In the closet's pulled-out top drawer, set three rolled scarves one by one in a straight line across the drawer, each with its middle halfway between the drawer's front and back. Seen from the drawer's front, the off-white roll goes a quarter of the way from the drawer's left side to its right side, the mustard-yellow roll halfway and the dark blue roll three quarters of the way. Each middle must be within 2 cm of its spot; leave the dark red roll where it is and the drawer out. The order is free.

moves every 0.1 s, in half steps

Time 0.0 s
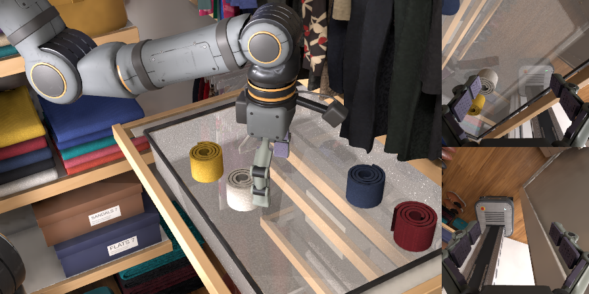C536 R455627311500600500468500405106e382597335 L515627405500600500468500405106e439588430

R497498501 L497498501500500500480
L493500508499498497500
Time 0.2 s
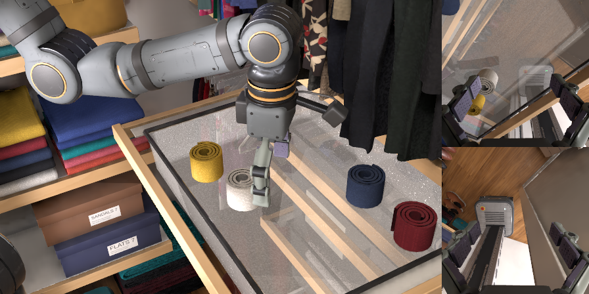C536 R454627311500600500468500405106e382597335 L514627405500600500468500405106e439588430

L485504518498492493500
L477510530496486488500
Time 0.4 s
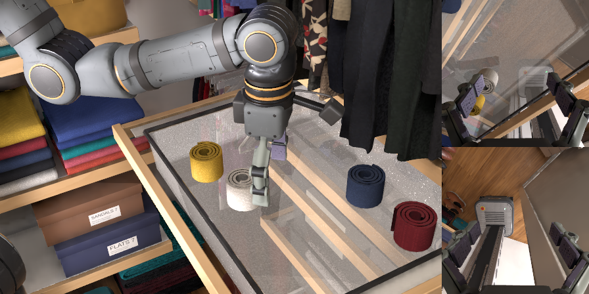C536 R455627311500600500468500405106e382597335 L514627406502600499470500404093e438589431

L471516541495480484500
L466520552495474477500
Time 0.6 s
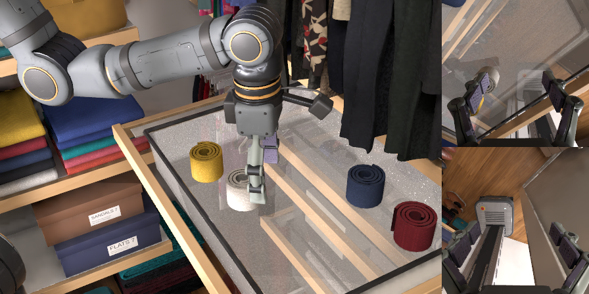C536 R455627311500600500468500405106e382597335 L511629410507600498476500403086e434591435

L461524559496468473500
L458526562495464471500
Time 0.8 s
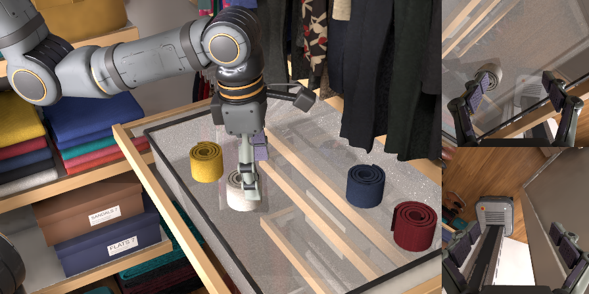C536 R454627311500600500468500405106e382597335 L509631414514599498485500401086e428594440

L458526562498464470500
L459524560498466470500
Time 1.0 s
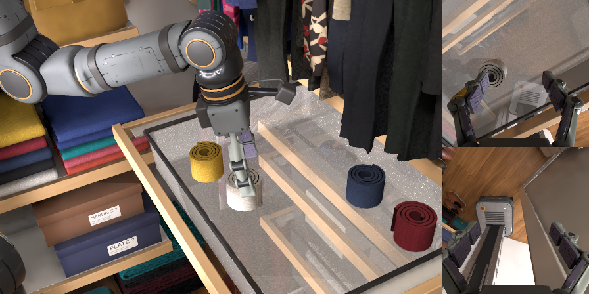C536 R454627311500600500468500405106e382597335 L505633419522597499495500400086e420596445

L462520557500468470500
L466518552500470475500
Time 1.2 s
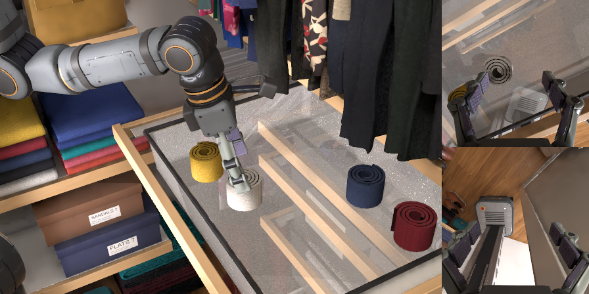C536 R454627311500600500468500405106e382597335 L503635424530595501504500400086e412597450

L469518547501474477500
L476518538503478480500
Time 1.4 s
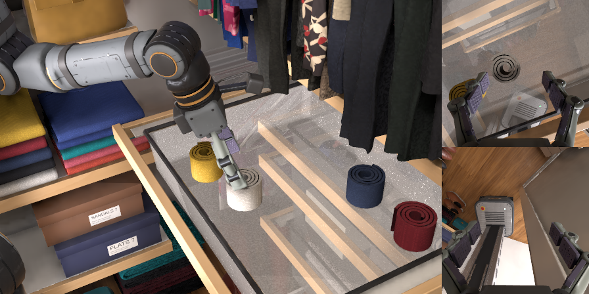C536 R454626311500600500468500405106e382597335 L500636427536593504511500401086e407597454

L483520530504480482500
L491516520502486488500
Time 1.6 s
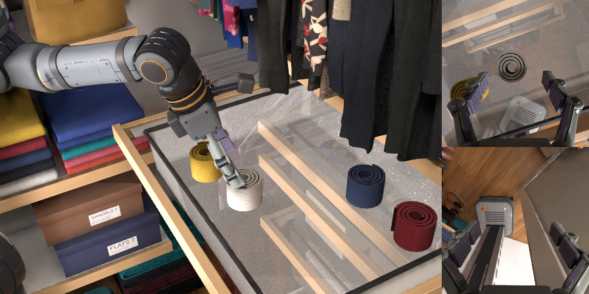C536 R454626311500600500468500405106e382597335 L499638430540592506516500401086e402596456

hold
hold
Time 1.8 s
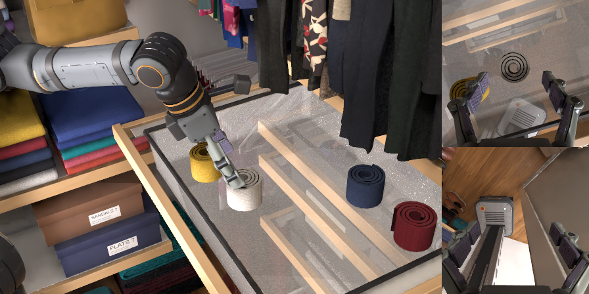C536 R454627311500600500468500405106e382597335 L499639430541591507518500402086e400596456

L497502501501498498500
hold
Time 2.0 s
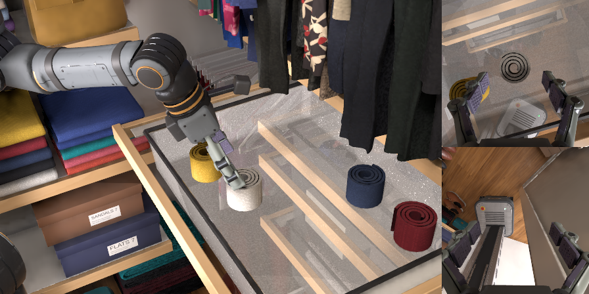C536 R455627311500600500468500405106e382597335 L499639431542591508518500402086e400596456

hold
hold
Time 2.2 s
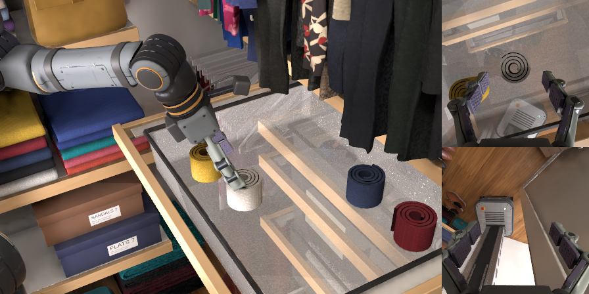C536 R455627311500600500468500405106e382597335 L499639431542591508519500402086e400596456

hold
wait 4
L501514503
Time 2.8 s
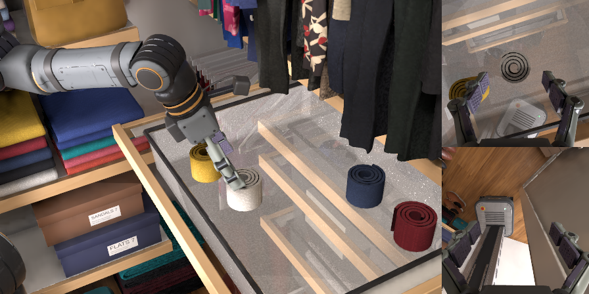C536 R455627311500600500468500405106e382597335 L499639431542591508519500402086e400596456

L503532503
L509546505
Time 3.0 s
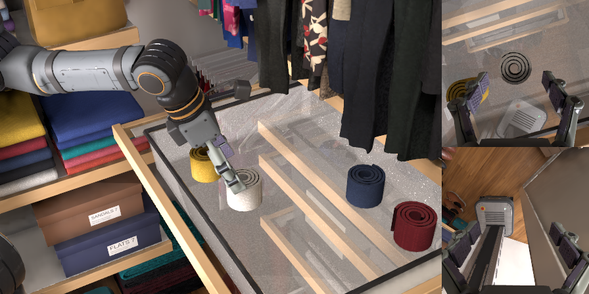C536 R454627311500600500468500405106e382597335 L499642431542591508519500402086e400596456

L513548504
L514544503
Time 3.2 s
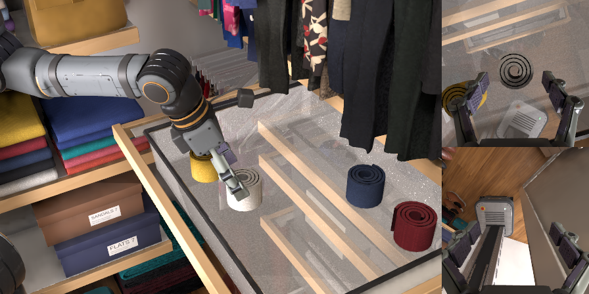C536 R455627311500600500468500405106e382597335 L501646431542591508519500402086e401596455

L512534502
L508522503
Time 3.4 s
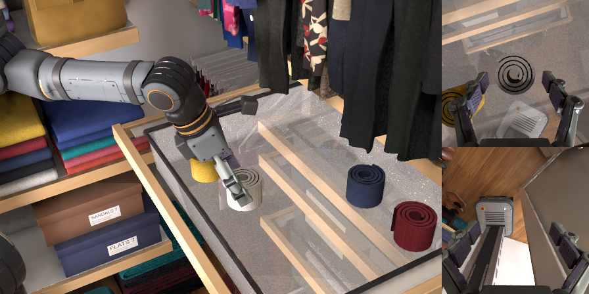C536 R455627311500600500468500405106e382597335 L502649431541591508519500402086e401596455

hold
hold
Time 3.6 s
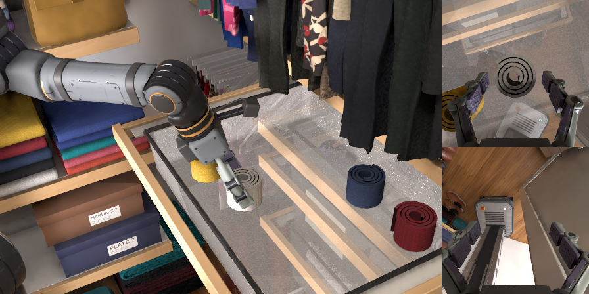C536 R455627311500600500468500405106e382597335 L502650431542591508519500402086e402596455

L497500501500500500460
L498498499
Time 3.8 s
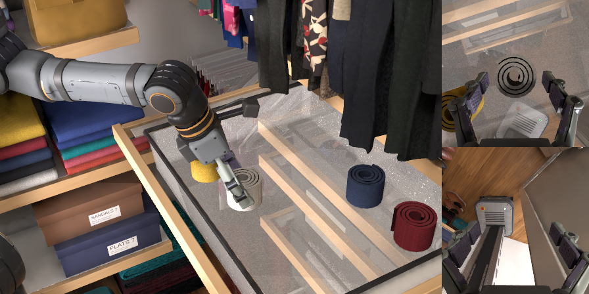C536 R454627311500600500468500405106e382597335 L502650432542591508519500402085e402596455

hold
hold
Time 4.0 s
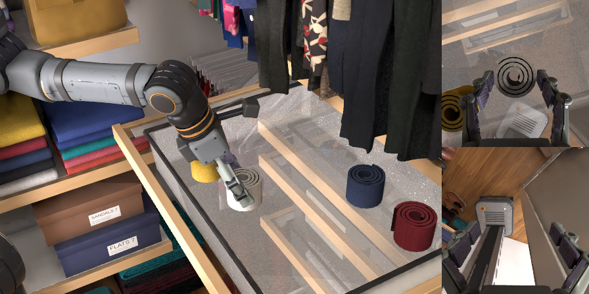C536 R454627311500600500468500405106e382597335 L502650431542591508519500402064e402596455

hold
hold
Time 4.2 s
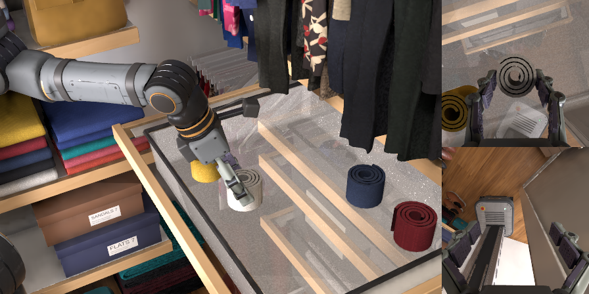C536 R454627311500600500468500405106e382597335 L502650431542591508519500402058e402596455

hold
L497500501
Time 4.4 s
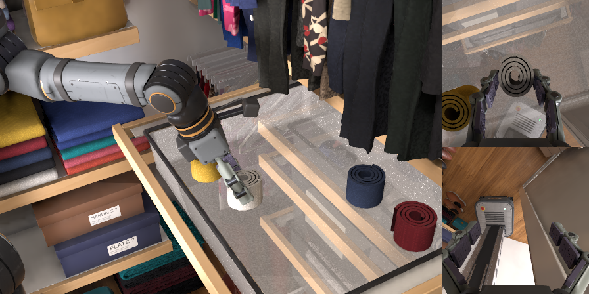C536 R454626311500600500468500405106e382597335 L502650431542591508519500402052e402596455

hold
hold
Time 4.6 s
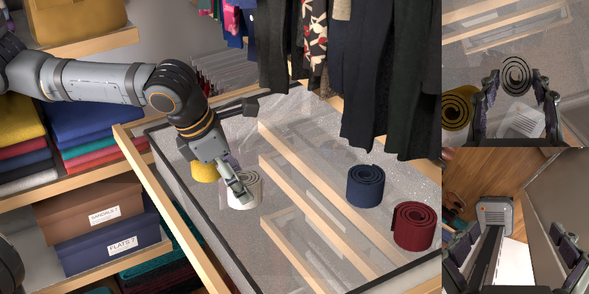C536 R454627311500600500468500405106e382597335 L502650431542591508519500402050e402596455

hold
L497502501500500500494
hold
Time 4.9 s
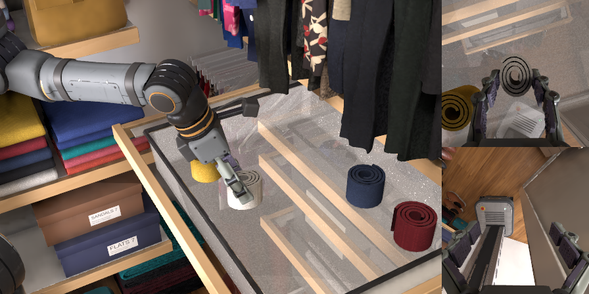C536 R454627311500600500468500405106e382597335 L502650431542591508519500402050e402596455

hold
hold
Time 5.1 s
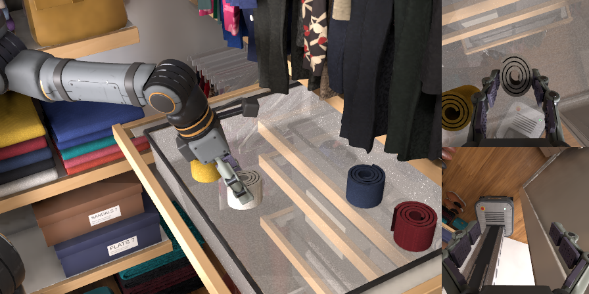C536 R454627311500600500468500405106e382597335 L502650431542591508519500402050e402596455

hold
hold
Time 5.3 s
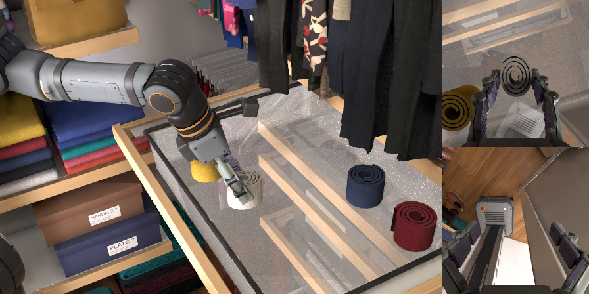C536 R454627311500600500468500405106e382597335 L502650431542590508519500402049e402596455

L501488504
L502476511
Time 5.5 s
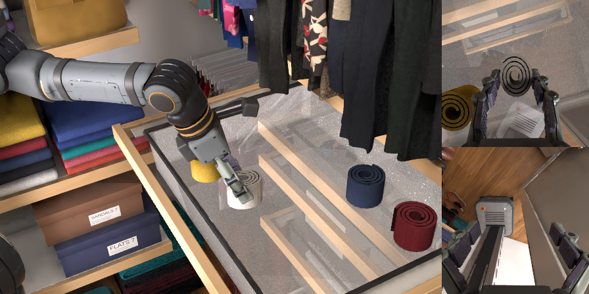C536 R454627311500600500468500405106e382597335 L502649432542591508519500402049e402596455

L510462527
L518458542
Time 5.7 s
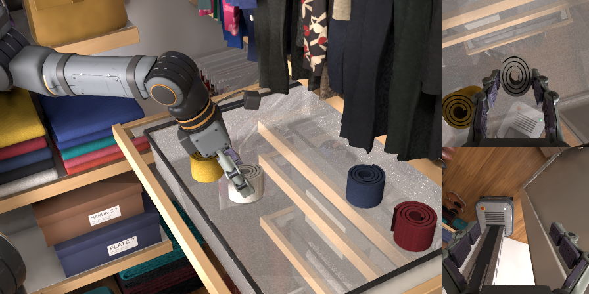C536 R455627311500600500468500405106e382597335 L503646434542591508519500402049e403596457

L524462561
L527474575
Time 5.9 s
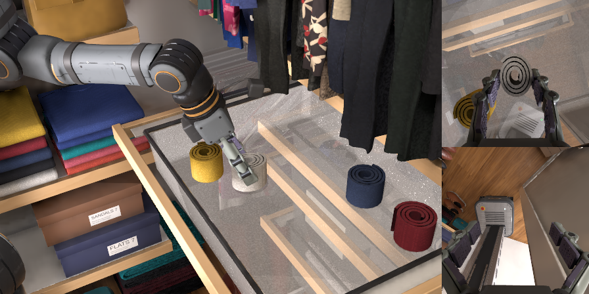C536 R454627311500600500468500405106e382597335 L505644438542591508519500402049e405595463

L533488579
L534502575
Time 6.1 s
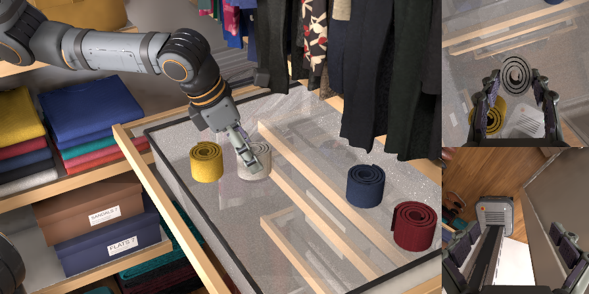C536 R455626311500600500468500405106e382597335 L508643445541591508518500402049e409592471

L536512563
L534520549
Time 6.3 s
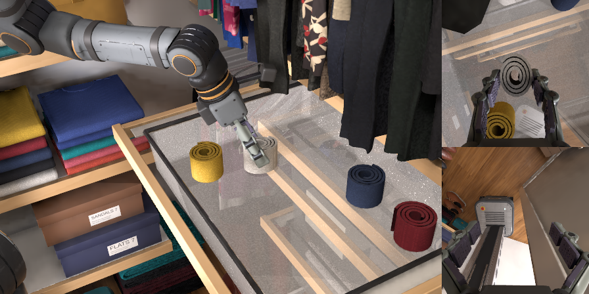C536 R455626311500600500468500405106e382597335 L511644450541591508518500402049e411589476

L528524535
L521526524
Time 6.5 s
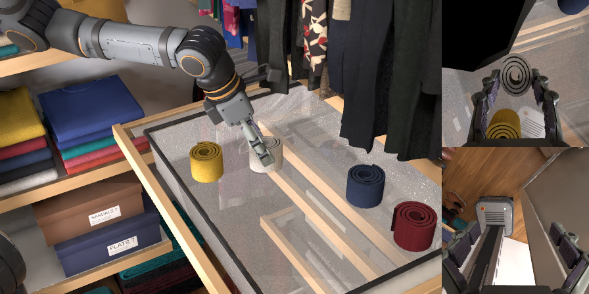C536 R455626311500600500468500405106e382597335 L513646452541591508519500402049e414588477

L514524513
L506522508
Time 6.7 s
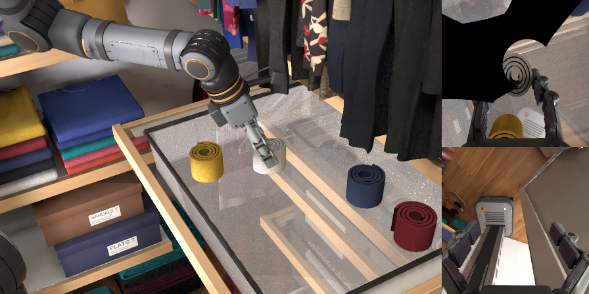C536 R455626311500600500468500405106e382597335 L515649454541591508519500402049e415588476

L501514503
hold
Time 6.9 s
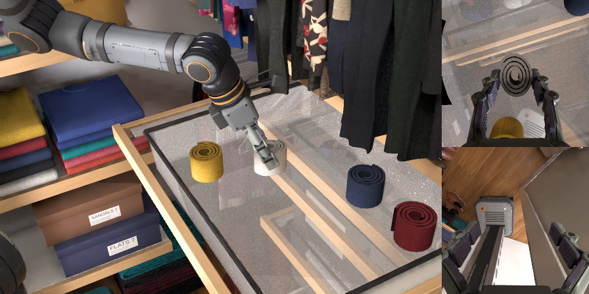C536 R455626311500600500468500405106e382597335 L515650454542591508519500402049e415589476

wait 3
L498498499
hold
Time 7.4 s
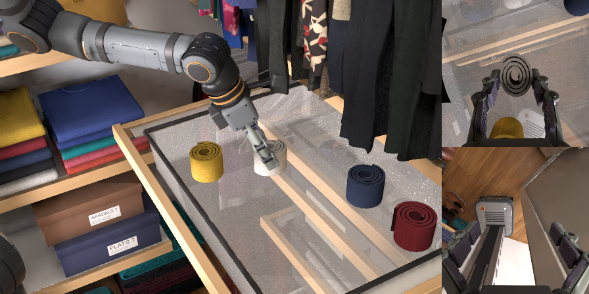C536 R455627311500600500468500405106e382597335 L515650454542591508519500402049e415589476

hold
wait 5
L498498499500500500537
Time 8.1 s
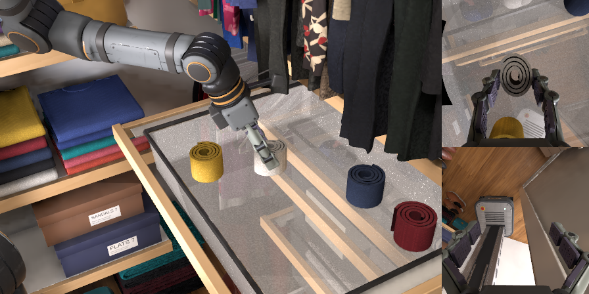C536 R455626311500600500468500405106e382597335 L515650454542591508519500402049e415589476

hold
hold
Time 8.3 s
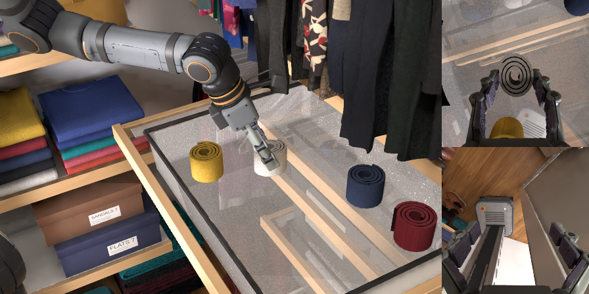C536 R455627311500600500468500405106e382597335 L515650454542591508519500402058e415589476

hold
hold
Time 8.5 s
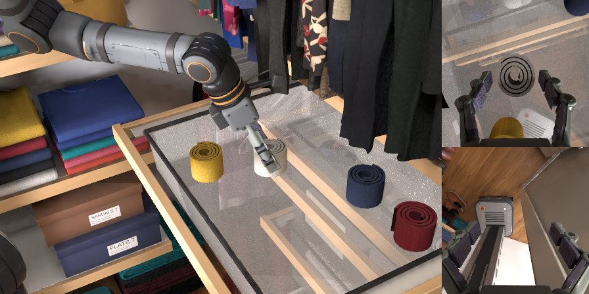C536 R455627311500600500468500405106e382597335 L515650454542591508519500402083e415589476

hold
L496494499
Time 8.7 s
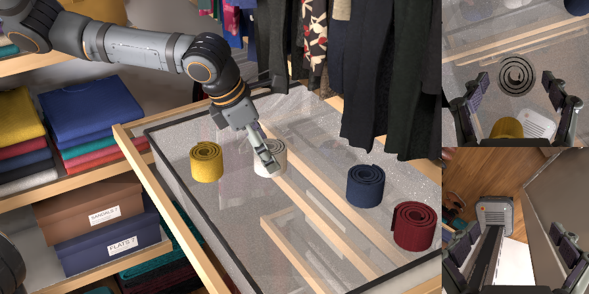C536 R455626311500600500468500405106e382597335 L515650454542591508519500402086e415589476

L488484498501502498500
L481472494502504494500
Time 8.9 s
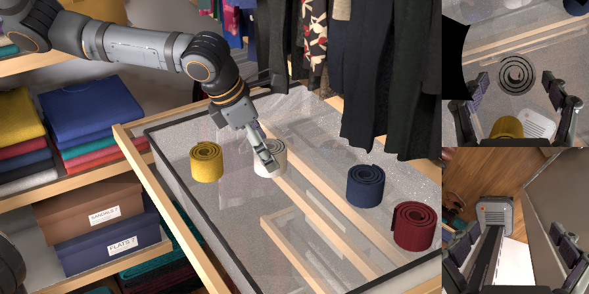C536 R455627311500600500468500405106e382597335 L515649454542591508518500402086e415589476

L476456483502508488500
L481448470502512482500
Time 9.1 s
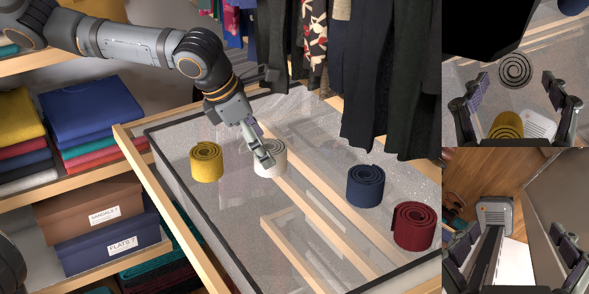C536 R455627311500600500468500405106e382597335 L513645452545589507516500401086e412588478

L503452446503516478500
L529464427502516475500
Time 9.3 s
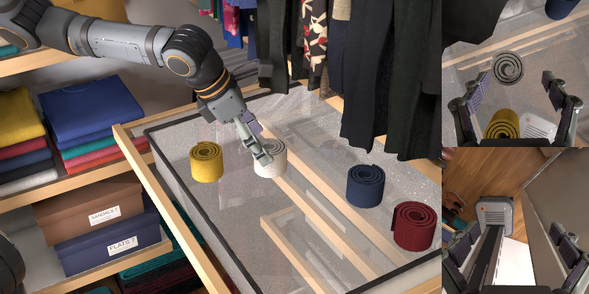C536 R454626311500600500468500405106e382597335 L513642449551586506512500401086e410588479

L549476417502516475500
L559486419501514479500
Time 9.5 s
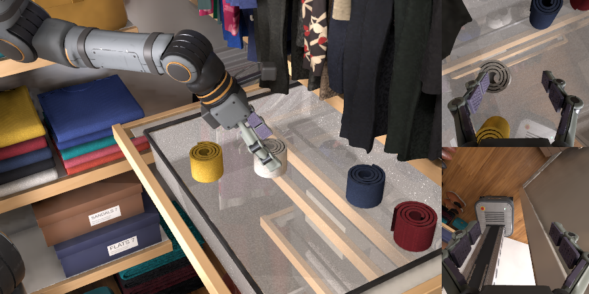C536 R454626311500600500468500405106e382597335 L517640442556582504508500400086e409591472

L559492425502512482500
L553494436501510485500
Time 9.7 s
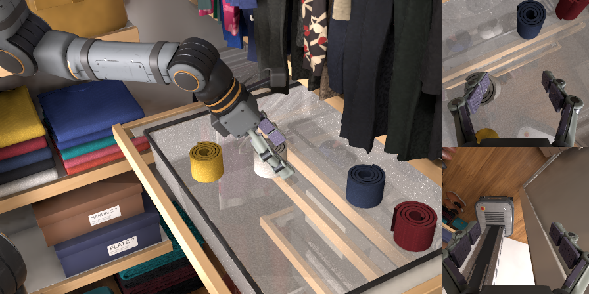C536 R455627311500600500468500405106e382597335 L522640436560580503504500400086e411594465

L547496448499508489500
L541496461501506492500
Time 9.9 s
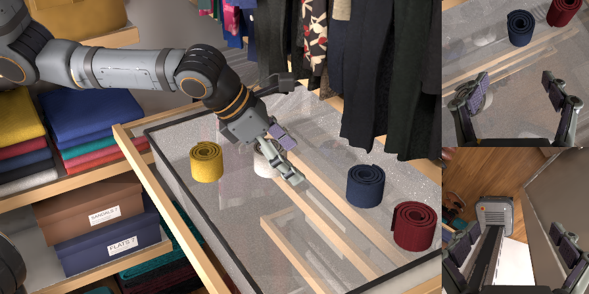C536 R455627311500600500468500405106e382597335 L526640432562578501502500400086e413595459

L527498475
hold
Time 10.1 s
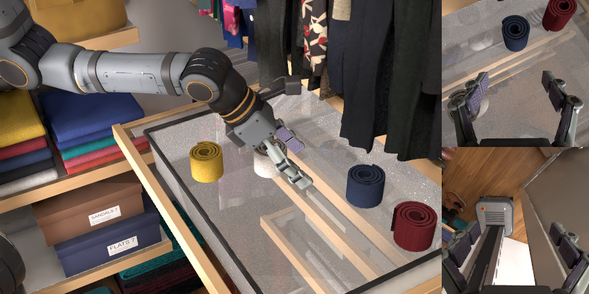C536 R454626311500600500468500405106e382597335 L528640430563577501501500400086e415596456

hold
hold
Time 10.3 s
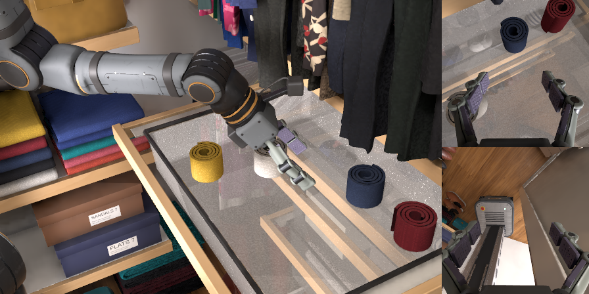C536 R455627311500600500468500405106e382597335 L529640430564577501501500400086e415596455

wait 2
L500500500499500497500
L508510501499500496500
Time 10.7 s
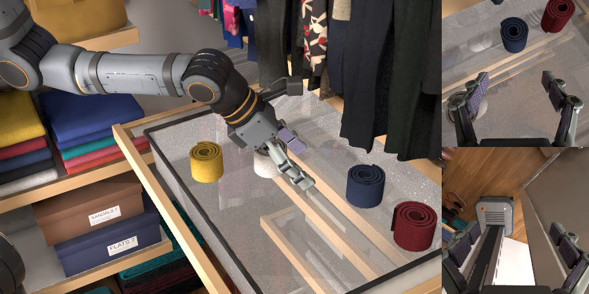C536 R454627311500600500468500405106e382597335 L529640430564577501501500400086e415596455

L517520499499500491500
L526532498499500483500
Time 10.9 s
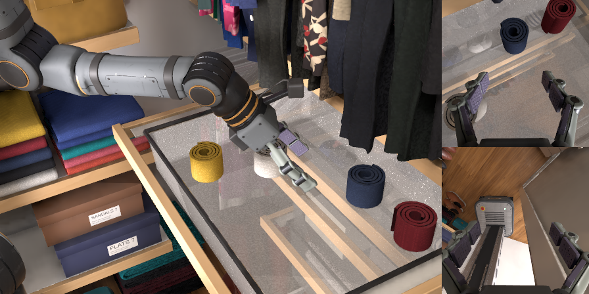C536 R454627311500600500468500405106e382597335 L530641430565576501501500400086e416596455

L532542494499500477500
L538550494499500472500
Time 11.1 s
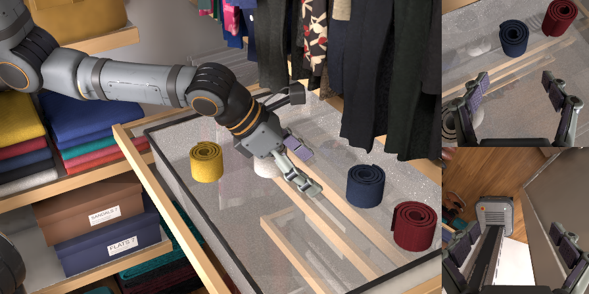C536 R455627311500600500468500405106e382597335 L533644430569572501501500400086e416596454

L546552495500500468500
L556540498501500473500
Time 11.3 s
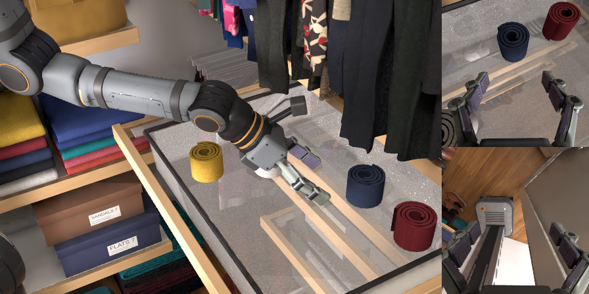C536 R455626311500600500468500405106e382597335 L536649429575567501502500400086e417596451

L564526503499500477500
L568510504499500483500
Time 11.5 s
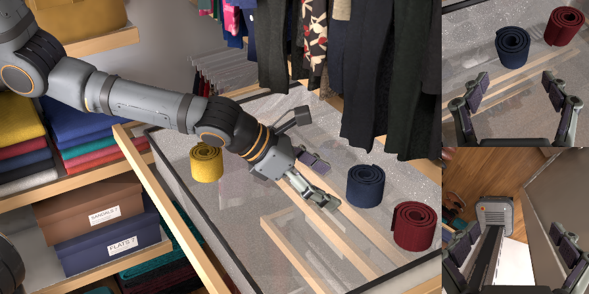C536 R454626311500600500468500405106e382597335 L541652429579561501502500400086e420596449

L566502505500500487500
L559498505
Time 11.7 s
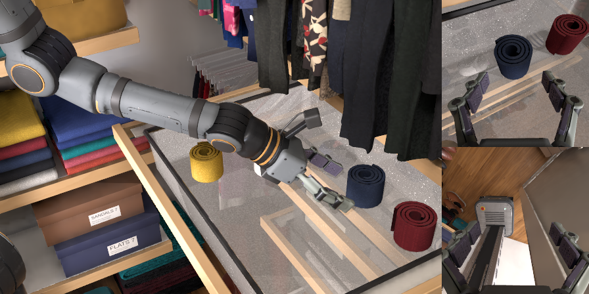C536 R455627311500600500468500405106e382597335 L547652430581558501502499400086e425595448

L549496504
L539496503
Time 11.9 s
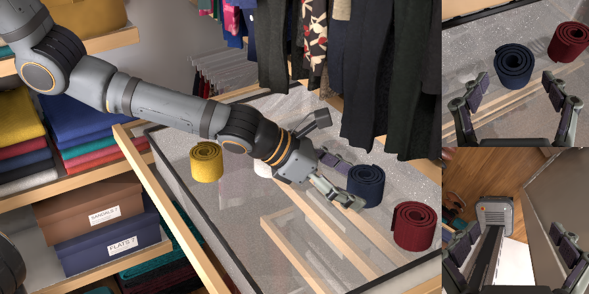C536 R455627311500600500468500405106e382597335 L551653430582557501502500400086e429593447

L531496502
hold
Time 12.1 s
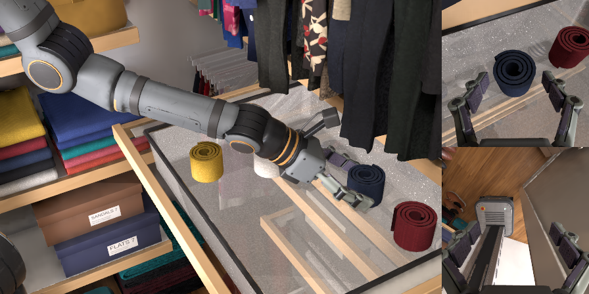C536 R455627311500600500468500405106e382597335 L554652430582557501502500400086e432592446

hold
hold
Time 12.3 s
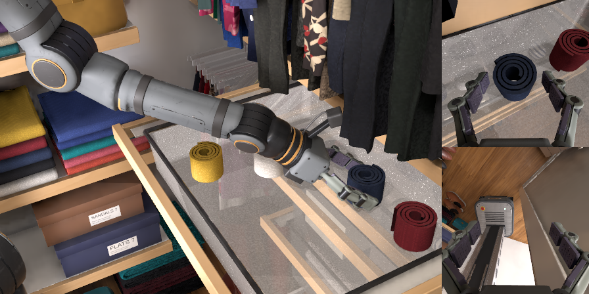C536 R455627311500600500468500405106e382597335 L555652430582557501502500400086e434592446

L500496500500500500460
hold
hold
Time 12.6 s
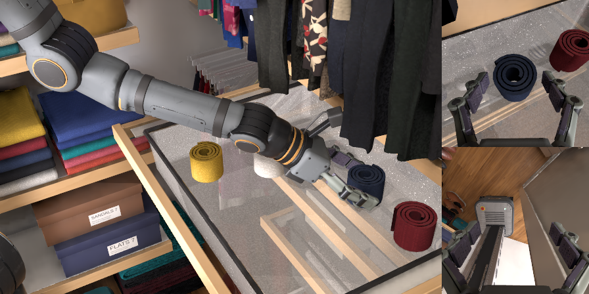C536 R454627311500600500468500405106e382597335 L556652430582557501502500400086e434592446

L497498501
hold
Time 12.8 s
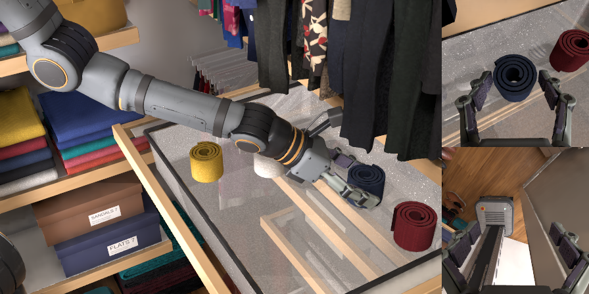C536 R455627311500600500468500405106e382597335 L556652430582557501502500400070e434592446

hold
hold
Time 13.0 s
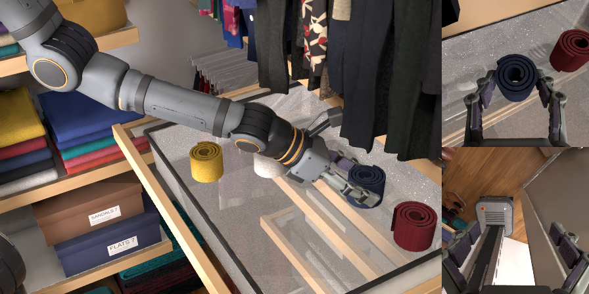C536 R455627311500600500468500405106e382597335 L556652430582557501502500400060e434592446

hold
hold
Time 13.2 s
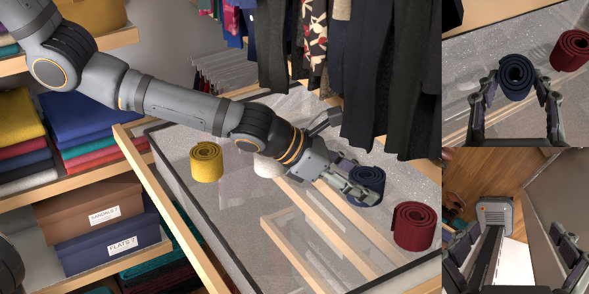C536 R454626311500600500468500405106e382597335 L556652430582557501502500400053e434592446

hold
hold
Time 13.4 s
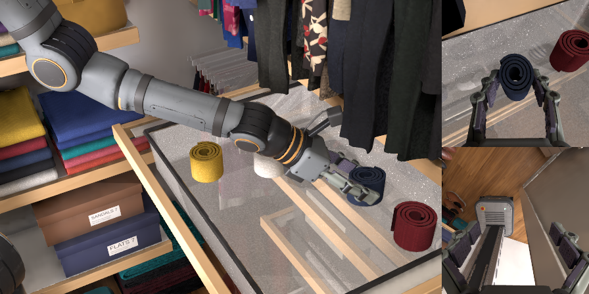C536 R454626311500600500468500405106e382597335 L556652430582557501502500400051e434592446

hold
hold
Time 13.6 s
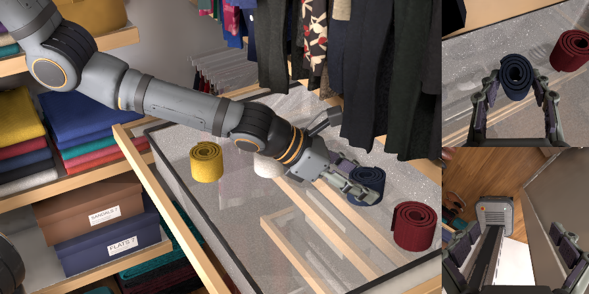C536 R454626311500600500468500405106e382597335 L556652430582557501502500400050e434592446

L485496493500500500495
L472490484
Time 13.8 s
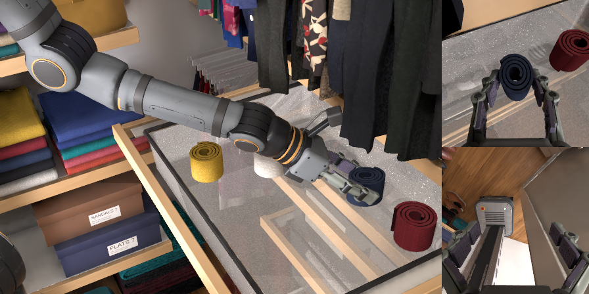C536 R455627311500600500468500405106e382597335 L555652430582557501502500400050e433592446

L452486473
L439480462
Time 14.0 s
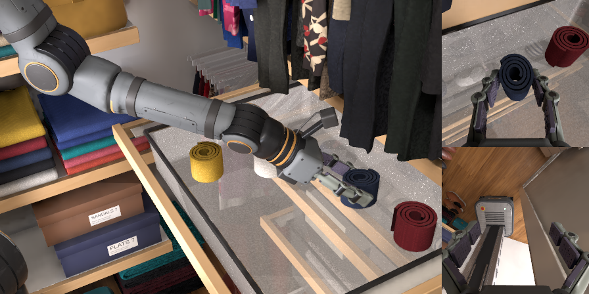C536 R455627311500600500468500405106e382597335 L551651428582557501502500400049e430593446

L429472448500502500500
L429462436501504498500
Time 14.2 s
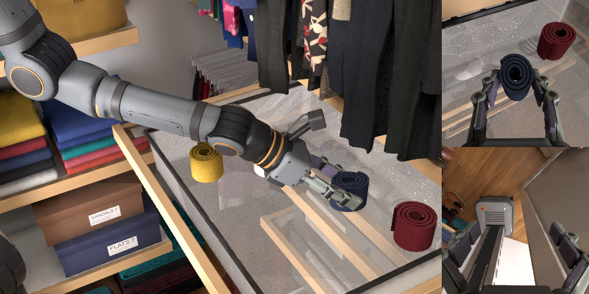C536 R454626311500600500468500405106e382597335 L546649424582557501501500400049e424595445

L452450425501506498500
L481446418500508500500
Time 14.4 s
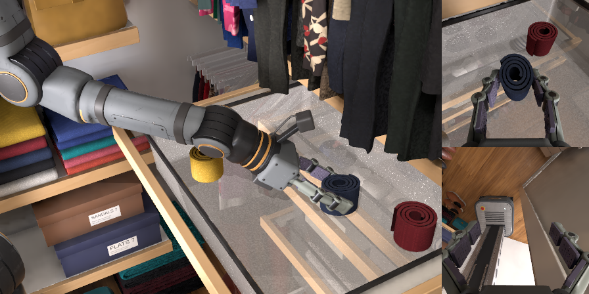C536 R454626311500600500468500405106e382597335 L542645418582557500500500400049e419596443

L499464415500510500500
L505490417500510500500
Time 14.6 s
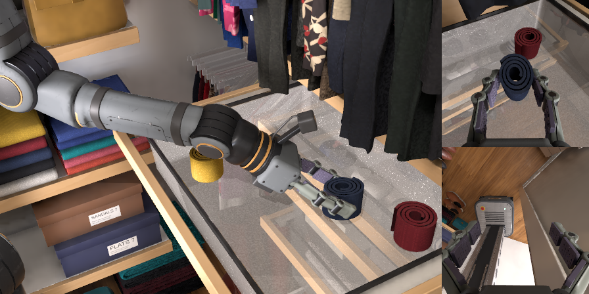C536 R454627311500600500468500405106e382597335 L542643411582557498497500400049e419596439

L499518428500508500500
L493532441500508500500
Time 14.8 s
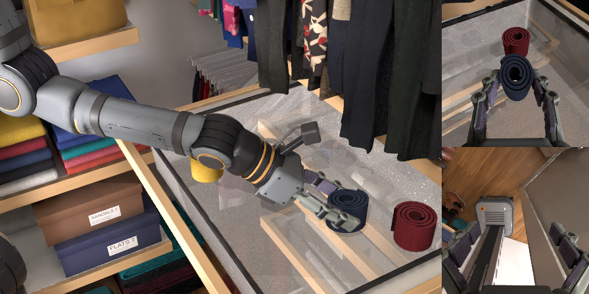C536 R455627311500600500468500405106e382597335 L542645406582557496495500400049e420596435

L489538456
L489538469
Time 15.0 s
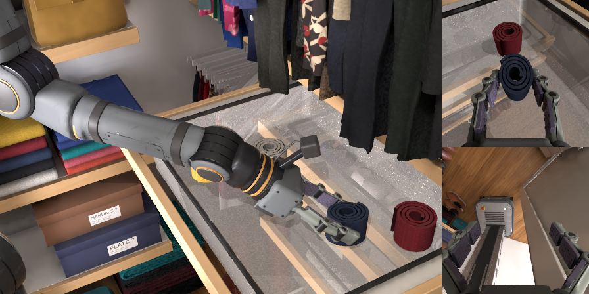C536 R455627311500600500468500405106e382597335 L541648402582557495494500400049e420596432

L490534480
L494528487498502499500
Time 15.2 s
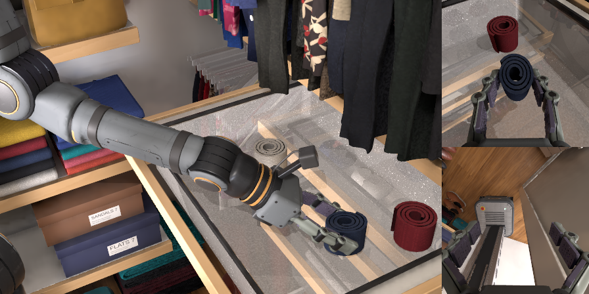C536 R454627311500600500468500405106e382597335 L541650401582557495493500400049e421595431

hold
L497508497
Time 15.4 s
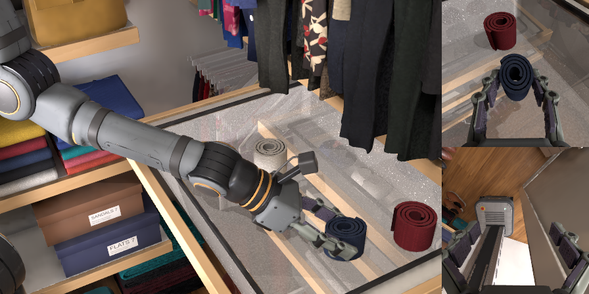C536 R455627311500600500468500405106e382597335 L541652400582557494493500400049e421595430

hold
hold
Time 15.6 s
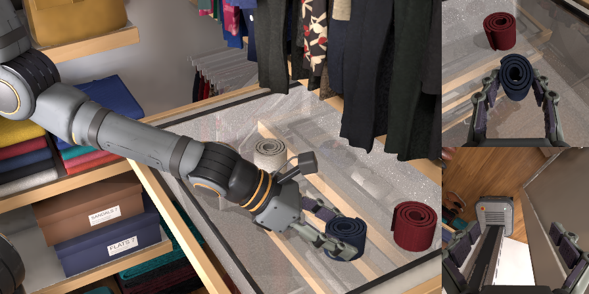C536 R454626311500600500468500405106e382597335 L541652400582557494492500400049e421595430

hold
L497502501500500500537
hold
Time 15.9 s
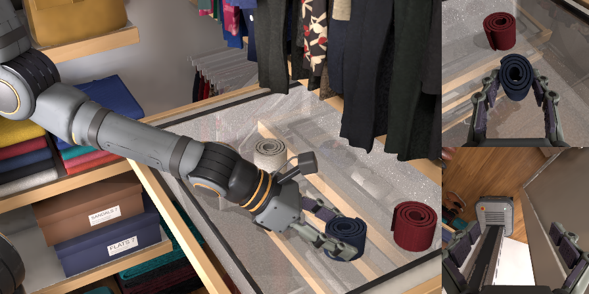C536 R454627311500600500468500405106e382597335 L541652400582557494492500400049e421595430

hold
hold
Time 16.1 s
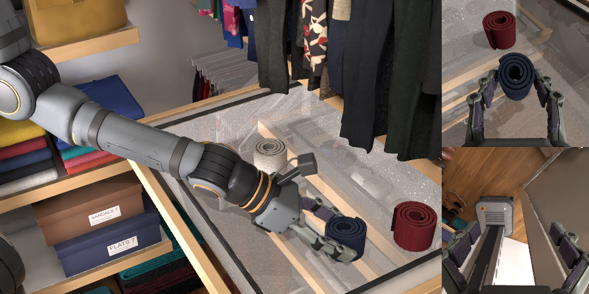C536 R455627311500600500468500405106e382597335 L541653400582557494492500400063e421595430

hold
hold
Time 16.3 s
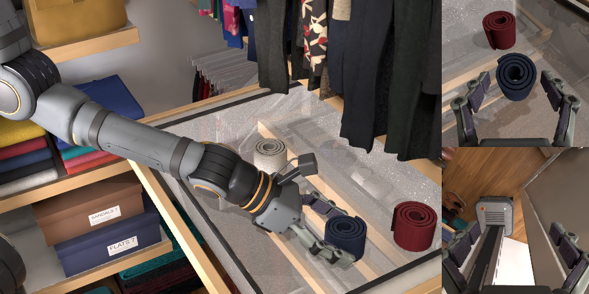C536 R455627311500600500468500405106e382597335 L541653400582557494492500400086e421595430

hold
hold
L497494501
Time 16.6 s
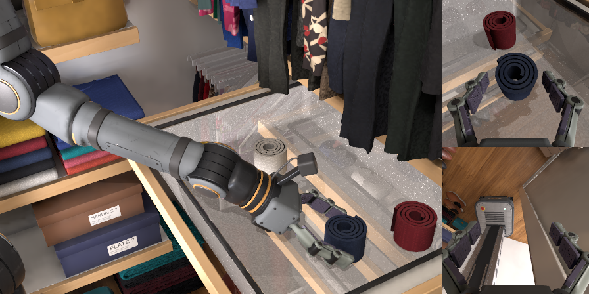C536 R454626311500600500468500405106e382597335 L541653400582557494492500400086e421595430

L497480501501498503500
L495460503501496504500
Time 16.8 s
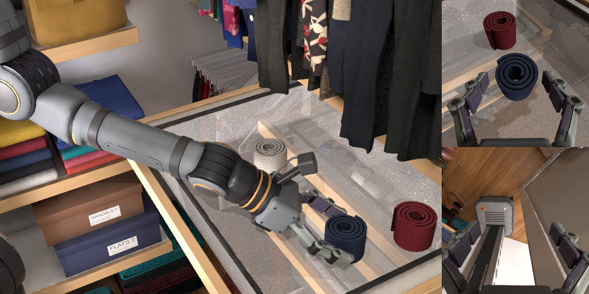C536 R454627311500600500468500405106e382597335 L541652400582557494493500400086e421595430

L491436508500494506500
L482420517501490511500
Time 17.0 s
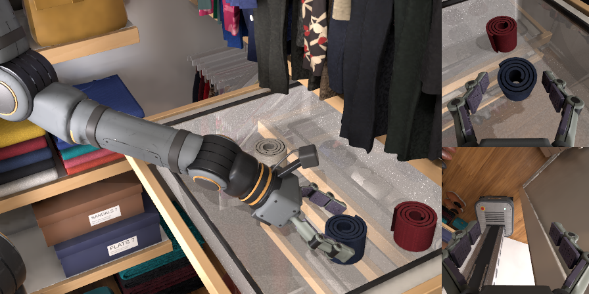C536 R455627311500600500468500405106e382597335 L540648400581559495494500400086e420595430

L460414537501484515500
L436420557501476523500
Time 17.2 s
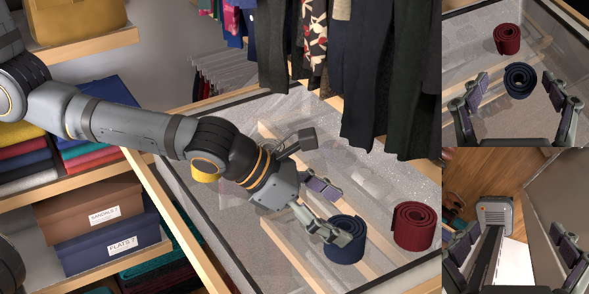C536 R455627311500600500468500405106e382597335 L538641402579561498497500400086e417596430

L413440576499472527500
L396462589499470529500
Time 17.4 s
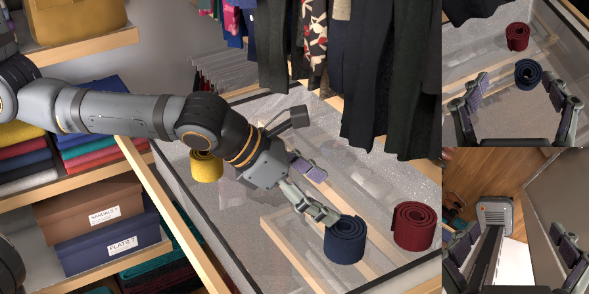C536 R454627311500600500468500405106e382597335 L533636407574567503504500400086e413597432

L387484597497472527500
L382498599497472527500
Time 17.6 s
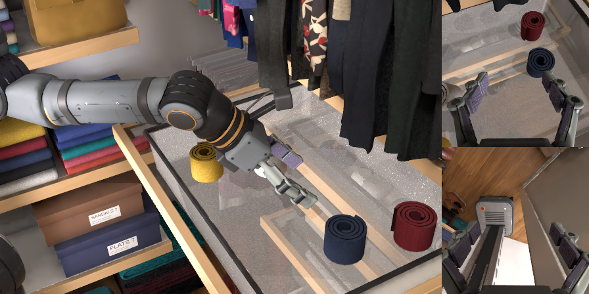C536 R454627311500600500468500405106e382597335 L524634415569572508512500401086e407597435

L380506599495474526500
L381512597495474526500
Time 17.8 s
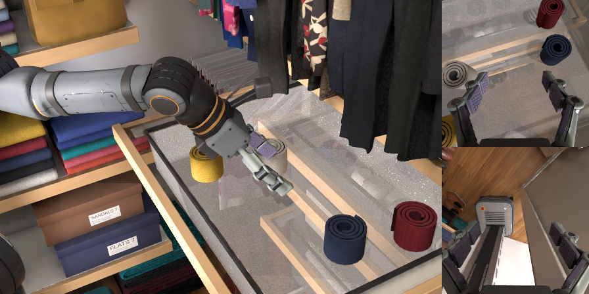C536 R454627311500600500468500405106e382597335 L515634422563577512519500402086e402598441

L382514593496476524500
L385514590497476522500
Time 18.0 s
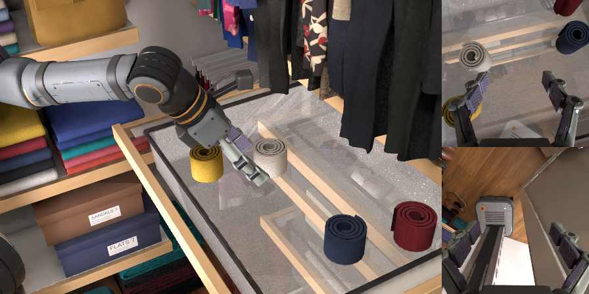C536 R454627311500600500468500405106e382597335 L506635430557581514525499403086e397597448

L393512584495478520500
L402510579495480520500
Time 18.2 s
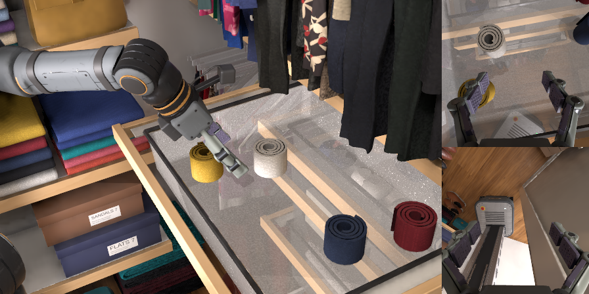C536 R454627311500600500468500405106e382597335 L497636436552584516531500405086e392595457

L413508570494482517500
L424510563494482517500
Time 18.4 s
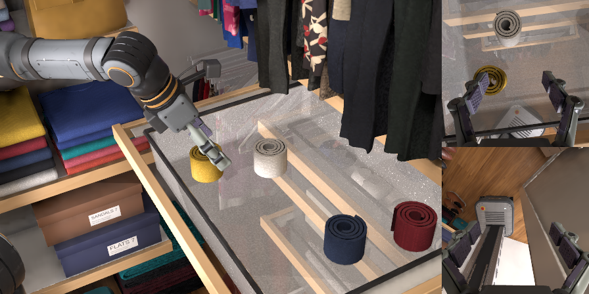C536 R454627311500600500468500405106e382597335 L490637442547587517535500406086e390592466

L438514551495484515500
L454516543496486513500
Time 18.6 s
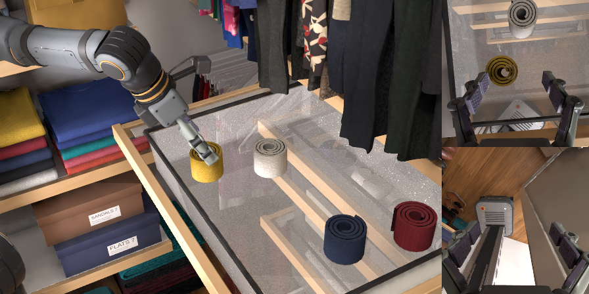C536 R454626311500600500468500405106e382597335 L485638446543589518540500408086e389588475

L471512528497490509500
hold
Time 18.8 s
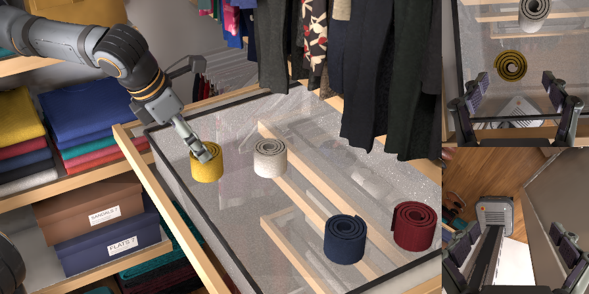C536 R455626311500600500468500405106e382597335 L482639449539590518542500409086e390585480

hold
hold
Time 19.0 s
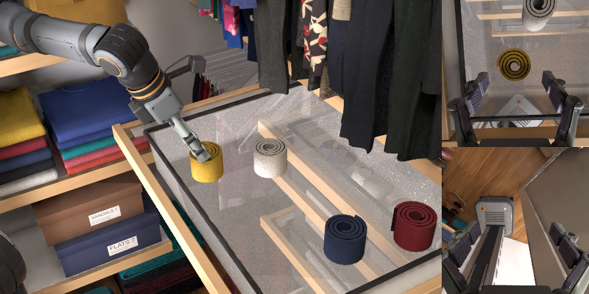C536 R455626311500600500468500405106e382597335 L482640450538591518543500410086e390585481

hold
L503510503
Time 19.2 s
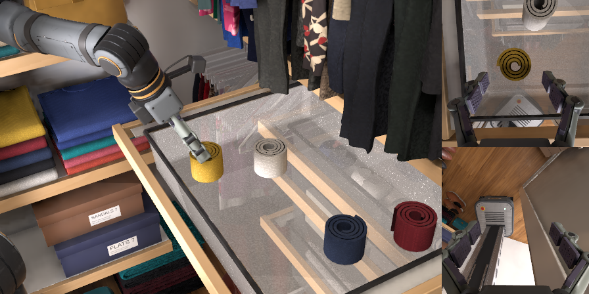C536 R455627311500600500468500405106e382597335 L481640450538591518544500410086e390584481

L508522507
L513534511
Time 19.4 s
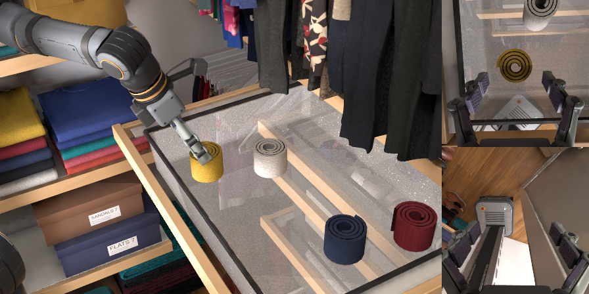C536 R454626311500600500468500405106e382597335 L482642450538591518544500410086e390585481

L515540511
L516540510
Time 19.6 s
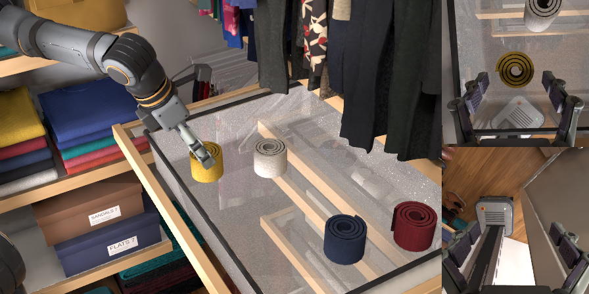C536 R455627311500600500468500405106e382597335 L484645451538591518544500410086e391585480

L512536508
L511530506
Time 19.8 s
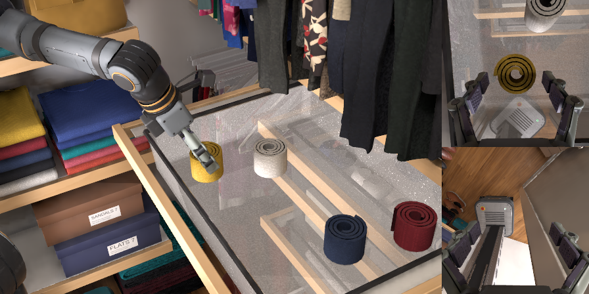C536 R455627311500600500468500405106e382597335 L485648452538591519544500410086e392586479

L507522504
L506514502
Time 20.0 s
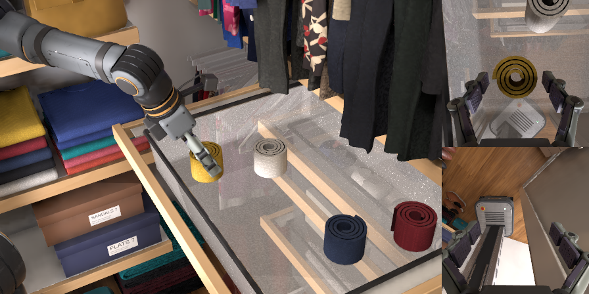C536 R455626311500600500468500405106e382597335 L486650452538591518544500410086e392587478

hold
hold
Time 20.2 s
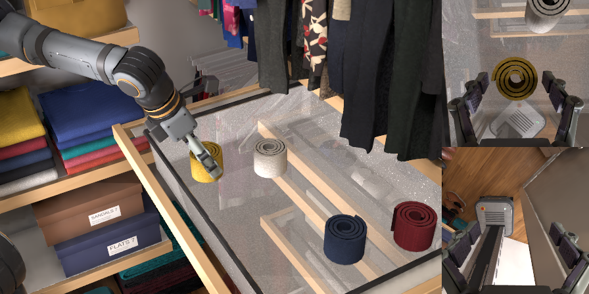C536 R455627311500600500468500405106e382597335 L486651453538591518544500410086e392587477

L497500501500500500460
hold
hold
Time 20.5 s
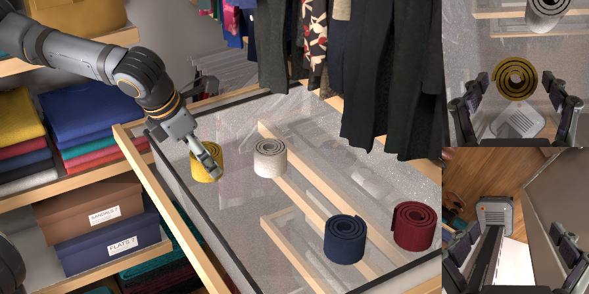C536 R455627311500600500468500405106e382597335 L486651453538591518544500410086e392587477

L498498499
hold
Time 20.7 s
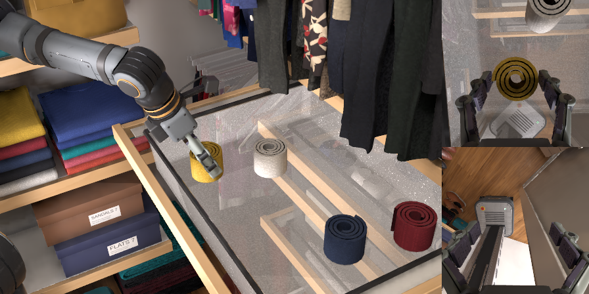C536 R455627311500600500468500405106e382597335 L486651453538591518544500410069e392587478

hold
hold
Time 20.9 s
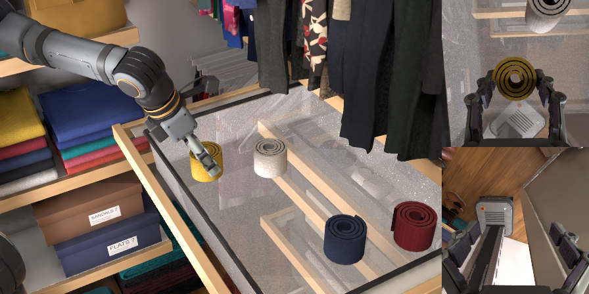C536 R454626311500600500468500405106e382597335 L486651453538591519544500410060e392587477

hold
hold
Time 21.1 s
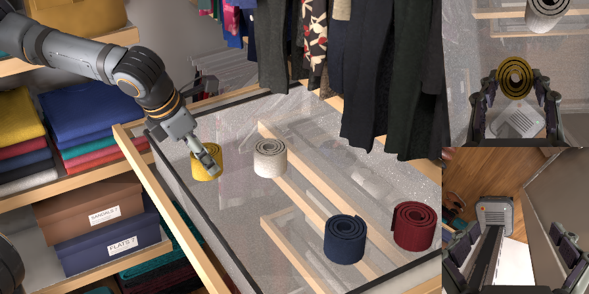C536 R454626311500600500468500405106e382597335 L486651453538591518544500410052e392587477

hold
hold
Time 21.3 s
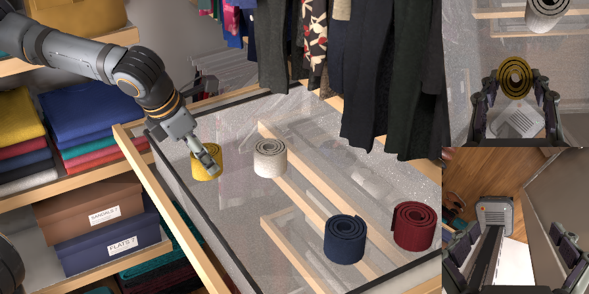C536 R454627311500600500468500405106e382597335 L486651452538591519544500410050e392587477

L503488499
L509474492500500500494
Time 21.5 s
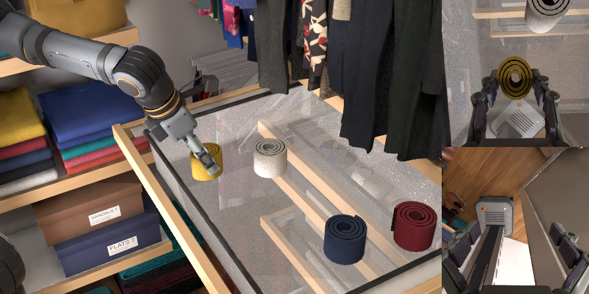C536 R455627311500600500468500405106e382597335 L486650452538591518544500410050e392587477

L523460481
L538456469
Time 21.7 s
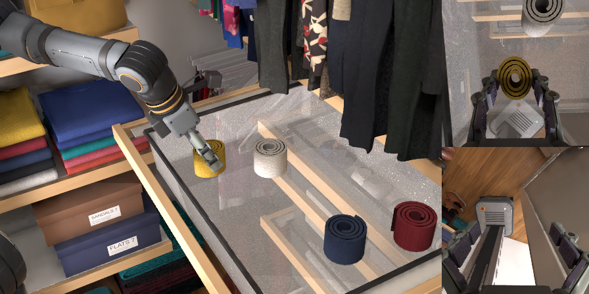C536 R455626311500600500468500405106e382597335 L488647451538591518543500410049e394588477

L557458452
L574464436
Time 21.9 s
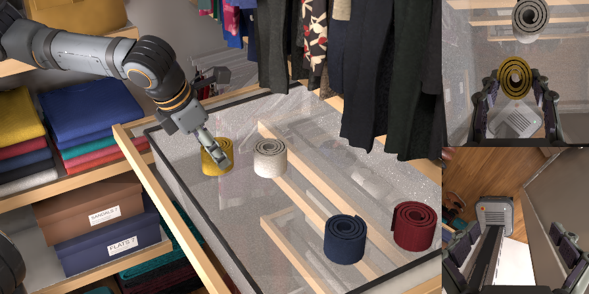C536 R454626311500600500468500405106e382597335 L493644447538591518544500410049e397590473

L587474424
L593482419500500500506
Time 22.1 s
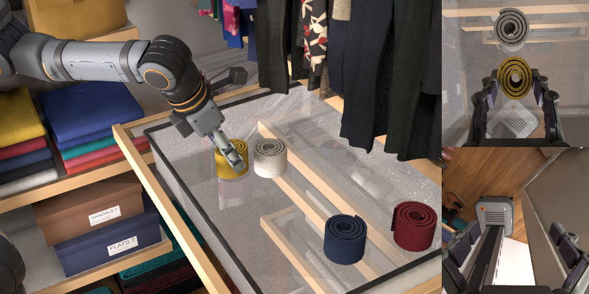C536 R455626311500600500468500405106e382597335 L500642442537591519544500410049e402594464

L594492422
L593500430
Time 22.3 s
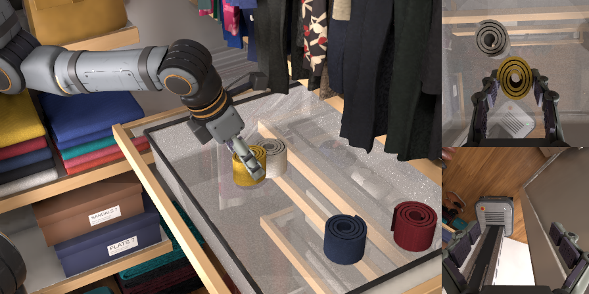C536 R455627311500600500468500405106e382597335 L508642436537591519544501410049e409596455

L586508445
L582514458
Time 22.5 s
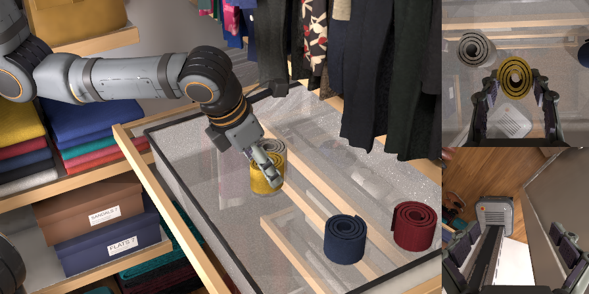C536 R455627311500600500468500405106e382597335 L515643431537591519544501410049e415597448

L572520469
L562524479
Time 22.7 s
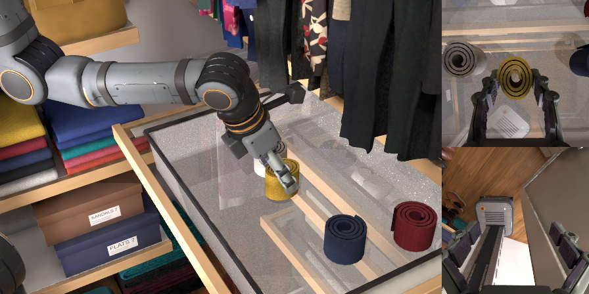C536 R455627311500600500468500405106e382597335 L521645429537591519544501410049e421596444

L549528485
L537530489
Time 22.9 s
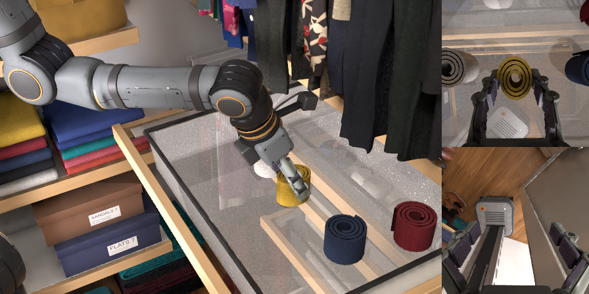C536 R455627311500600500468500405106e382597335 L525647427537591519544501410049e425595442

L523528495
L511524498
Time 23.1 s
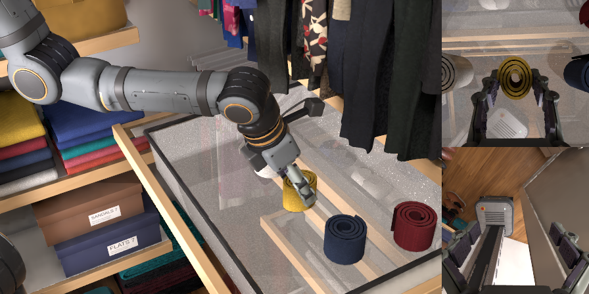C536 R455627311500600500468500405106e382597335 L527649427537591519544501410049e428594440

hold
hold
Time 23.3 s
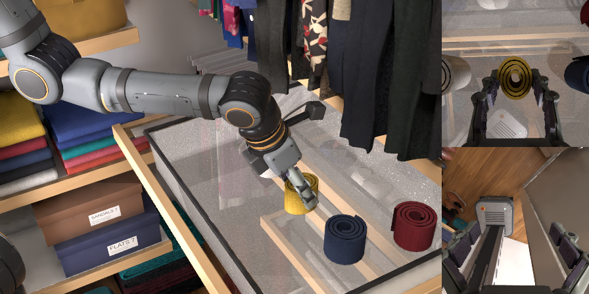C536 R454626311500600500468500405106e382597335 L527650427538591519544500410049e428594440

hold
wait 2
L498498499
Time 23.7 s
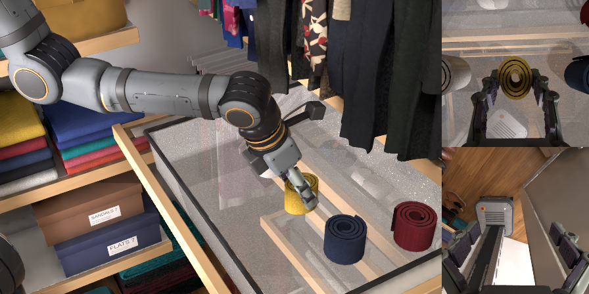C536 R454627311500600500468500405106e382597335 L527650427538591519544500410049e428594440

hold
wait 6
L497498501500500500537
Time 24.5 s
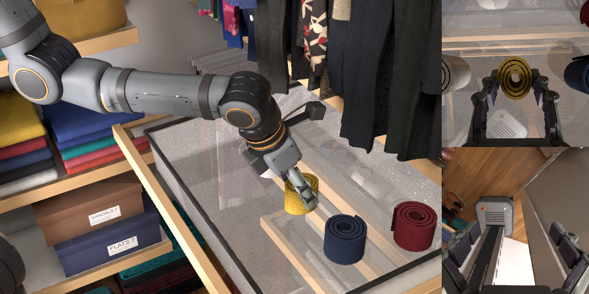C536 R455627311500600500468500405106e382597335 L527650426538591519544500410049e428594440

hold
hold
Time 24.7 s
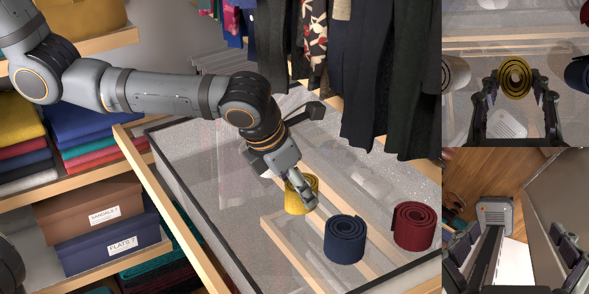C536 R455627311500600500468500405106e382597335 L527651427538591519544500410051e428594440

hold
hold
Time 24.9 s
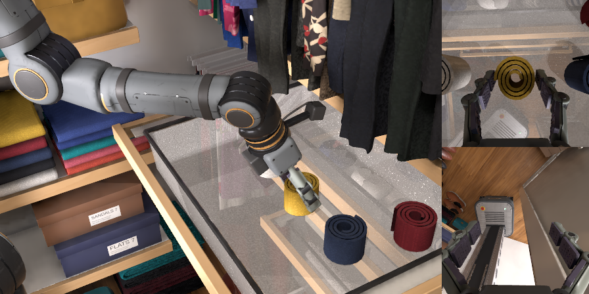C536 R455627311500600500468500405106e382597335 L527651427538591519544500410073e428594440

hold
hold
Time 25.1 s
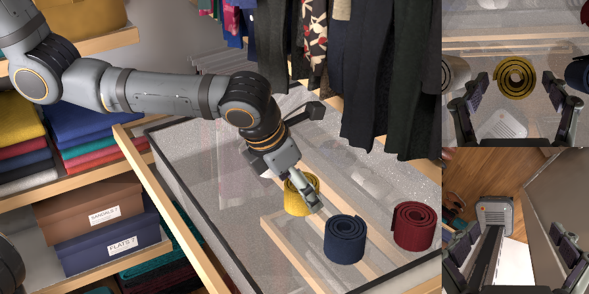C536 R454627311500600500468500405106e382597335 L527651427538591519544500410086e428594440

hold
L496496499
L491486497
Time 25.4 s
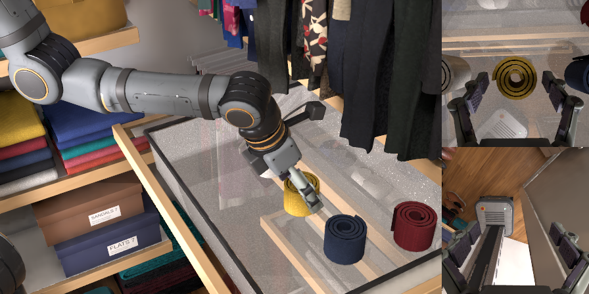C536 R455627311500600500468500405106e382597335 L527650427538591519544500410086e428594440

L481474494
L470458490
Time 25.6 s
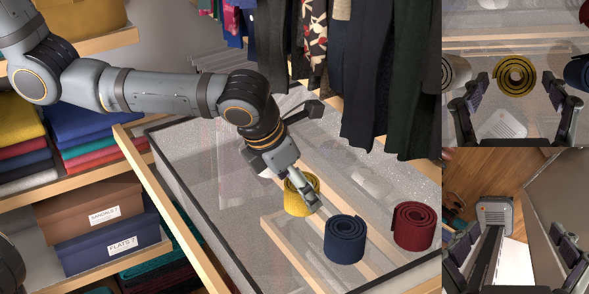C536 R455627311500600500468500405106e382597335 L527649426538591519544500410086e427594440

L458444486500500500520
L453430482
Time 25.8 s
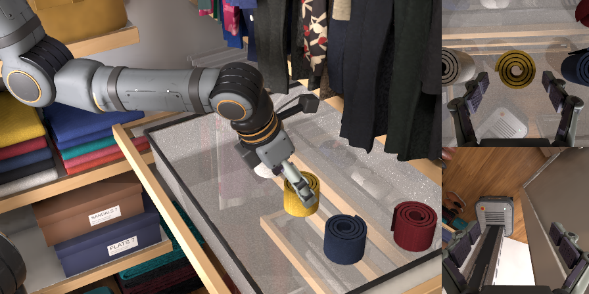C536 R455627311500600500468500405106e382597335 L524645425538591519543500410086e425595440

L450424479500500500500
L455420478
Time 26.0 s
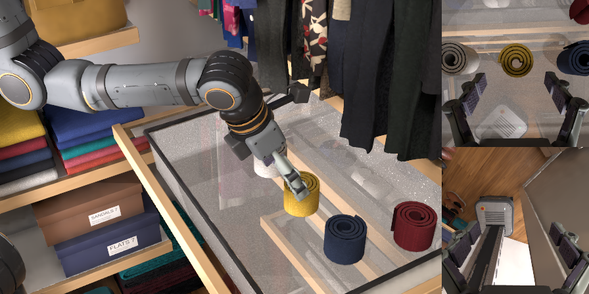C536 R454627311500600500468500405106e382597335 L520639424538591518543500410098e421596439

L459422478
L464428481
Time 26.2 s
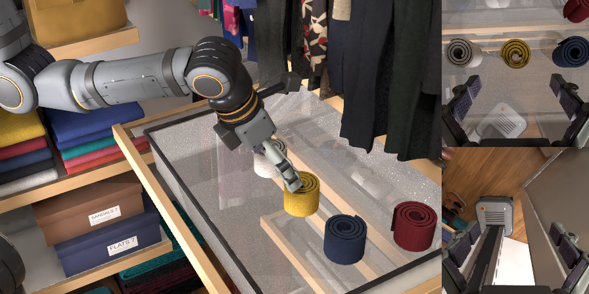C536 R454627311500600500468500405106e382597335 L517633422538591518543500410106e419596437

L467438485
L470448488
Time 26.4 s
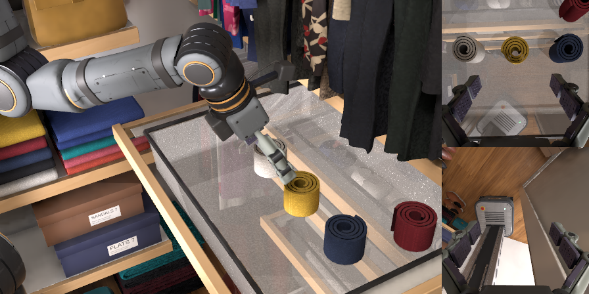C536 R455627311500600500468500405106e382597335 L514628420538591518543500410106e417596434

L476458490
L484472492
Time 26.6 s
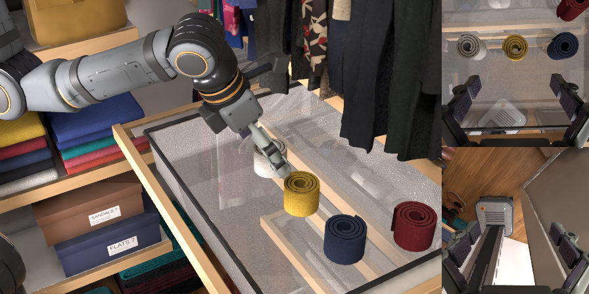C536 R455627311500600500468500405106e382597335 L512625420538591518543500410106e416596433

L491484497
hold
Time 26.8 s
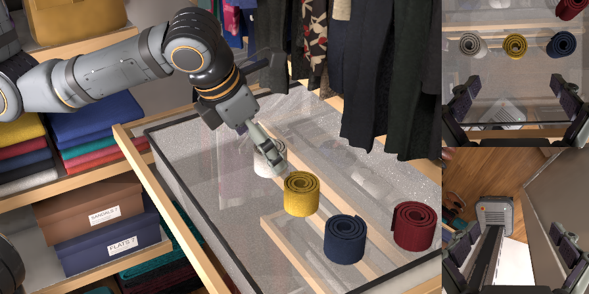C536 R454627311500600500468500405106e382597335 L511623419538591518543500410106e416596431

hold
hold
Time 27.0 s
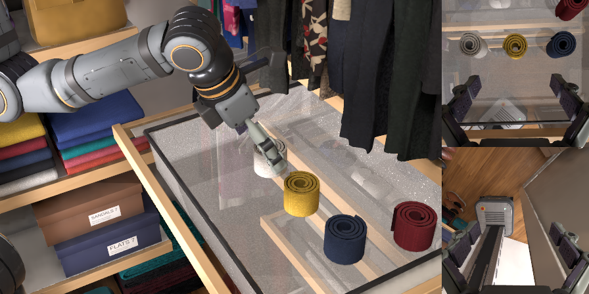C536 R455627311500600500468500405106e382597335 L511623419538591519543500410106e416596431

hold
hold
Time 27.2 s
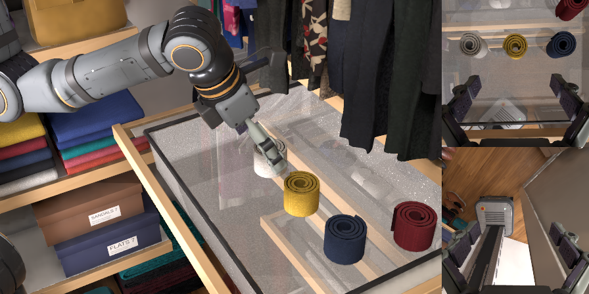C536 R455627311500600500468500405106e382597335 L511623419538591519543500410106e416596431

hold
hold
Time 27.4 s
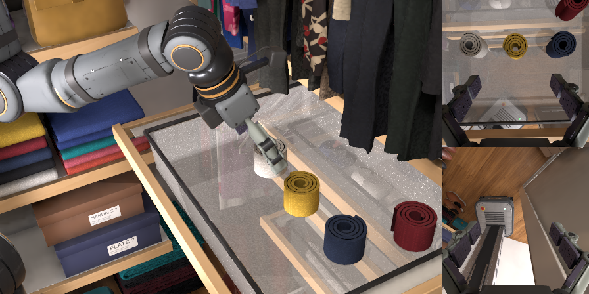C536 R454627311500600500468500405106e382597335 L511623419538591519543500410106e416596431

hold
hold
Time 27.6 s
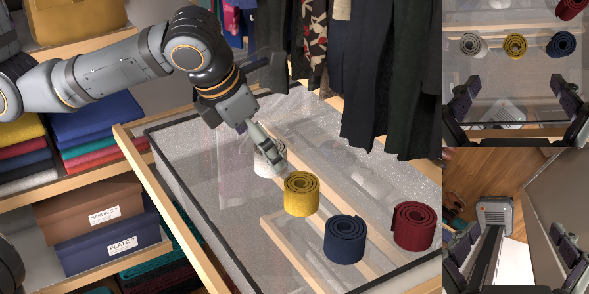C536 R454627311500600500468500405106e382597335 L511623419538591519543500410106e416596431

done
